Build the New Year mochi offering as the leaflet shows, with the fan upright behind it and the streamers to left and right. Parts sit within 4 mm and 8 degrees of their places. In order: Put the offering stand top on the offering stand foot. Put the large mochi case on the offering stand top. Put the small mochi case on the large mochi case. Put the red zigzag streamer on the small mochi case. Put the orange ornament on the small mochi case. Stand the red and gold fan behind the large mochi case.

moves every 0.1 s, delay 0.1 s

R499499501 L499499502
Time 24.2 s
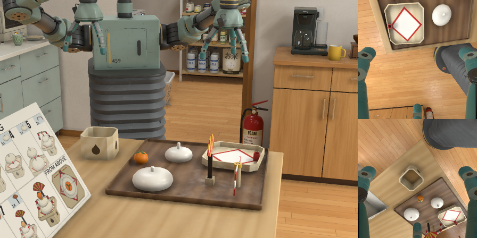C518 R427570678500600500599500516142t500418647i571541647m429541647e363536695 L541572661500600500401500484142t500582647i571459647m429459647e553532728

B501501496
B504505486
B509510471
B514516456
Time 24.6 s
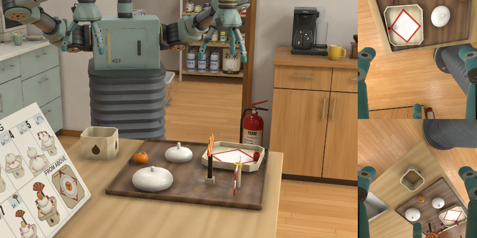C518 R424570678500600500599500512142t500418647i571541647m429541647e362535697 L538572657500600500401500488142t500582647i571459647m429459647e553532723

B518520443
B521523433
B524525425
L499498502 B526527420
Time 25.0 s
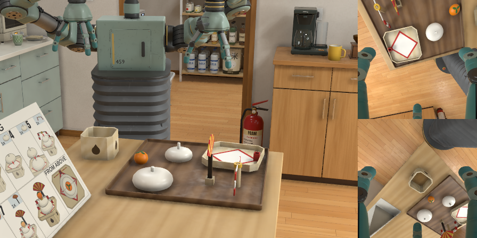C518 R415570676500600500600500494142t500418647i571541647m429541647e356536706 L523573635500600500400500506142t500582647i571459647m429459647e549532698

B526528419
B525527421
B524525426
B522522433
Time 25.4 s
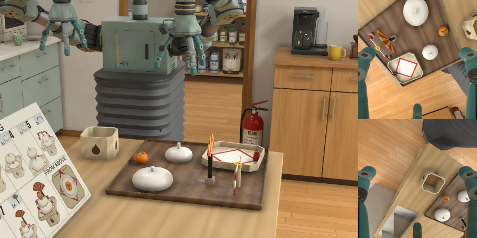C518 R403570676500600500596500473142t500418647i571541647m429541647e352536719 L499573613500600500404500527142t500582647i571459647m429459647e538532669

B518519443
B513515456
B509510471
R501498504 B504505486
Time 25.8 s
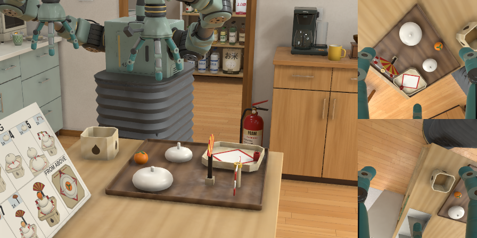C518 R395570678500600500592500460142t500418647i571541647m429541647e350536727 L483573602500600500408500539142t500582647i571459647m429459647e529532653

hold
hold
hold
hold
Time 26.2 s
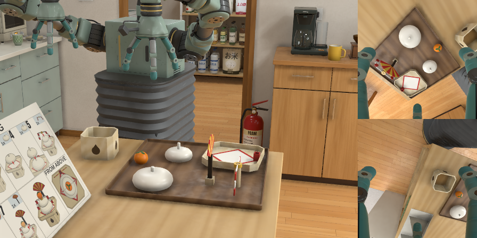C518 R395570679500600500592500460142t500418647i571541647m429541647e351535727 L482572603500600500408500540142t500582647i571459647m429459647e529532652

hold
hold
hold
hold
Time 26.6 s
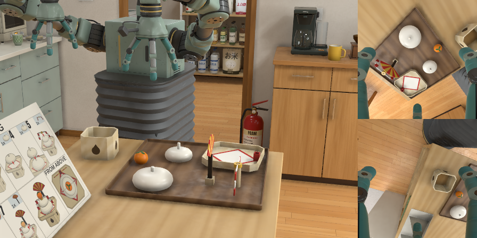C518 R395570678500600500592500460142t500418647i571541647m429541647e351535727 L482573602500600500408500540142t500582647i571459647m429459647e528532652

R496496507 L507500504500493500500t500497500i497502500m503502500
R492495514 L514503506500485500500t500488500i490506500m510506500
R484497524 L524509509500474500500t500488500i490506500m510506500
R478502534 L532515512500466500500t500490500i491505500m509505500
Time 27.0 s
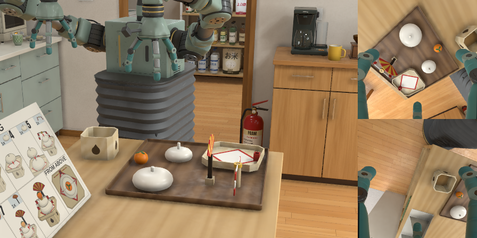C518 R393569681500600500592500460142t500418647i571541647m429541647e349535730 L485574603500600500404500528127t500572647i562464647m438464647e533533652

R471508545 L537521514500461500500t500494500i490505500m510505500
R466514553 L539524515500458500500t500495500i490505500m510505500
R462519558 L539527515500457500500t500495500i491506500m509506500
R460522560 L539527515500457500500t500494500i491506500m509506500
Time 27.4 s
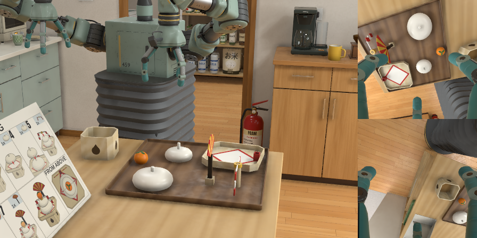C518 R383573696500600500592500460142t500418647i571541647m429541647e339540744 L497581607500600500401500485105t500564647i551470647m449470647e547540654

R460524560 L539528514500457500500t500493500i490506500m510506500
R462525558 L539528514500457500500t500492500i490505500m510505500
R467525551 L540529514500457500500t500491500i490506500m510506500
R472524544 L540529514500457500500t500491500i490506500m510506500
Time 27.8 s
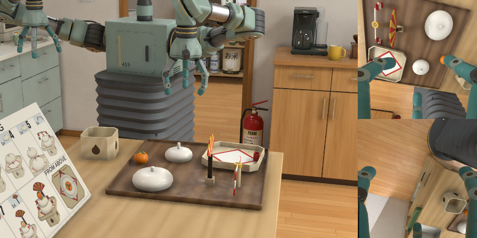C518 R371581714500600500592500460142t500418647i571541647m429541647e330549765 L509590611500600500419500442081t500554647i539477647m461477647e561548657

R479521533 L540530513500457500500t500492500i489506500m511506500
R485517523 L540530513500457500500t500489500i491505500m509505500
R492511513 L540531513500457500500t500488500i495503500m505503500
L540531514500457500500t500488500i497502500m503502500
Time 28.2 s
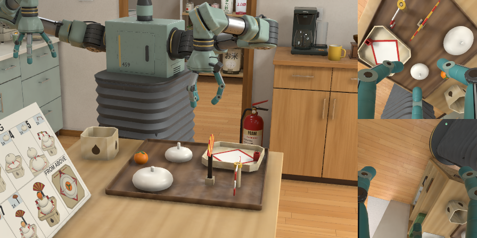C518 R365587722500600500592500460142t500418647i571541647m429541647e328554775 L520599615500600499449499414058t500543647i529483647m471483647e570555660

L540531514501457500500t500497499i495503499m505503499
L539531514501457500500t500491497i486508495m514508495
L539531514500457500500t500497499i497502499m503502499
L539531514500457500500t500491498i493504497m507504497
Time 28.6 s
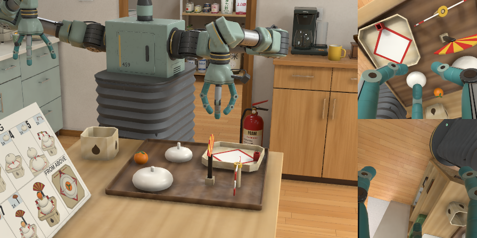C518 R365588723500600500592500460142t500418647i571541647m429541647e328555777 L534611619500600500499500400035t500531645i520489644m480489644e582565669

L540531514500457500500t500500501i507496502m493496502
L540531514500457500500
L540532514500457500500
L539533514500457500500
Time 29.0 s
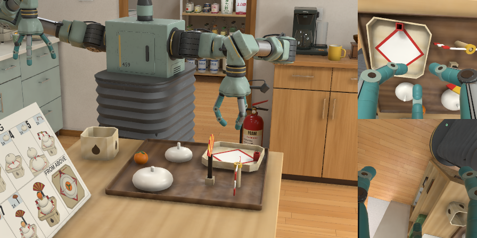C518 R365588723500600500592500460142t500418647i571541647m429541647e328555777 L547621623500600500545500411044t500531646i525485646m475485646e590572678

L539534514500457500500
L539533514500457500500
L538533514500459499500
L535531513500462499500
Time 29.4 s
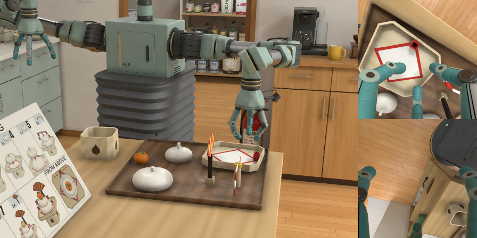C518 R365588723500600500592500460142t500418647i571541647m429541647e328555777 L559632627500600500581500441045t500531646i526485646m474485646e596576687

L528528511500469500500
L520522508500477500500
L512514505
L505506502499494500500
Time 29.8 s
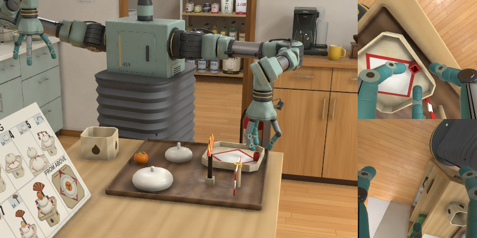C518 R365588723500600500592500460142t500418647i571541647m429541647e328555777 L567640630500600500594500467045t500531646i526485646m474485646e599577692

hold
L500499501500499500500
L500498502
hold
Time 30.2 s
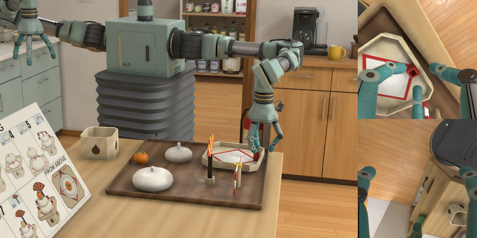C518 R365588723500600500592500460142t500418647i571541647m429541647e328555777 L567641630500600500595500469045t500531646i526485646m474485646e599577693

hold
hold
hold
R499499503 L500497502
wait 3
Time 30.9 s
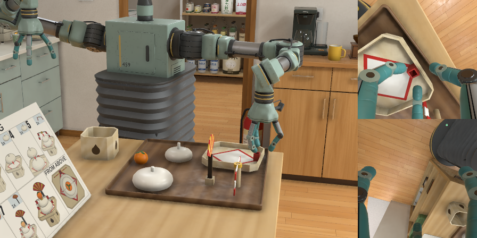C518 R365588724500600500592500460142t500418647i571541647m429541647e328555777 L567640630500600500595500469045t500531646i526485646m474485646e599577693

L499498501
R500499501
hold
L499502500
L499507499
L499513499
L499515500
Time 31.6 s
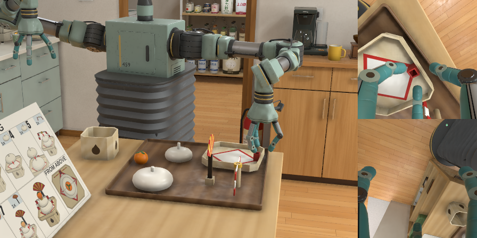C518 R365588724500600500592500460142t500418647i571541647m429541647e328555777 L567642630500600500595500469045t500531646i526485646m474485646e599577692

L499517500
L500517501
L500515501
L500509501
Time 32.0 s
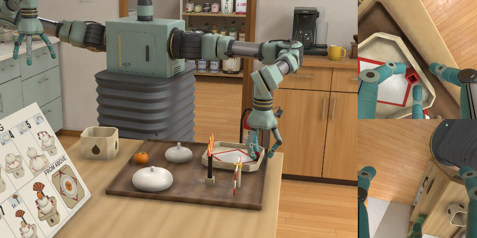C518 R365588724500600500592500460142t500418647i571541647m429541647e328555777 L567647629500600500595500469045t500531646i526485646m474485646e599577691

hold
hold
hold
Lt500497500i497502500m503502500
Lt500496500
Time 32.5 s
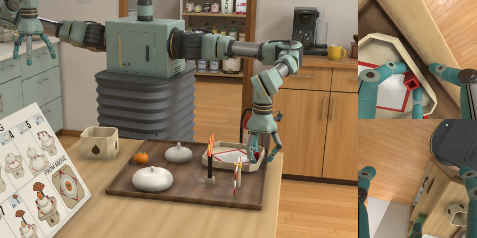C518 R365588724500600500592500460142t500418647i571541647m429541647e328555777 L567649629500600500595500469045t500531646i526485646m474485646e598578691

Li496502500m504502500
Lt500496500i496502500m504502500
Lt500496500
Lt500496500i496502500m504502500
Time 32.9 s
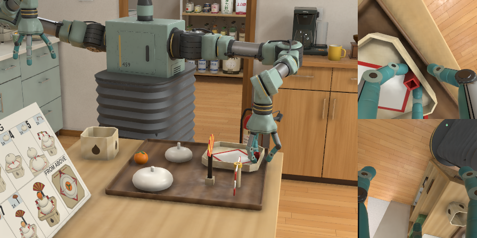C518 R365588724500600500592500460142t500418647i571541647m429541647e328555777 L567649629500600500595500469035t500526646i522487646m478487646e598578691

Lt500496500i496502500
Lt500496500i496502500m504502500
Lt500496500i496502500m504502500
Lt500496500i496502500m504502500
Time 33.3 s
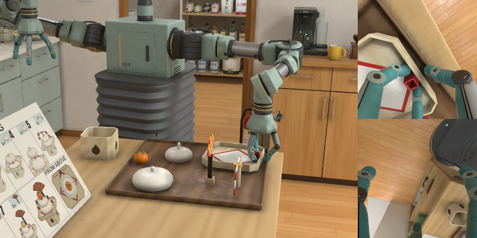C518 R365588724500600500592500460142t500418647i571541647m429541647e328555777 L567649629500600500595500469025t500521646i518490646m482490646e598578691

Lt500496500i496502500m504502500
Lt500496500i501500500m499500500
Lt500496501i501500500m499500500
Lt500496501
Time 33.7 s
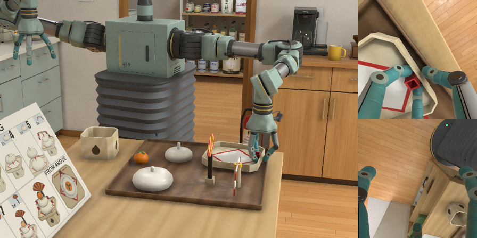C518 R365588724500600500592500460142t500418647i571541647m429541647e328555777 L567649629500600500595500469020t500516646i516491647m484491647e598577691

Lt500496500
Lt500494500
Lt500498499i498501499m502501499
Lt500490494i487507493m513507493
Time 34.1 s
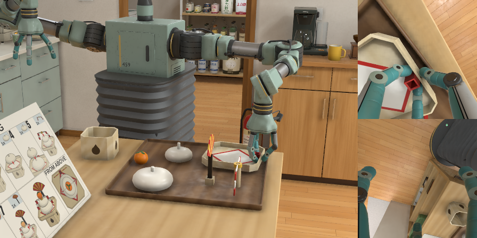C518 R365588724500600500592500460142t500418647i571541647m429541647e328555777 L567649629500600500595500469017t500511647i517491647m483491647e598577691

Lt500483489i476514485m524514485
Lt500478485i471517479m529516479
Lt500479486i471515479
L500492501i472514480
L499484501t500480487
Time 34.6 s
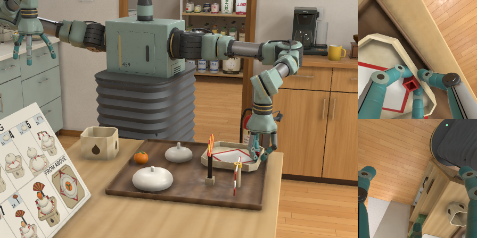C518 R365588724500600500592500460142t500418647i571541647m429541647e328555777 L567649629500600500595500469011t500508645i514493645m486493645e598578691

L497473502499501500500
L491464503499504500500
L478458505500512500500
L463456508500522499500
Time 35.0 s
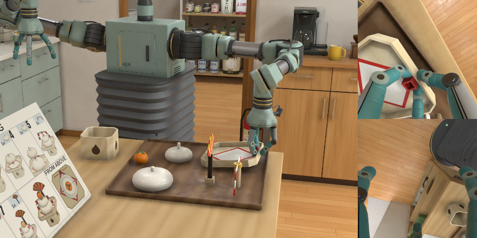C518 R365588723500600500592500460142t500418647i571541647m429541647e328555777 L566642630500600499594500467010t500507644i514492645m486493645e599577692

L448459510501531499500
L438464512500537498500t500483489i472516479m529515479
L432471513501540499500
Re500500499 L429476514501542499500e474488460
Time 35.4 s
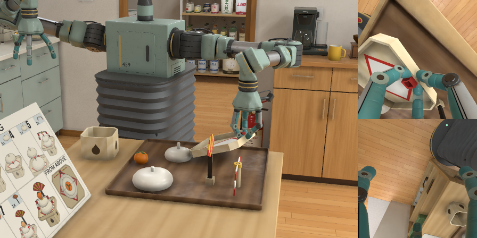C518 R365588724500600500592500460142t500418647i571541647m429541647e328555777 L553631632501600499582499443010t500506643i513491645m485493645e596576687

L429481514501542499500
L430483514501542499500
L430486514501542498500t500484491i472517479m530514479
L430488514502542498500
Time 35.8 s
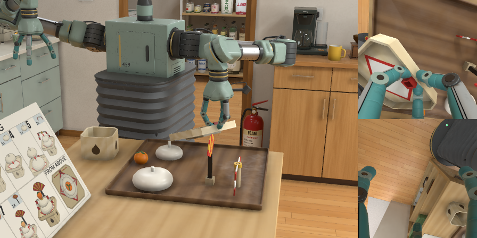C518 R365588723500600500592500460142t500418647i571541647m429541647e328555777 L530624636503600499548498412010t500506643i513491645m485493645e588572674

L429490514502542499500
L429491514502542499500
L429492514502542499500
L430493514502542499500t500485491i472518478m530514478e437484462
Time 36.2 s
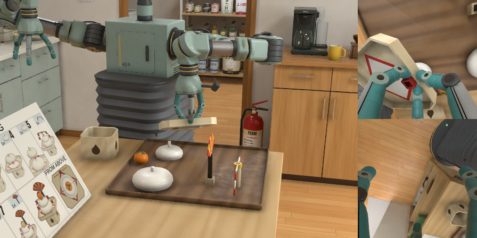C518 R364588724500600500592500460142t500418647i571541647m429541647e328555777 L505621640505600499498499400010t500506644i514491646m485492645e568567657

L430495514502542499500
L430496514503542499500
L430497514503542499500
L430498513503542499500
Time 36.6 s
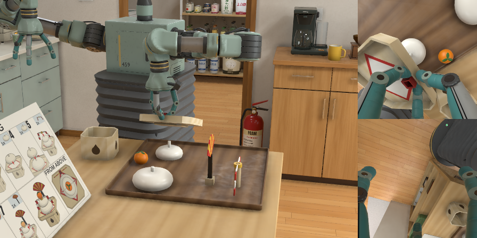C518 R364588724500600500592500460142t500418647i571541647m429541647e328555777 L483620644506600499453502412010t500506644i514491646m486492645e547562646

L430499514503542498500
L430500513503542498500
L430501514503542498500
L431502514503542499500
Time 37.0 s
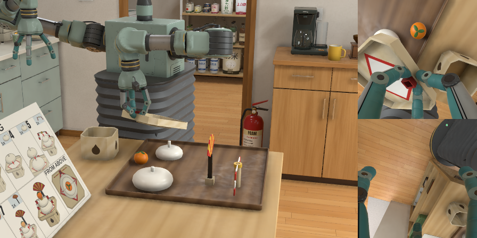C518 R364588724500600500592500460142t500418647i571541647m429541647e328555777 L463620648508600499422506437010t500506644i514491646m486492645e529559642

L432504513503541499500t500486492i471518477m531514477
L435506513504540499500
L441508511503536499500
L451509510503530499500
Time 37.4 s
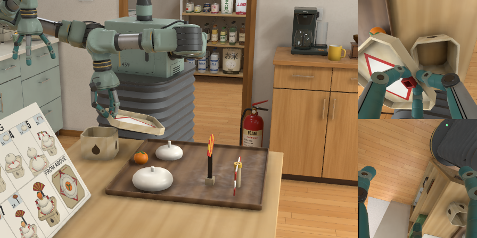C518 R364588724500600500592500460142t500418647i571541647m429541647e328555777 L439621652510600499402509483010t500506644i514492646m486492645e500557643

L464510508502522500500
L476510505501515500500
L488508503501509500500
hold
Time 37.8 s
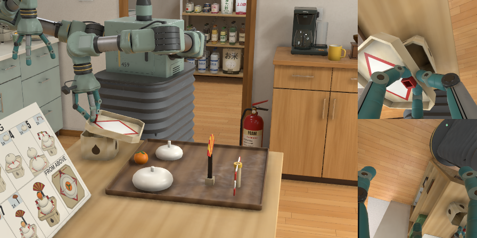C518 R364588724500600500592500460142t500418647i571541647m429541647e328555777 L426625654510599499401510508010t500506644i514492646m486492645e490558646

hold
hold
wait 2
Lt500487492i470517476m532513476
L502499500
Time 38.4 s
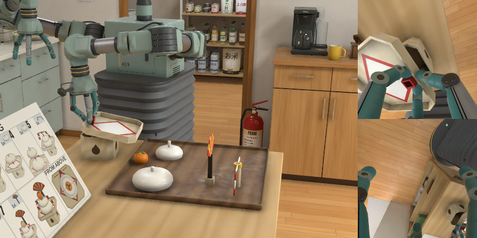C518 R364588724500600500592500460142t500418647i571541647m429541647e328555777 L426626654510599499401510511010t500506644i514492645m486492645e489559646

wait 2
L498500501499500499500
L493501503499500497500
L485504504499500493500
L478505505499501491500
L474507506499501489500t500488493
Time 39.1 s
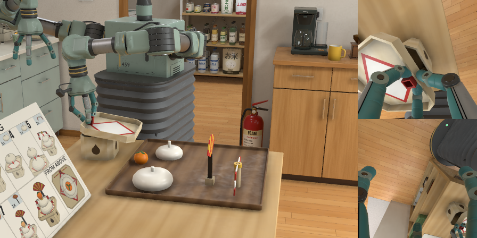C518 R364588724500600500592500460142t500418647i571541647m429541647e328555777 L423627655514599498402514510010t500506644i514492645m486492645e482558648

L473507506499501489500
L478506505499501491500
L483505504499500493500
L491502503499500496500
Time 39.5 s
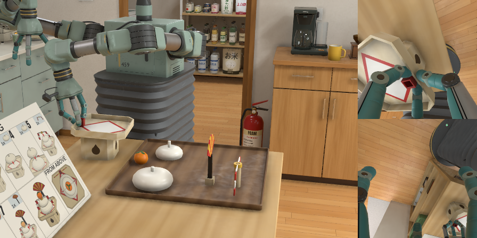C518 R364588724500600500592500460142t500418647i571541647m429541647e328555777 L416629656525597497404525511010t500506644i514492645m486492645e471558654

hold
L500502501
L501504501
L501506501
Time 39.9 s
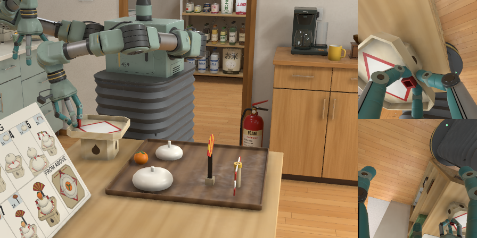C518 R364588724500600500592500460142t500418647i571541647m429541647e328555777 L413630657528596496405529511010t500507644i514492645m486492645e466559657

L501505501t500488494i469516475
L502503500
hold
L502500500
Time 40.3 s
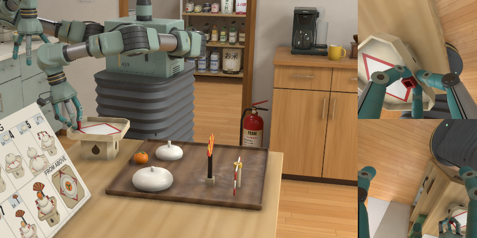C518 R364588724500600500592500460142t500418647i571541647m429541647e328555777 L413632657528596496405529511010t500507644i514492645m486492645e465560657

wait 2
Lt500494497i483509490m518507490
Lt500501500i499500500m501500500
Lt500502500i501499500m499499500
Lt500503500i502499500m498499500
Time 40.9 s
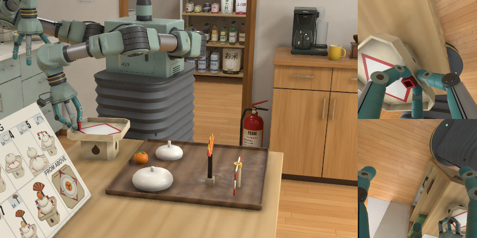C518 R364588724500600500592500460142t500418647i571541647m429541647e328555777 L413632657528596496405529511013t500508645i515491646m485491646e466560657

Lt500503500i502499499m498499499
L502498501t500512501i507497500m493497500
L502492501t500521501i516491500m484491500
L502484501t500525501i521488500m479488500
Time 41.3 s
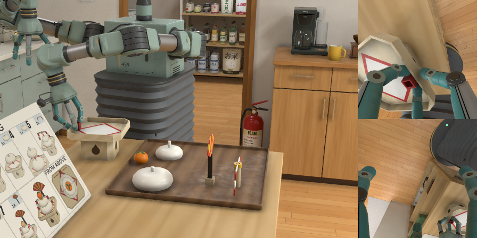C518 R364588724500600500592500460142t500418647i571541647m429541647e328555777 L413632657528596496405529511033t500521646i523487646m477487646e466560657

L502476500t500528501i523486500m477486500
L504471498t500528500i523486500m477487500
L511472491500500501500t500528500i523486500m477486500
L521476482500499502500t500527500i523487500m477487500
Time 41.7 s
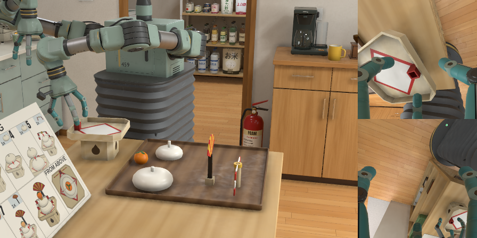C518 R364588724500600500592500460142t500418647i571541647m429541647e328555777 L414625656528596496405528511102t500557647i552470647m448470647e467555657

L533483471500499504500t500516500i513492500m486492500
L543488462500498505500t500508500i505497500m495497500
L551494455501498506500e557502473
L555498452501498506500
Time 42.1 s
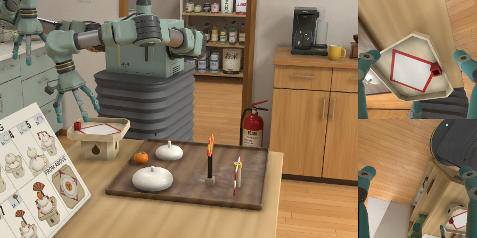C518 R364588724500600500592500460142t500418647i571541647m429541647e328555777 L425620645524597497403524510133t500574647i564462647m435463647e481551651

L556502450501498506500
L557504450500498506500
L556506450500498506500
L557508450500498507500
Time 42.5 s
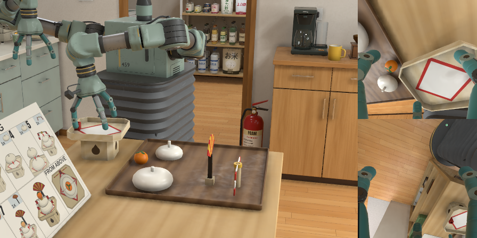C518 R364588724500600500592500460142t500418647i571541647m429541647e328555777 L442622629517599498402517508133t500574647i564462647m435463647e501554644

L557510450500498507500
L557511449500498507500
L556512449500498506500
L555514450500498506500
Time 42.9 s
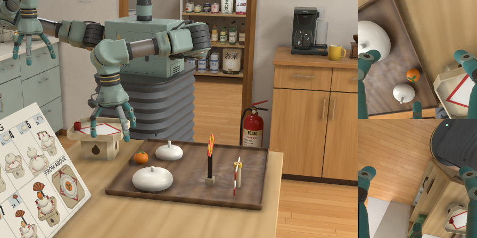C518 R364588724500600500592500460142t500418647i571541647m429541647e328555777 L459625613509600499401510506133t500574647i564462647m435463647e518557642

L554516452500498506500
L552518454500498506500
L546519460500498505500
L539519466500498504500
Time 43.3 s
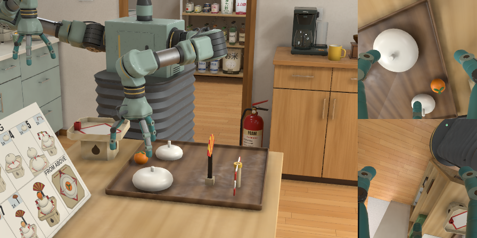C518 R364588724500600500592500460142t500418647i571541647m429541647e328555778 L475631598503600500400503503133t500574647i564462647m435463647e528563642

L528517476500499503500
L519515484500499502500
L510510492
hold
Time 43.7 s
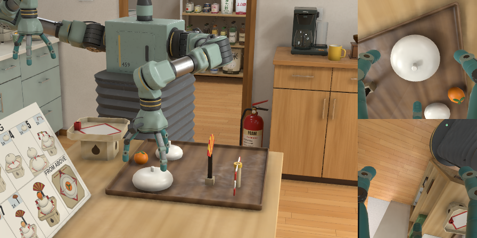C518 R364588724500600500592500460142t500418647i571541647m429541647e328555778 L482636591500600500400500502133t500574647i564462647m435463647e531566642

L502501500
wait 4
L500499502
hold
hold
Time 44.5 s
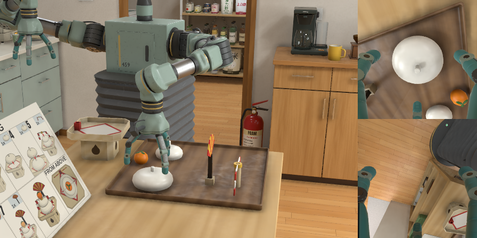C518 R364588724500600500592500460142t500418647i571541647m429541647e328555777 L483637591500600500400500502133t500574647i564462647m435463647e531567642

hold
hold
L501509501
L501519500
L501529500
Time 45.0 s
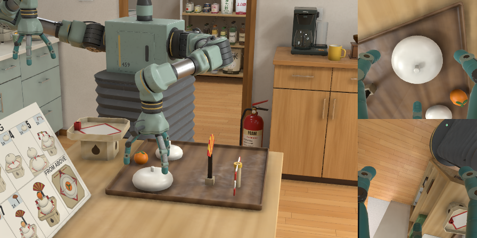C518 R364588724500600500592500460142t500418647i571541647m429541647e328555777 L483638591500600500400500502133t500574647i564462647m435463647e531569641

L500532500
L500529501500500501500
L501524502
L501515501
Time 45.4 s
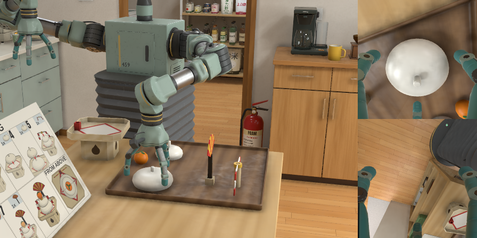C518 R364588724500600500592500460142t500418647i571541647m429541647e328555777 L482647591500600500400500502133t500574647i564462647m435463647e530573641

hold
hold
hold
hold
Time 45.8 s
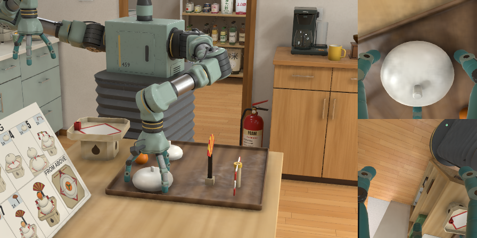C518 R364588724500600500592500460142t500418647i571541647m429541647e328555778 L483651591500600500400500502132t500574647i564463647m436463647e530576641

Lt500494500i496502500m504502500
hold
Li497502500m503502500
Li497502500m503502500
Lt500499500i497502500m503502500
Lt500499500i497502500m503502500
Lt500497500i497502500m503502500
Li497502500m499500500
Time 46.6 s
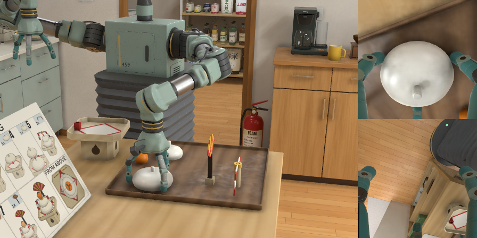C518 R364588724500600500592500460142t500418647i571541647m429541647e328555777 L483651591500600500400500502117t500566647i557467647m442467647e530576641

Lt500497500i501500500
Lt500496501i494504501m508504501
Lt500485501i479513501m523513501
Lt500474500i464521497m536520497
L501495502t500471499i462522495m538522496
L500488502t500471498m536521495
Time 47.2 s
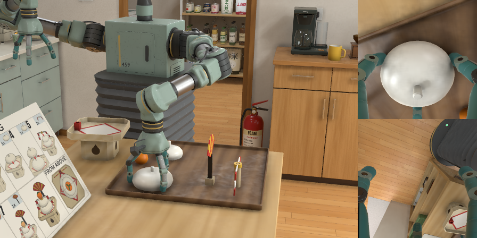C518 R364588724500600500592500460142t500418647i571541647m429541647e328555777 L483651591499600500400499502112t500564647i555469647m445468647e530576641

L499476503
L497464505
L492453513500499500500
L484448524500497500500
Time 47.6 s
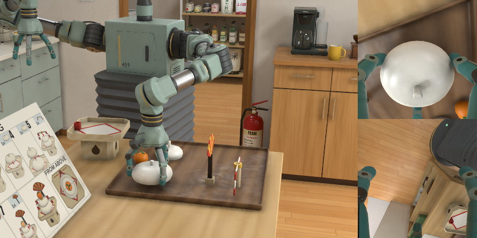C518 R364588723500600500592500460142t500418647i571541647m429541647e328555778 L482643592500600500400500502111t500564647i555468647m445468647e531571641

L475448536500496500500
L467453546500495499500
L462461552500494499500
L459468556500494500500
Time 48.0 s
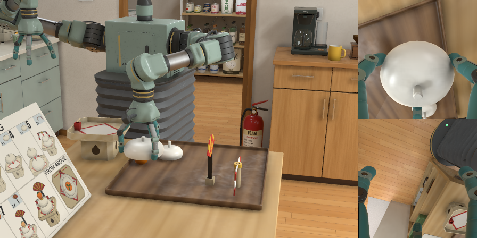C518 R364588724500600500592500460142t500418647i571541647m429541647e328555778 L473628604500600500400500497111t500564647i555468647m445468647e532561643

L457474559500493500500
L457479561500493500500
L456483562500493500500
L456487562501493500500
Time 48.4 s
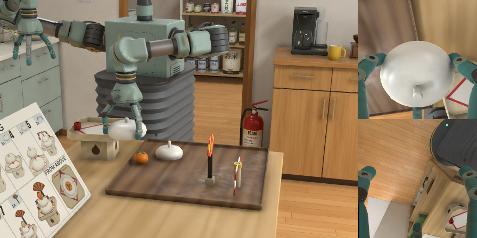C518 R364588724500600500592500460142t500418647i571541647m429541647e328555777 L459622622500600499401500489111t500564647i555468647m445468647e526557643

L455490562501493500500m536522495
L456493561501493500500
L459496558500494500500
L464499552500495500500
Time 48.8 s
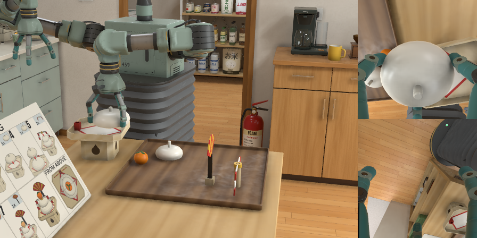C518 R364588724500600500592500460142t500418647i571541647m429541647e328555777 L444620642501600500402501482111t500564647i555468647m445468647e514556642

L471502542500496501500
L478504531500496501500
L486505521
Li464522495
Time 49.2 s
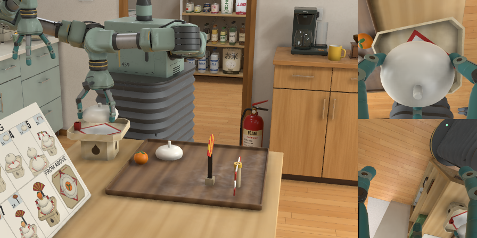C518 R364588724500600500592500460142t500418647i571541647m429541647e328555777 L436621652500600499402500478111t500564647i555468647m445468647e507557643

hold
hold
hold
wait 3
L502497500i464522495m535522495
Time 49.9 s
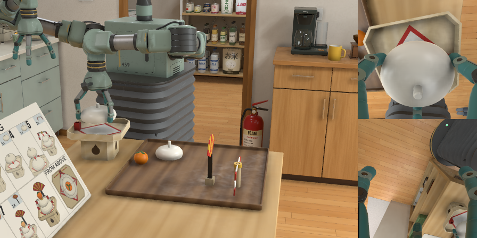C518 R364588724500600500592500460142t500418647i571541647m429541647e328555777 L435622654500600500403500477111t500564647i555469647m445469647e504558643

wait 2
L503506500500500501500
L503514500e502516497
L504522500
L503523500500500501500
L502519500
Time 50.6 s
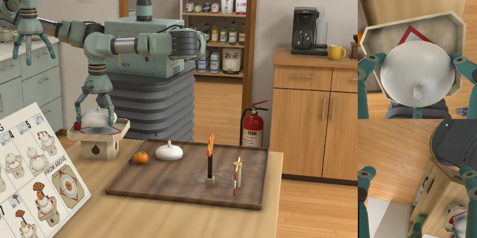C518 R364588724500600500592500460142t500418647i571541647m429541647e328555777 L436627654500600500403500477111t500564647i555469647m445469647e505563642

L501513500
L501506501
hold
Li465523495m535523496
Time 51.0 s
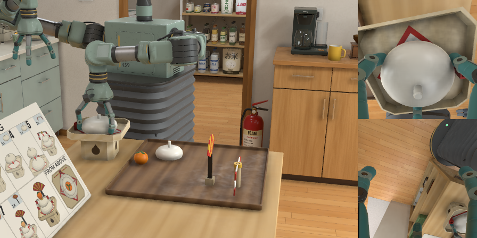C518 R364588724500600500592500460142t500418647i571541647m429541647e328555777 L436632654499600500403499477111t500564647i555469647m445469647e505565641

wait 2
L501500501t500485501i482512500m518512500
Lt500499500i500499500m500499500
Lt500501500i501499500m499499500
Lt500502500i502499500m498499500
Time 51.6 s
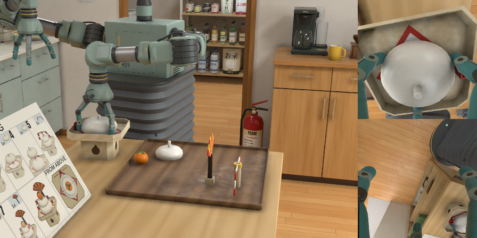C518 R364588724500600500592500460142t500418647i571541647m429541647e328555777 L435632654499600500403499477116t500566647i557468647m443467647e505566641

L502499500t500503500i502499500m497499500
L502498500t500505500i503498500m496498500
L502492500t500503500i503497500m497498500
L502485501t500501500i502498500m499499500
L501474501t500499500
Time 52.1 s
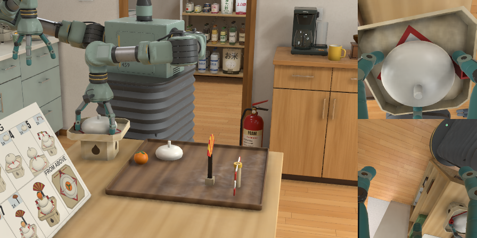C518 R364588724500600500592500460142t500418647i571541647m429541647e328555777 L436631654499600500403499477124t500571647i560465647m439466647e505565641

L502466501
L507461500
L515462499500501500500
L530469497
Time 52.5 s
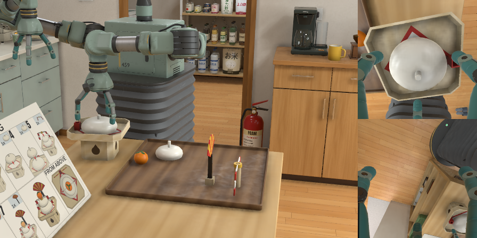C518 R364588724500600500592500460142t500418647i571541647m429541647e328555777 L437620654499600500403499477124t500570647i561465647m439465647e507558642

L544479495500502500500
L557491492500502500500
L565502491500503500500
L568511491
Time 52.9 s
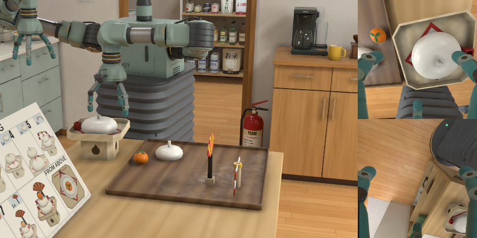C518 R364588724500600500592500460142t500418647i571541647m429541647e328555777 L452615651499600499402499479124t500570647i561465647m439465647e523555643

L569518492500503499500
L567523492
L566526492500502499500
L562529492501502499500
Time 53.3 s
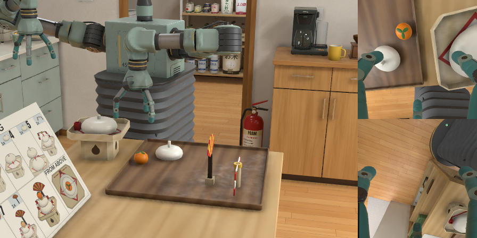C518 R364588724500600500592500460142t500418647i571541647m429541647e328555777 L473622648499600500402499482124t500570647i561465647m439465647e544559646

L558530493
L549530495500502499500
L540528496
L527525497
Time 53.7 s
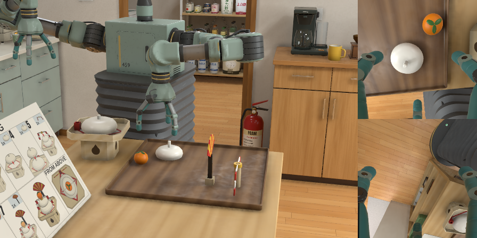C518 R365588724500600500592500460142t500418647i571541647m429541647e328555777 L490632646500600500401500484124t500570647i561465647m439465647e560565652

L517520499500501500500
L509513500
hold
hold
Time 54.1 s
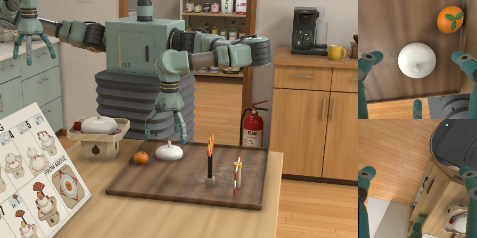C518 R364588724500600500592500460142t500418647i571541647m429541647e328555777 L494637646500600500401500485124t500570647i561465647m439465647e563568653

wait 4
L499499500
hold
hold
hold
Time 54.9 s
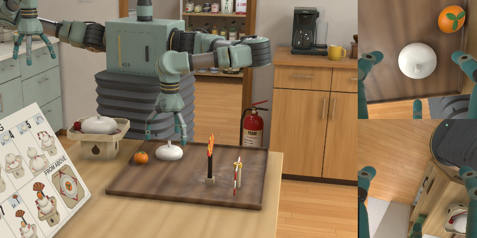C518 R364588724500600500592500460142t500418647i571541647m429541647e328555777 L494637646500600500401500485124t500570647i561465647m439465647e564569654

hold
L501506501t500491500i494503500m506503500
L501513501t500494500i498501500m502501500
L501519501t500489501i486508502m514508502
L500521501t500499500i497502500m503501500
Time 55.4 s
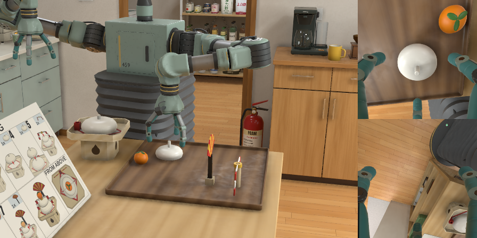C518 R364588724500600500592500460142t500418647i571541647m429541647e328555777 L494641645500600500401500485111t500562647i555468648m445468648e563570653

L500522502m502501499
L500522501t500502499i500500498m500500498
L501521501500500499500t500498500
L501519501t500495500i495503500m506503500
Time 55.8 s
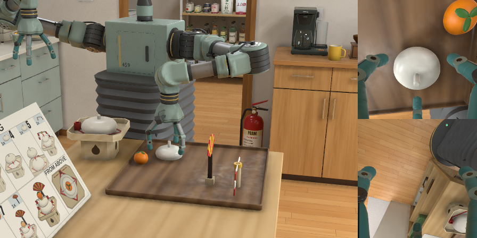C518 R364588724500600500592500460142t500418647i571541647m429541647e328555777 L494648646500600500401500485105t500562647i552470647m449470647e562574653

L501513501t500484499i482510499m519511499
Lt500499500i501500500m499499500
L500502501
Lt500507500i509495500m490494500
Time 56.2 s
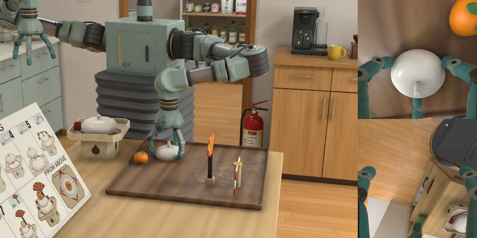C518 R364588724500600500592500460142t500418647i571541647m429541647e328555777 L494651646501600500401501485091t500555647i546474647m454474647e562576652

Li504497500m496498500
Lt500501500i501499500
Lt500493500i496502500m504502500
hold
Lt500495500i496502500m504502500
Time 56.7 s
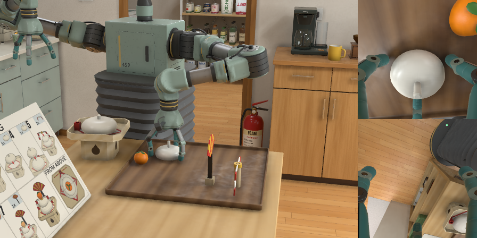C518 R364588724500600500592500460142t500418647i571541647m429541647e328555777 L494652646501600500401501485102t500558647i551470647m449470647e562576652

Lt500499500i496502500m504502500
Li496502500m504502500
Lt500499500i496502500m504503500
Lt500498500i496502500m504503500
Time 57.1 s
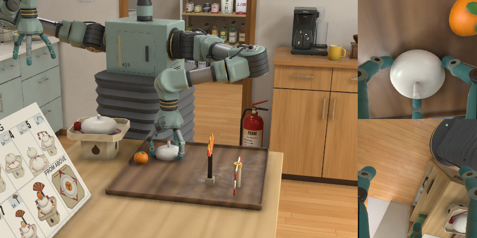C518 R364588724500600500592500460142t500418647i571541647m429541647e328555777 L494652646501600500401501485090t500554647i546474647m454473647e562576652

Lt500497500i496502500m504503500
Lt500496500i501500500m500500499
Lt500495499i494504499m506504499
Lt500485498i480512496m520511496
Lt500475495i467519491m532519491
L501495501t500472494i464520489m535520489
L501488501
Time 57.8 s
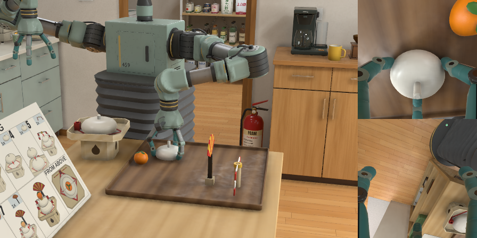C518 R364588724500600500592500460142t500418647i571541647m429541647e328555777 L494652646501600500401501485082t500550646i543475646m458476646e562576652

L499477501
L497465501i466520489
L490453502
L480445504500501501500
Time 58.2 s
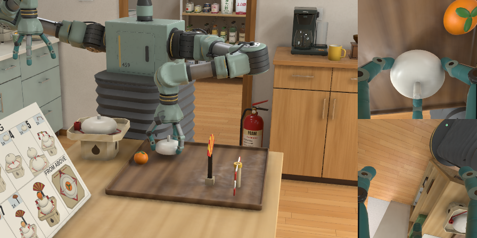C518 R364588724500600500592500460142t500418647i571541647m429541647e328555777 L493645646501600500401501485082t500550646i543475646m458476646e562573652

L467442506
L456443507500502500500
L446448508500503500500e446466482
L440454509500503500500
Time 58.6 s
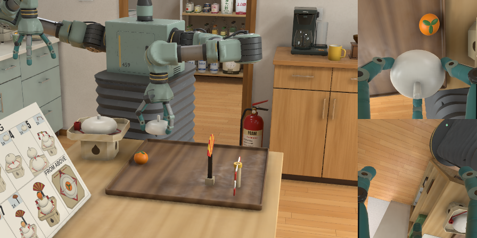C518 R364588724500600500592500460142t500418647i571541647m429541647e328555777 L481626647500600500401500487082t500550646i543475646m458476646e551562648

L435460510500503500500
L432466511500503500500
L431472511500503501500
L431478511500503501500
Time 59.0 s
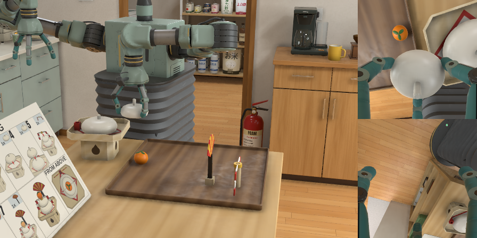C518 R364588724500600500592500460142t500418647i571541647m429541647e328555777 L460614650500600500401500490082t500550646i543475646m458476646e530554644

L435485511500503501500
L442492509500503501500
L454500507500503501500
L469507505
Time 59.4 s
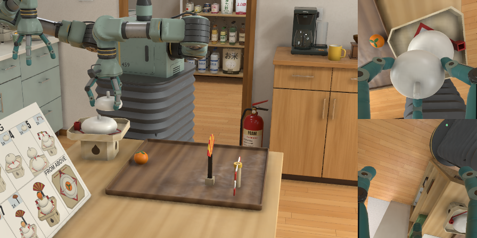C518 R364588724500600500592500460142t500418647i571541647m429541647e328555777 L442611653500600500400500493082t500550646i543475646m458476646e514551644

L483508503
L493506502
hold
hold
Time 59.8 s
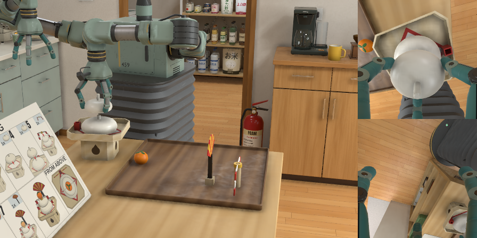C518 R364588724500600500592500460142t500418647i571541647m429541647e328555777 L435614654500600500400500494082t500550646i543475646m458476646e505553644

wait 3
Li465519489m535518489
L503498501
hold
hold
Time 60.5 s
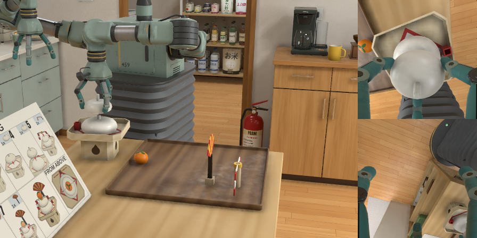C518 R364588724500600500592500460142t500418647i571541647m429541647e328555777 L435614654499600500400499494082t500550646i543475646m458476646e506553644

hold
hold
L501505501500500499500
L501511501
L501516501
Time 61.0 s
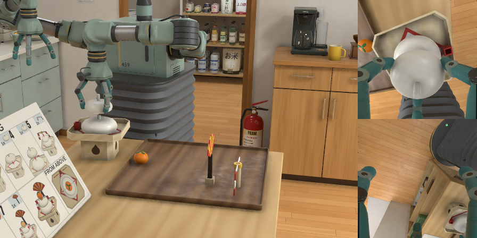C518 R364588724500600500592500460142t500418647i571541647m429541647e328555777 L435615654500600500400500494082t500550646i543475646m458476646e505554644

L501516501
L501514501
L501511501
L501507501
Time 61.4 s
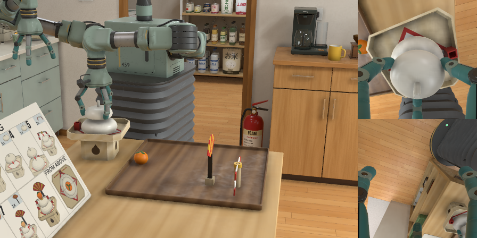C518 R364588724500600500592500460142t500418647i571541647m429541647e328555777 L435620654501600500400501494082t500550646i543475646m458476646e505557643

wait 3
Lt500486498i481510497m518510497
Lt500501500i500500501m500500501
Lt500501500i501499500m499499500
Lt500502500i502499500m498499500
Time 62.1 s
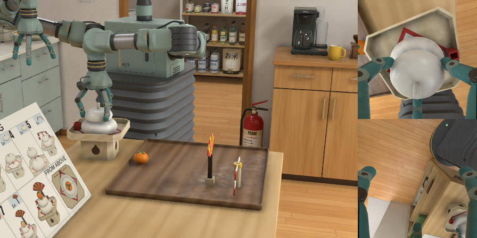C518 R364588724500600500592500460142t500418647i571541647m429541647e328555777 L435621654501600500400501494086t500552646i545474647m457475647e504557643

Lt500503500i502499500m497499500
Lt500505500i504498500m495497500
L502492500t500504500
L502485501t500502500i502499500
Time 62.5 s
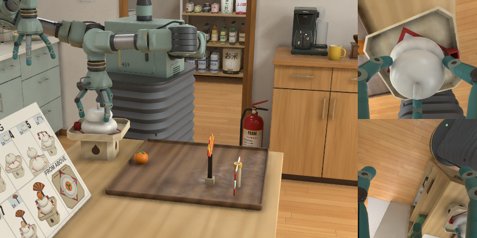C518 R364588724500600500592500460142t500418647i571541647m429541647e328555777 L435621654501600500400501494095t500556646i548472647m452472647e505557643

L502475501m499500500
L502470501
L507469500
L514472498500501500500
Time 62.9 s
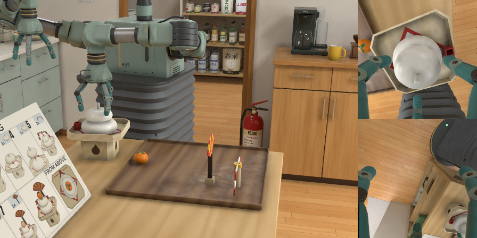C518 R364588724500600500592500460142t500418647i571541647m429541647e328555777 L436613654500600500400500494096t500556646i549472647m451472647e505552644

L526474495
L538474493500502500500
L551473490500503500500
L559472487500504500500
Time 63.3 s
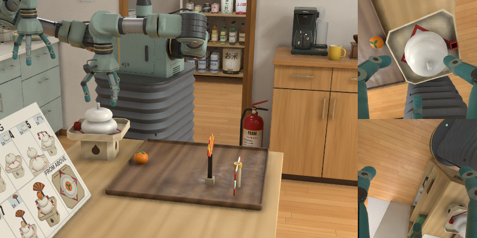C518 R364588724500600500592500460142t500418647i571541647m429541647e328555777 L443607652500600500400500495096t500556646i549472647m451472647e512548644

L565472484500504500500
L567473481500504500500
L568475479500504499500
L567477477500504499500
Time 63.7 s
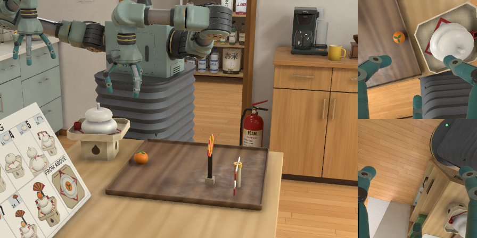C518 R364588724500600500592500460142t500418647i571541647m429541647e328555777 L463598647500600500400500500096t500556646i549472647m451472647e531544647

L567479475500504499500
L566481472500504500500
L566483469500505500500
L565485467500505500500
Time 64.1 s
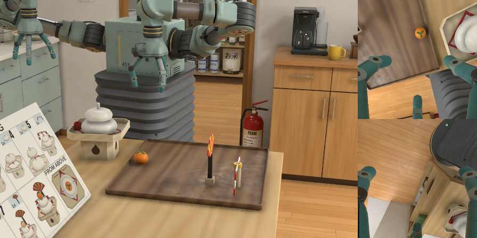C518 R364588724500600500592500460142t500418647i571541647m429541647e328555777 L484592639500600500400500504096t500556646i549472647m451472647e550542654

L564488464500505499500
L563491463500504499500
L561495460499504499500
L560498458499505500500
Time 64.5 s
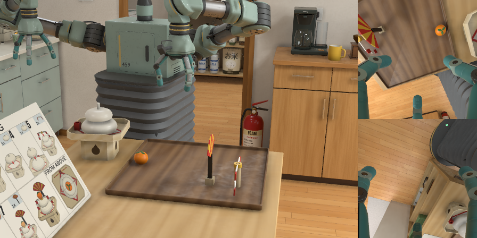C518 R364588724500600500592500460142t500418647i571541647m429541647e328555777 L504588627500600500400500509096t500556646i549472647m451472647e563542660

L558503456499505500500
L556508454499505499500
L554515453500504499500
L550522453500504499500
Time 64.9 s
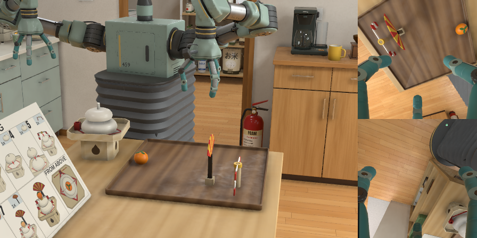C518 R365588724500600500592500460142t500418647i571541647m429541647e328555777 L522589613499600500401500515096t500556646i549472647m451472647e569544664

L546531455499504499500
L541539457499504500500
L535548462
L530554468499503500500
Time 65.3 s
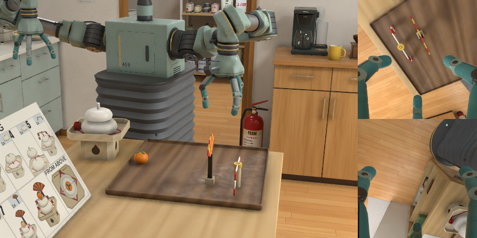C518 R365588724500600500592500460142t500418647i571541647m429541647e328555777 L538602596500600500402499519096t500556646i549472647m451472647e567550660

L522557476
L516556483
L509551489
L506543494
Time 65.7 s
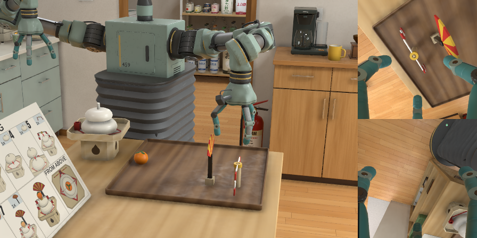C518 R365588723500600500592500460142t500418647i571541647m429541647e328555777 L544620589500600500402500521096t500556646i549472647m451472647e566559657

L503531498
L501521500
L500514501
L500511501
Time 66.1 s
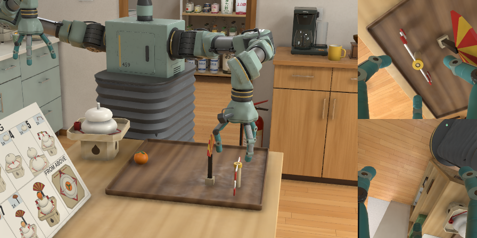C518 R365588724500600500592500460142t500418647i571541647m429541647e328555777 L545629588500600500402500521096t500556646i549472647m451472647e566564656

hold
hold
hold
hold
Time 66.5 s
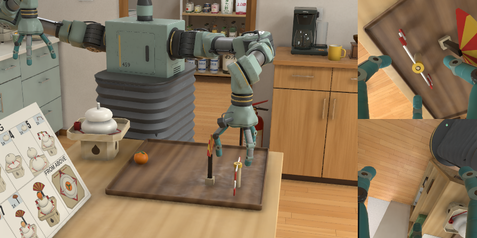C518 R365588724500600500592500460142t500418647i571541647m429541647e328555777 L545631588500600500402500521096t500556646i549472647m451472647e566565656

hold
hold
hold
L499498502
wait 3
L499505501500501500500t500496500i497502500m504502500
L498512501t500488500i490506500m511506500
L498518501t500488500i490506500
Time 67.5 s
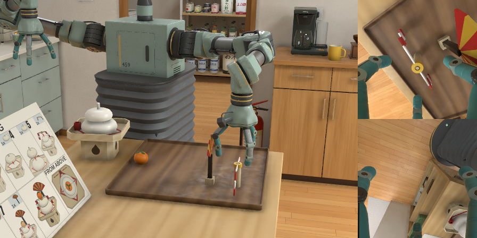C518 R365588724500600500592500460142t500418647i571541647m429541647e328555777 L544631588500600500402500521095t500556646i548472647m452473647e566565656

L498518501t500489500i490506500m511506500
L499513501t500489500i490506500m510506500
Lt500489500i489506500m510506500
Lt500489500i489506500m511506500
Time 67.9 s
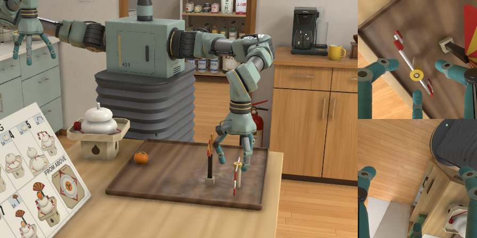C518 R365588723500600500592500460142t500418647i571541647m429541647e328555777 L544637588500600500402500522061t500538646i534480647m467481647e566568655

Lt500497500i496502499m504502499
Lt500489497i486508495m515508495
Lt500498500i498501500m501501500
Lt500492498i489506497m510506497
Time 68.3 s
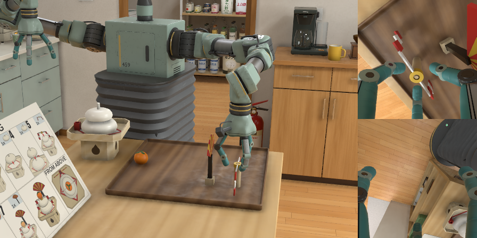C518 R365588724500600500592500460142t500418647i571541647m429541647e328555777 L544637588500600500402500522042t500530646i525486645m476486645e566568655

Lt500501501i503499502m497498502
Lt500496499i495503498m505503498
Lt500499502i500500502m500500502
hold
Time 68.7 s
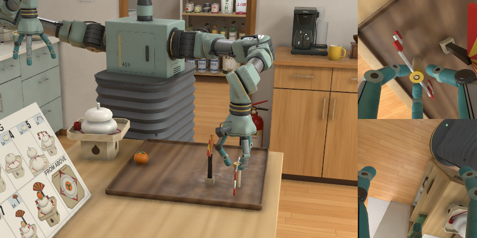C518 R365588724500600500592500460142t500418647i571541647m429541647e328555777 L544638588500600500402500522030t500524645i519489645m481489644e566568655

Lt500498501i499500502m500500502
Lt500495500i497502501m503502501
Lt500495500i496502500m504502500
Lt500495500i495503500m504503500
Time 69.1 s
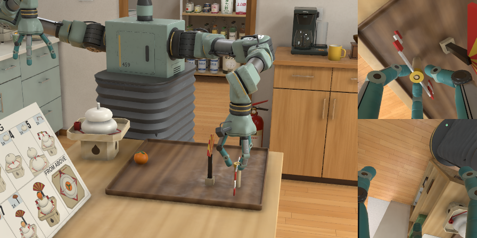C518 R365588724500600500592500460142t500418647i571541647m429541647e328555777 L544638588500600500402500522025t500521646i518490647m482490647e566568655

Lt500495500i495503500m505503500
Lt500498499i497502499m503501499
Lt500489494i485509491m514508491
Lt500480488i475515481m525515482
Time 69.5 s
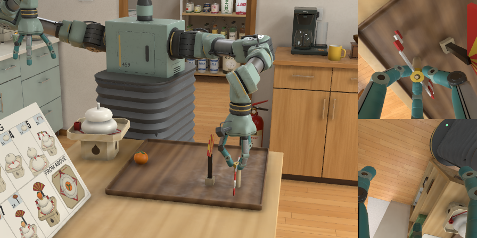C518 R365588724500600500592500460142t500418647i571541647m429541647e328555777 L544637588500600500402500522020t500518647i515491647m485491647e566568655

Lt500476485i470517476m530517477
L500495501t500477486i471517477m529516478
L500488501t500477487i471516478
L500477501i471515479m529518478
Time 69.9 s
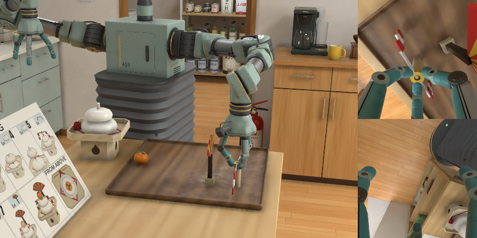C518 R365588724500600500592500460142t500418647i571541647m429541647e328555777 L544637588500600500402500522016t500516645i514493646m486491646e566568655

L499464502m528519478
L496451504
L491440507
L484434510i470513479
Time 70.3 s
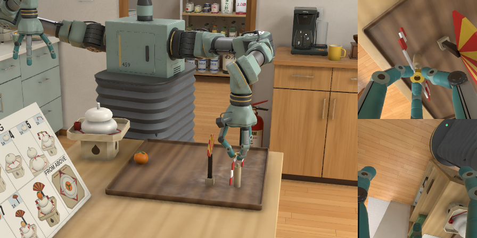C518 R365588723500600500592500460142t500418647i571541647m429541647e328555777 L543626588500600500402500522016t500516645i514494645m486491646e566562656

L477432515501499499500
L469435519
L461439524
L455446528500499500500
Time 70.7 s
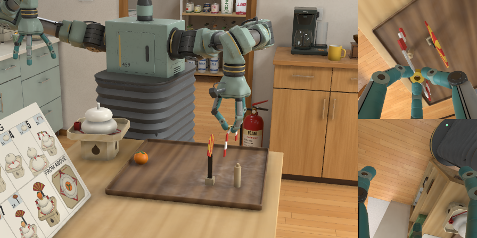C518 R365588724500600500592500460142t500418647i571541647m429541647e328555777 L538608592500600500402500521016t500516645i514493645m486491646e565554657

L449454532500498500500t500478488i470512479m527520478
L445462535
L441469537
L439475538501498500500
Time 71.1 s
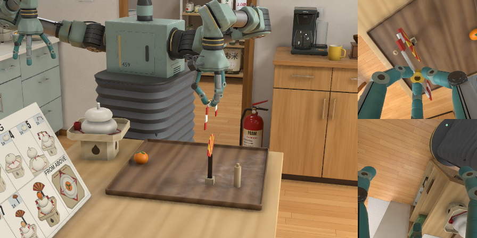C518 R365588724500600500592500460142t500418647i571541647m429541647e328555777 L520592602501600500402501520016t500516645i513493645m485492646e561543658

L438481539
L437486540
L436491540500498500500
L436496540t500478487i473513480m530517477
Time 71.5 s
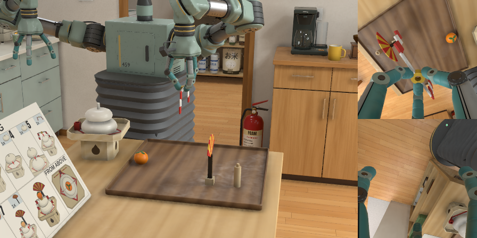C518 R364588724500600500592500460142t500418647i571541647m429541647e328555777 L500586614501600500402501518016t500516645i512492645m484493646e553539656

L436499540500498501500
L437503540
L437505540501498501500
L437509540
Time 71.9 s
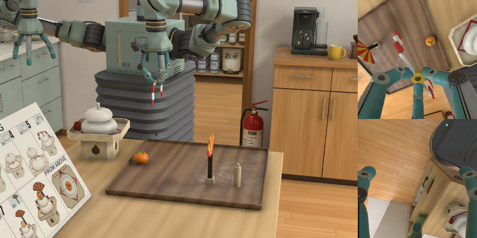C518 R364588724500600500592500460142t500418647i571541647m429541647e328555777 L480586626501600500401501516016t500516645i512492645m484493646e542538652

L437511539i474514481m531517477
L438515539500498501500
L439518539
L441521538500498501500
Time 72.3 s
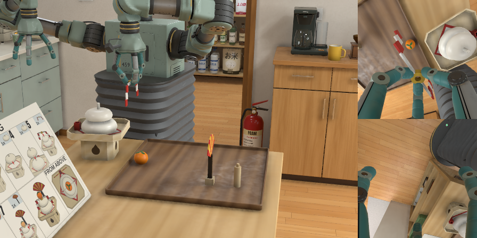C518 R364588724500600500592500460142t500418647i571541647m429541647e328555777 L460590638501600500401501514016t500516645i512492645m484492646e526540648

L444524536
L450525532500499500500
L459527527500499500500
L470525520
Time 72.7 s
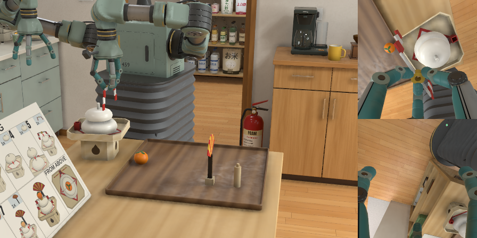C518 R364588724500600500592500460142t500418647i571541647m429541647e328555777 L442598649501600500401501513016t500516645i512492645m484492646e510544646

L481522513
L491516508
hold
L500503502500500501500
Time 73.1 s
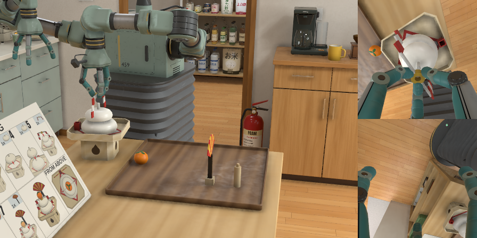C518 R364588724500600500592500460142t500418647i571541647m429541647e328555777 L435604653501600500401501512016t500516645i512492645m484492646e505547646

hold
Lt499478487m532517476
hold
hold
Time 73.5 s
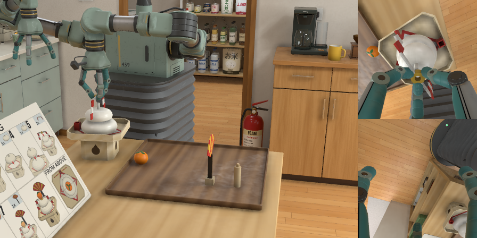C518 R364588724500600500592500460142t500418647i571541647m429541647e328555777 L435605654501600500401501512016t500516645i512492645m484492646e504548645

hold
L503499500
L503499499
Lt499478488i474513482
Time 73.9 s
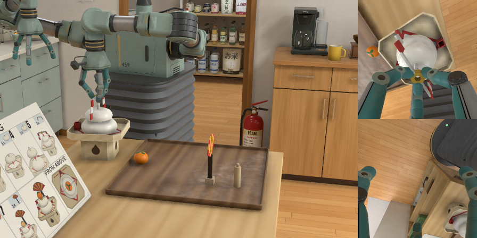C518 R364588724500600500592500460142t500418647i571541647m429541647e328555777 L435605654501600500401501512016t500516645i512492645m484492646e505548645

hold
L502499500t499478488
Lt499478488
L502499501t499479488
L502500501t499479488
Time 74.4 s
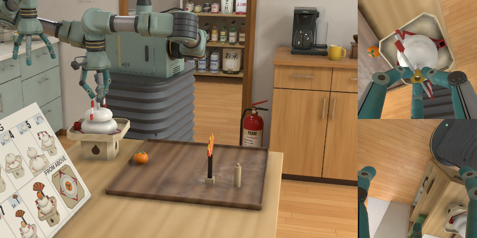C518 R364588724500600500592500460142t500418647i571541647m429541647e328555777 L435606653501600500401501512016t500516645i512492645m485492646e505548645

L502505501502497500500t499479488
L502511501504496500500t499479488
L502515501504496500500t499479487
L502515501503497500500t499479487i474512482
L501513501t499479487
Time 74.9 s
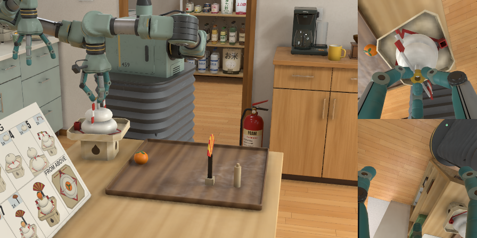C518 R364588724500600500592500460142t500418647i571541647m429541647e328555777 L435608654501600503400500509016t500516645i512492645m485492646e505551644

L501511501t499479488
L502510501t499479488m531518475
L502509501t499479488
Lt499479488
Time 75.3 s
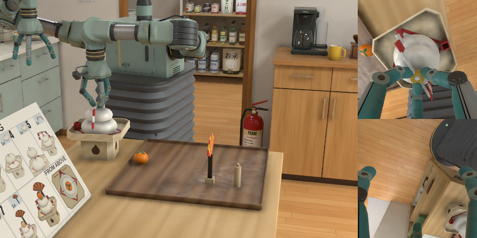C518 R364588724500600500592500460142t500418647i571541647m429541647e328555777 L435613654501600505400500507016t500515645i513492645m485491646e505554643

Lt499479488
Lt499479488
Lt498479488m532518475
Lt498479489i474512483
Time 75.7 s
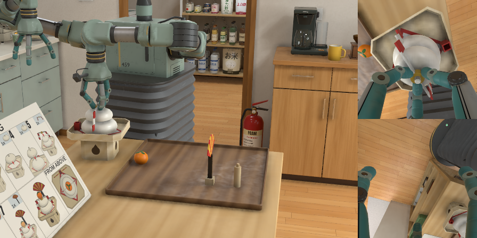C518 R364588724500600500592500460142t500418647i571541647m429541647e328555777 L435614654501600504400500507016t500515645i513492645m485491646e505554643

Lt498479489
Lt499489495i486507493m518510490
L501500500500501500500t500500499i499500500m501500500
Lt500501499i501499500m499499500
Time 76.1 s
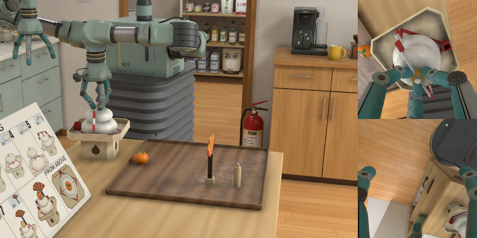C518 R364588724500600500592500460142t500418647i571541647m429541647e328555777 L435614654501600504400500507018t500517646i513492646m484491646e505554643

Lt500502499i502498500m498499500
Lt500503499i503498500m498498499
Lt500508501i509495501m494496500
L502497501t500517501i520489501m485491500
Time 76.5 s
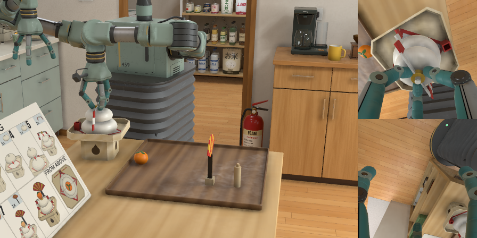C518 R364588724500600500592500460142t500418647i571541647m429541647e328555777 L435614653501600504400501508023t500520645i514491645m481489646e505554643

L502490501t500516501i524487501
L502482501500499500500i521489500
L503475500500498500500i506497500
L509476496500494500500i497502500
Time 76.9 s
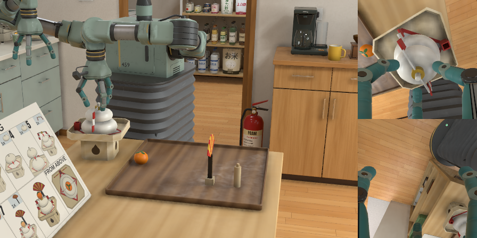C518 R364588724500600500592500460142t500418647i571541647m429541647e328555777 L435611653501600504400501508063t500537646i538478646m468481646e505553644

L518482490499488500500
L527490484499481500500
L533497481499477500500
L535503479499475499500
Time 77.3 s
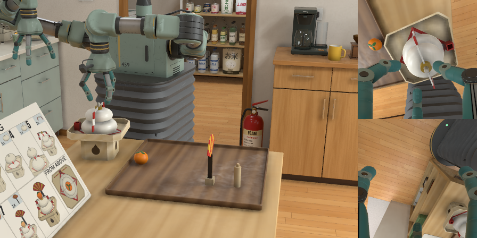C518 R364588724500600500592500460142t500418647i571541647m429541647e328555777 L440606650500600504400501494060t500538646i534481646m467481646e509550644

L536508479499475499500
L536512479499475499500
L536515479499475499500
L536519479498475500500
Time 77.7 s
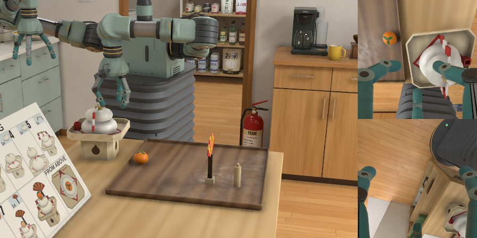C518 R364588724500600500592500460142t500418647i571541647m429541647e328555777 L453609642500600503407501464060t500538646i533481646m467481646e523553643

L536524479498474500500
L536532479498474500500
L535540479499475499500
L532547481499477499500
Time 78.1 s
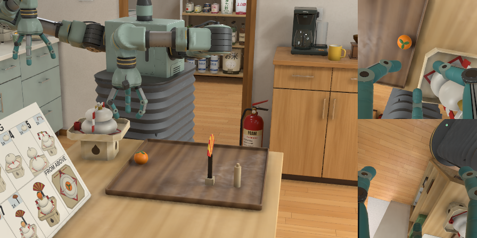C518 R364588724500600500592500460142t500418647i571541647m429541647e328555777 L462617636500600501418500442060t500538646i533481646m467481646e531557643

L527550485499481500500
L520548490499486500500
L513543494499492500500
L507534497499495500500
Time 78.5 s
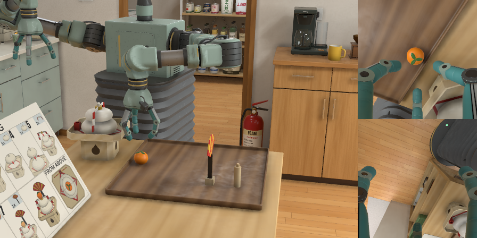C518 R364588724500600500592500460142t500418647i571541647m429541647e328555777 L471634631500600501433501426060t500538646i533481646m467481646e540570643

L503525499
L502515500
L501508501
hold
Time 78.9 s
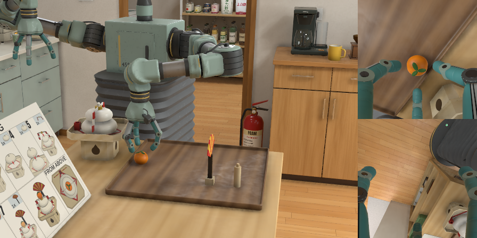C518 R364588724500600500592500460142t500418647i571541647m429541647e328555777 L471641631500600500434500425060t500538646i533481646m467481646e540574643

L501500501
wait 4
L500498501
hold
hold
L500504501
L500510500
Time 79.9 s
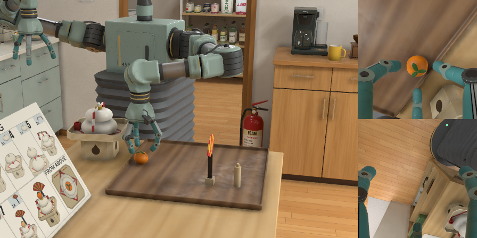C518 R364588724500600500592500460142t500418647i571541647m429541647e328555777 L471642631500600500434500425060t500538646i533481646m467481646e540574643

L501515500
L501517500
L501518501
L501518501
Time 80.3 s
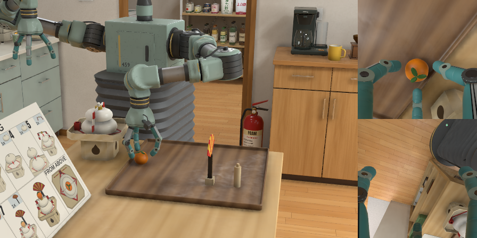C518 R364588724500600500592500460142t500418647i571541647m429541647e328555777 L471647630500600500434500425060t500538646i533481646m467481646e540577643

L501513501
hold
hold
hold
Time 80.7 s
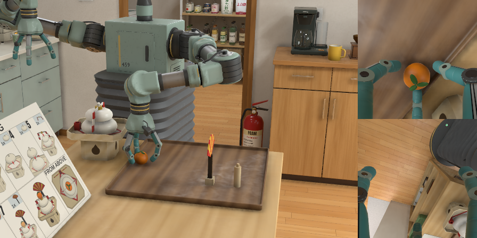C518 R364588724500600500592500460142t500418647i571541647m429541647e328555777 L471650630500600500434500425060t500538646i533481646m467481646e540579643

hold
Lt500496500i496502500m504502500
hold
Lt500496500m504502500
Lt500496500i497502500m504502500
Lt500496500i497502500m504502500
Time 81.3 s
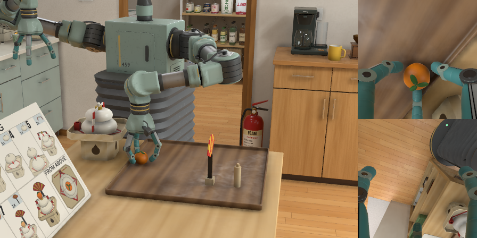C518 R364588724500600500592500460142t500418647i571541647m429541647e328555777 L471650630500600500434500425052t500533646i530483646m471483646e540579643

Lt500496500i497502500m504502500
Lt500496500i497502500m504502500
Lt500496500i497502500m504502500
Lt500501500i501500500m500501500
Lt500492497i489506496m512507495
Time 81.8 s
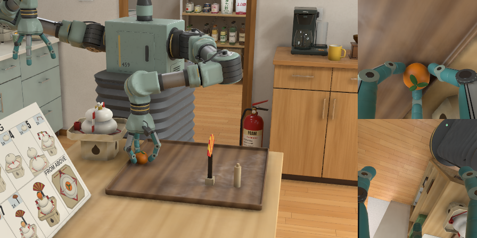C518 R364588724500600500592500460142t500418647i571541647m429541647e328555777 L471650630500600500434500425040t500528646i525486646m477486646e540579643

Lt500482492i477513489m523514488
Lt500475488i469517482m530518481
L501496501i471516483
L501490501m529517482
L500480501i472516484
L499469501
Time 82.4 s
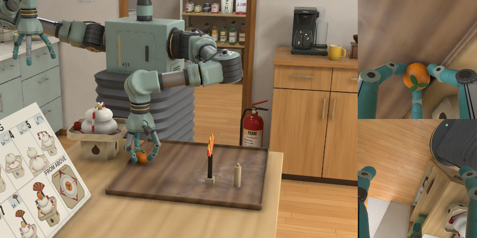C518 R364588724500600500592500460142t500418647i571541647m429541647e328555777 L471648631500600500434500425039t500527645i524486645m477486646e540578643

L495458503
L491448507501499500500
L484442512
L478439516501498500500
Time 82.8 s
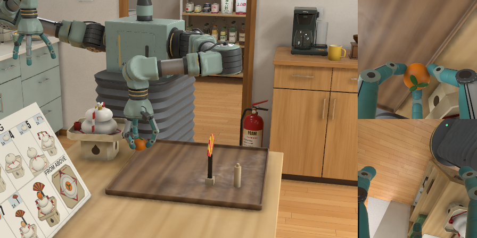C518 R364588724500600500592500460142t500418647i571541647m429541647e328555777 L469634632500600500435500424039t500527645i525486645m477486646e538570643

L471440520500497500500
L465442524500496500500
L461446527500496500500
L458450529500496500500
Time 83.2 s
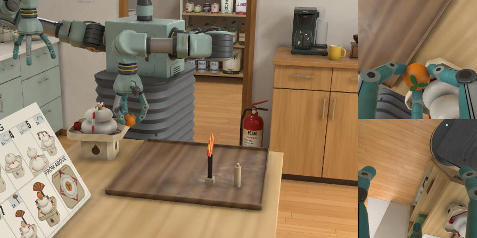C518 R364588724500600500592500460142t500418647i571541647m429541647e328555777 L459616639500600500437500422039t500527645i525486645m477486646e529559643

L456455530500495500500
L455461530500495500500
L458470530501495500500
L462479527
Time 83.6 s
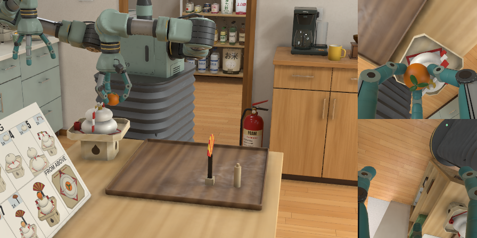C518 R364588724500600500592500460142t500418647i571541647m429541647e328555777 L444603648500600500442500419039t500527645i525486645m477486646e514551644

L470490522500497501500
L479500515500498501500
L488505509
hold
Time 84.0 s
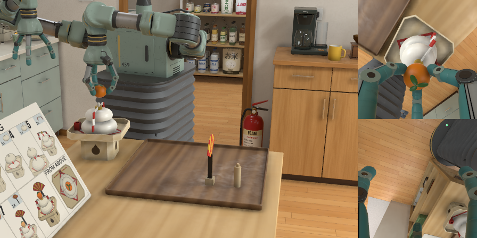C518 R364588724500600500592500460142t500418647i571541647m429541647e328555777 L436602654500600501444500417039t500527645i525486645m477486646e505550645

L499502502
hold
hold
hold
L502506501
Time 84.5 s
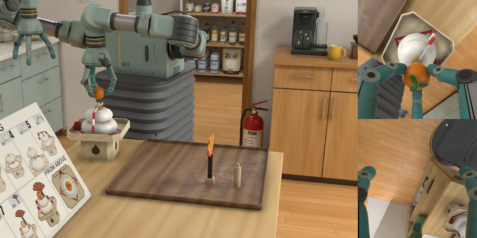C518 R364588724500600500592500460142t500418647i571541647m429541647e328555777 L435602654500600501444500417039t500527645i525486645m477486646e505551644

L502512501
L502515501
L501514501
L501512501t500477490i472517484m528518483
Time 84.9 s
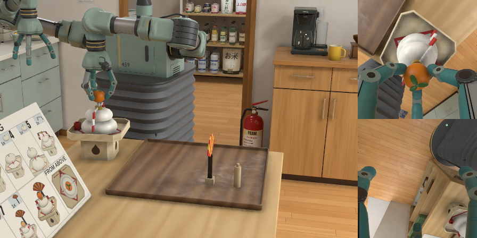C518 R364588724500600500592500460142t500418647i571541647m429541647e328555777 L435606654500600501444501417039t500527645i525486645m477486646e505553644

L501510501
L501507501
hold
hold
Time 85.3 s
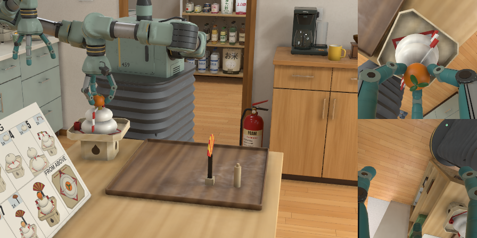C518 R364588724500600500592500460142t500418647i571541647m429541647e328555777 L435609654500600501444500417039t500527645i525486645m477486646e505555643

hold
Lt500488496i485509494m515510493
Lt500499500i499500500m501500500
Lt500501500i501499500m499499500
Lt500502500i502499500m498499500
Lt500503500i503499500m497499500
L502498501t500503500i502499500
L502492501
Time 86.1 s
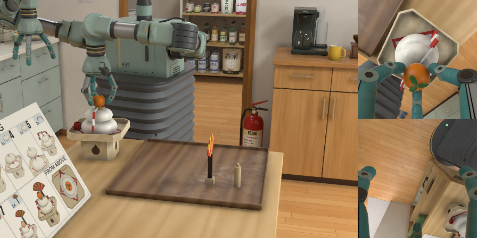C518 R364588724500600500592500460142t500418647i571541647m429541647e328555777 L435610654500600501444500417046t500531646i528484646m474484646e505555643

R502498501 L502484501t500502500m498499500
L502475500t500502500i501499500m498499500
L505470498500501500500t500502501i501499501
L514471492500505500500i501499501m498499501
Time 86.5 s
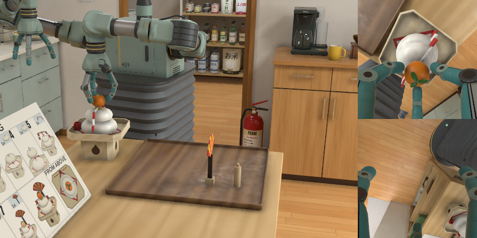C518 R364588724500600500592500460142t500418647i571541647m429541647e328555777 L435605654500600501444500417051t500533646i529484646m471483646e505551644

L526475484500509500500
L540481474500514500500t500501500
L551486467500518500500
L559490462500521500500
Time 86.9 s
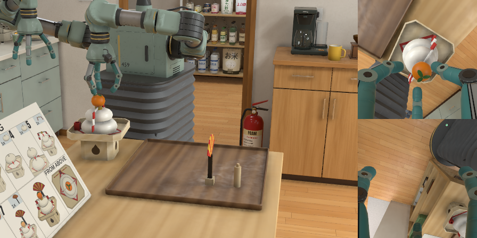C518 R364588724500600500592500460142t500418647i571541647m429541647e328555777 L443598649500600501436500423054t500535647i530483647m470482647e515546645

L563494460500523500500
L565497458499524500500
L565500458499524500500
L565501458499524500500
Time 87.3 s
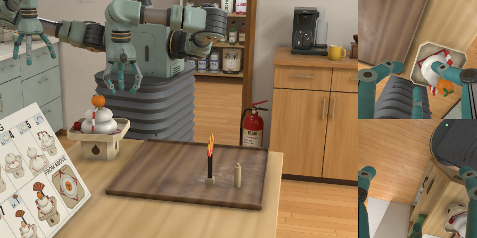C518 R364588724500600500592500460142t500418647i571541647m429541647e328555777 L459596637500600501421500439054t500535647i530483647m470482647e529545646

L565503458500524500500
L565504457500525500500
L565507457500525500500
L565508458499525500500
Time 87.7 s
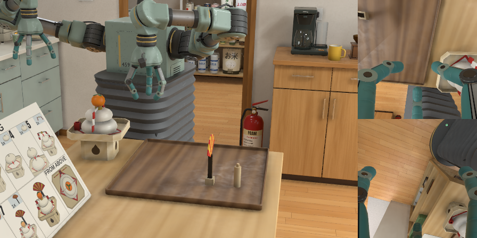C518 R364588724500600500592500460142t500418647i571541647m429541647e328555777 L480597624500600501408500461054t500535647i530483647m470482647e545546650

L564510458499524500500
L564511459499524500500
L563513459499524499500
L561516460499523499500
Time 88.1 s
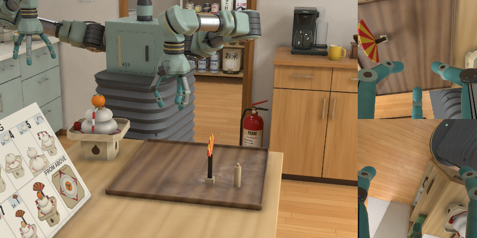C518 R365588724500600500592500460142t500418647i571541647m429541647e328555777 L502601608499600501401499490054t500535647i530483647m470482647e557549654

L558519463499522499500
L550522468500519500500
L541523475500515500500
L527521483499511500500
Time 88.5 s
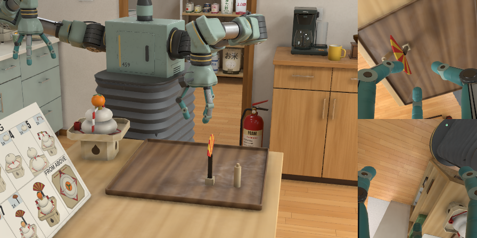C518 R365588724500600500592500460142t500418647i571541647m429541647e328555777 L520607596500600501401499513054t500535647i530483647m470482647e560552655

L517519490
L508512496
hold
hold
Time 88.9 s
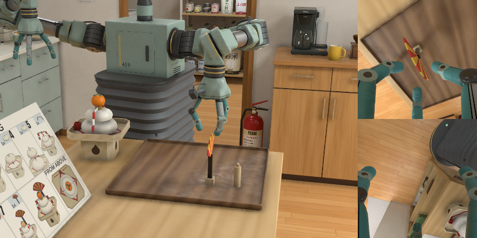C518 R365588724500600500592500460142t500418647i571541647m429541647e328555777 L526613592500600500402500520054t500535647i530483647m470482647e561555654

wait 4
L499498501
hold
hold
hold
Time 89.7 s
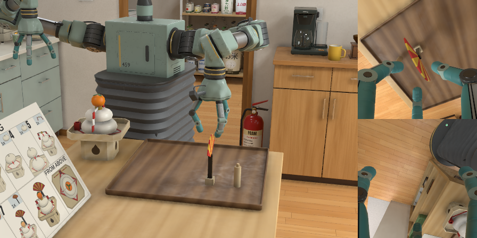C518 R365588724500600500592500460142t500418647i571541647m429541647e328555777 L525613592500600500402500520054t500535647i530483647m470482647e560555654

hold
L500509502500501500500t500492500i493504500m508505500
L499518502t500488500i490506500m511507500
L499525502t500488500i490506500m511506499
L500523501501501500500t500494498i491505497m509505496
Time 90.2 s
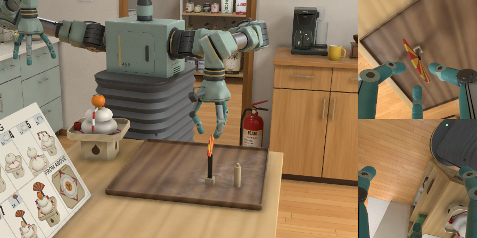C518 R365588724500600500592500460142t500418647i571541647m429541647e328555777 L525615592500600500402500521041t500528647i525486647m475486647e561556654

L500515501t500497500i497501500m503501500
Lt500495498i494504497m506504497
Lt500488495i486508493m514508493
Lt500499500i498501500m502501500
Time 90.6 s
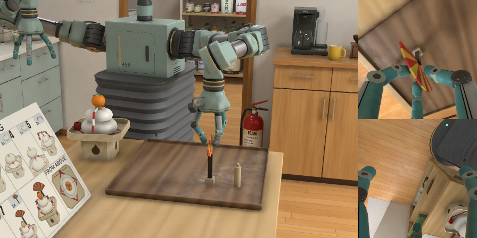C518 R365588724500600500592500460142t500418647i571541647m429541647e328555777 L525622592500600501402500522020t500519645i516491645m485491644e561559653

Lt500497500i496502499m504502499
Lt500507504i508495505m491495505
Lt500500502i501499503m498499503
Lt500498502m499500503
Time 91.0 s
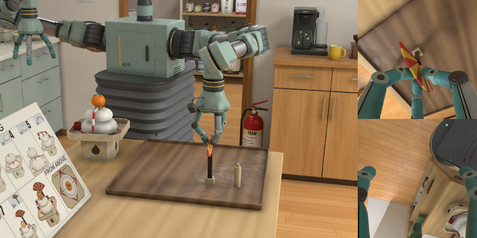C518 R365588724500600500592500460142t500418647i571541647m429541647e328555777 L525622592500600501402500522013t500516645i512493644m489493644e561559653

Lt500495500i497502501m503502501
Lt500495500i496503500m504502500
Lt500495500i496503500m505503500
Lt500495500i495503500m505503500
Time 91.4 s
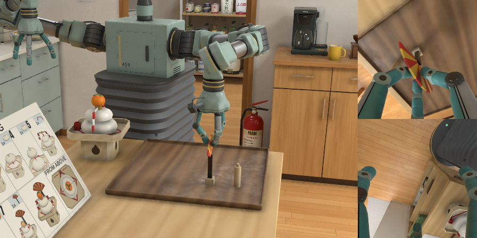C518 R365588724500600500592500460142t500418647i571541647m429541647e328555777 L525622592500600501402500522011t500514647i512493647m488493647e561559653

Lt500495500i495503500m505503500
Lt500500499i495503499m500500499
Lt500494497i494504496m506504496
Lt500484492i484510488m518511488
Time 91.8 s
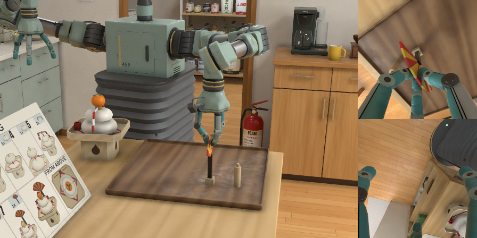C518 R365588724500600500592500460142t500418647i571541647m429541647e328555777 L525622592500600501402500522004t500511647i507495647m492494647e561559653

Lt500476486i475515479m527517479
Lt500474483i473517475m528518475
L501495501i473518476m527518476
L501488501i472517475
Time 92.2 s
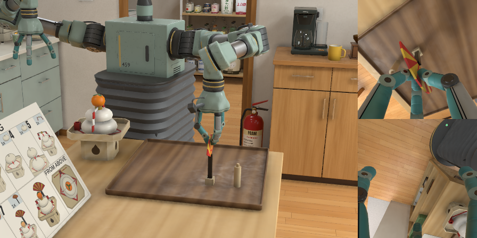C518 R365588724500600500592500460142t500418647i571541647m429541647e328555777 L525622592500600501402500522000t500508646i505496646m495496646e561559653

L500480501m528517475
L497474502
L490471503
L480471505499499499500t500476484
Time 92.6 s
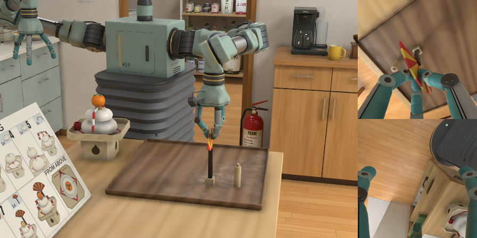C518 R365588724500600500592500460142t500418647i571541647m429541647e328555777 L525616592500600501402500522000t500508646i505496646m495495645e560557654

L466470507
L453469511
L443467514500499500500
L437466517
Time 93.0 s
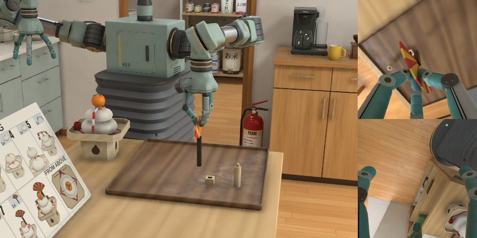C518 R365588724500600500592500460142t500418647i571541647m429541647e328555777 L514607594501600500402501521000t500508646i505496646m495495645e556552653

L435465520500498500500
L434466522
L434467525500498500500
L434468527
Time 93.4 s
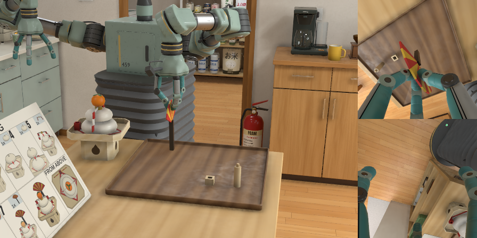C518 R364588724500600500592500460142t500418647i571541647m429541647e328555777 L494597600501600500402501519000t500508646i505496646m495495645e545545650

L435470529500498501500
L435471532
L436473534
L437474537500499500500
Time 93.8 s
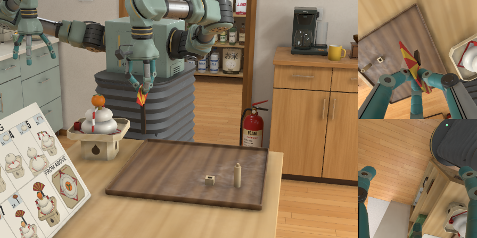C518 R364588724500600500592500460142t500418647i571541647m429541647e328555777 L473588609500600500402500517000t500508646i505496646m495495645e532539649

L439476539500498500500
L440477542
L441480544500498500500
L441483547
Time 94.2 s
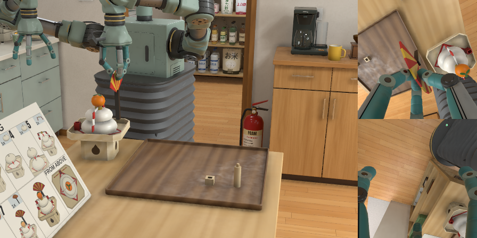C518 R364588724500600500592500460142t500418647i571541647m429541647e328555777 L450579623501600500401501516000t500508646i505496646m495495645e514532651

L443487550500498501500
L444491552500498501500
L447498554
L450507554
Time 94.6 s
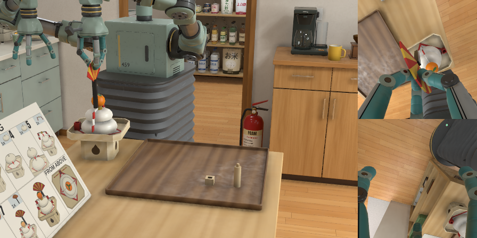C518 R364588724500600500592500460142t500418647i571541647m429541647e328555777 L432576639501600500401501513000t500508646i505496646m495495645e500529655

L456518550500499500500e460514503
L465528543
L476534532
L486534521500499501500
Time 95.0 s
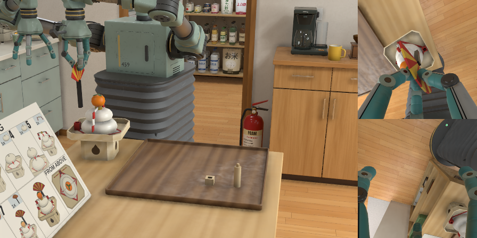C518 R364588724500600500592500460142t500418647i571541647m429541647e328555777 L420582652501600499401501513000t500508646i505496646m495495645e490532656

L493529511
L498522506
L500514503
hold
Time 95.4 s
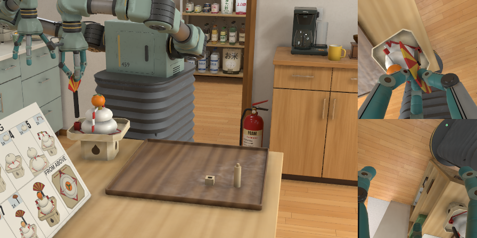C518 R364588724500600500592500460142t500418647i571541647m429541647e328555777 L417592656500600499401500512000t500508646i505496646m495495645e487539653

hold
hold
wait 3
L503499500
L504499500
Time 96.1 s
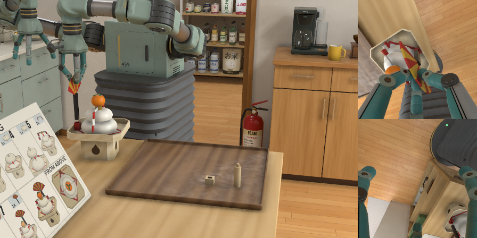C518 R364588724500600500592500460142t500418647i571541647m429541647e328555777 L417593656500600499401500512000t500508646i505496646m495495645e487540653

hold
hold
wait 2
L501501502501499501500
L501503503502498502500
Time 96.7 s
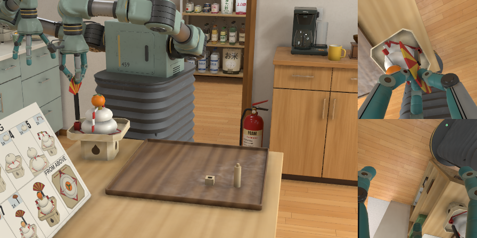C518 R364588724500600500592500460142t500418647i571541647m429541647e328555777 L417593656500600499401500512000t500508646i505496646m495495645e488540652

L501505503
L502506503
L502507502501500501500
L502509502
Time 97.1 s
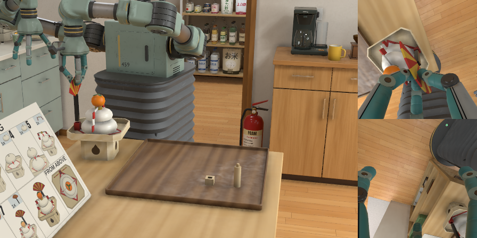C518 R364588724500600500592500460142t500418647i571541647m429541647e328555777 L417595656499600501401499510000t500508646i505496646m495495645e488542651

L501511501
L501511500
L502511500
L502510500
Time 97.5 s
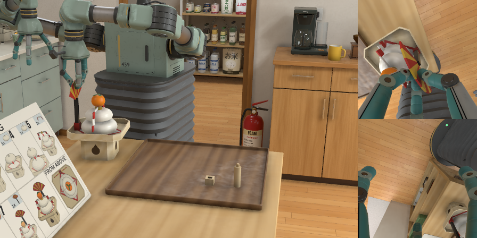C518 R364588724500600500592500460142t500418647i571541647m429541647e328555777 L417598656498600502401498510000t500508646i505496646m495495645e489545650

L502510501
L501509501
hold
hold
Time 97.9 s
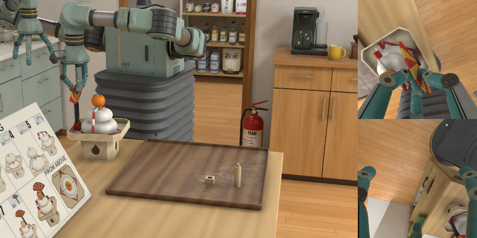C518 R364588724500600500592500460142t500418647i571541647m429541647e328555777 L417602656498600502401498510000t500508646i505496646m495495645e489547649

hold
L502499501
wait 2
Lt500487493i485510489m515510489
Lt500501500i499500500m501500500
Lt500501500i501499500m499499500
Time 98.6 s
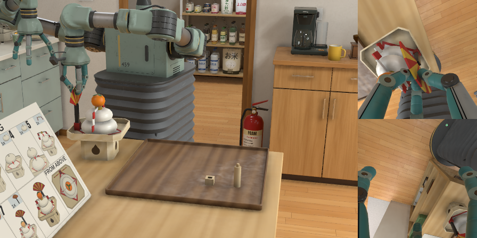C518 R364588724500600500592500460142t500418647i571541647m429541647e328555777 L417602656498600502401498510001t500510647i506495646m494495646e489547649

Lt500502500i502499500m498499500
Lt500503499i503499499m497499499
Lt500507500i507497500m493497500
L501493501t500516499i514493500m485493500
L502486501t500522500i520489501m479489501
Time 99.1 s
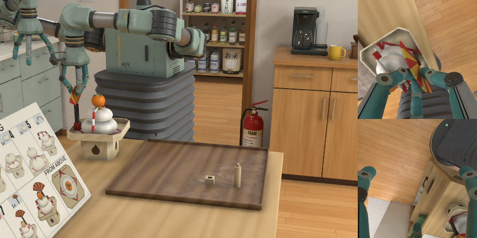C518 R364588724500600500592500460142t500418647i571541647m429541647e328555777 L417602656498600502401498510013t500516647i511492646m489492646e489547649

L502477501t500521500i521489501m479489501
L503472502
L508471507i508496500m492496500
L514473514
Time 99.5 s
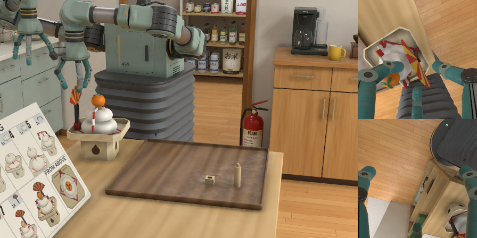C518 R364588724500600500592500460142t500418647i571541647m429541647e328555777 L417596657498600502401498510061t500539647i533481647m467481647e489542651

L524475523
L533476531
L540477537
L543480541
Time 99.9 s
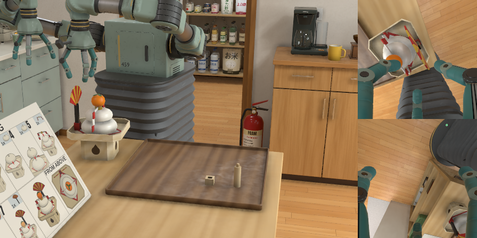C518 R364588724500600500592500460142t500418647i571541647m429541647e328555777 L423589662498600502401498511064t500540647i535480647m465480647e494538651

L541485539
L536491535
L529497527e514504496
L521502520
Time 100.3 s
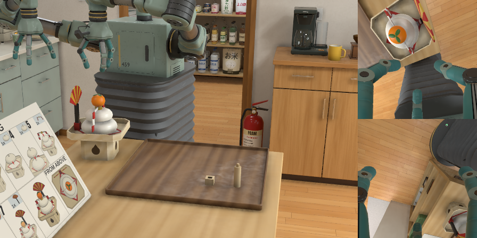C518 R364588724500600500592500460142t500418647i571541647m429541647e328555777 L436584675498600501401498510064t500540647i535480647m465480647e504535651

L513503512
L507502506500500500500
L503500502
hold
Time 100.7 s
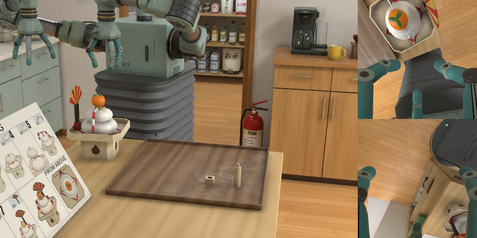C518 R364588724500600500592500460142t500418647i571541647m429541647e328555777 L440585679498600502401498510064t500540647i535480647m465480647e505536650

hold
hold
hold
hold
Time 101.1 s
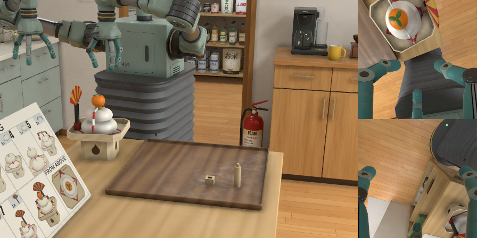C518 R364588724500600500592500460142t500418647i571541647m429541647e328555777 L440585679498600501401498510064t500540647i535480647m465480647e505536650

hold
hold
hold
hold
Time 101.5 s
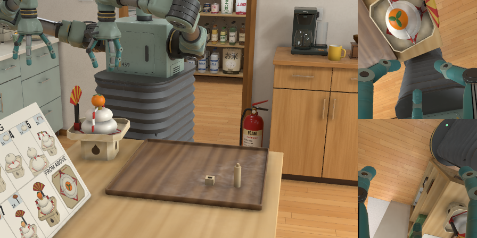C518 R364588724500600500592500460142t500418647i571541647m429541647e328555777 L440585679498600501401498510064t500540647i535480647m465480647e505536650

done
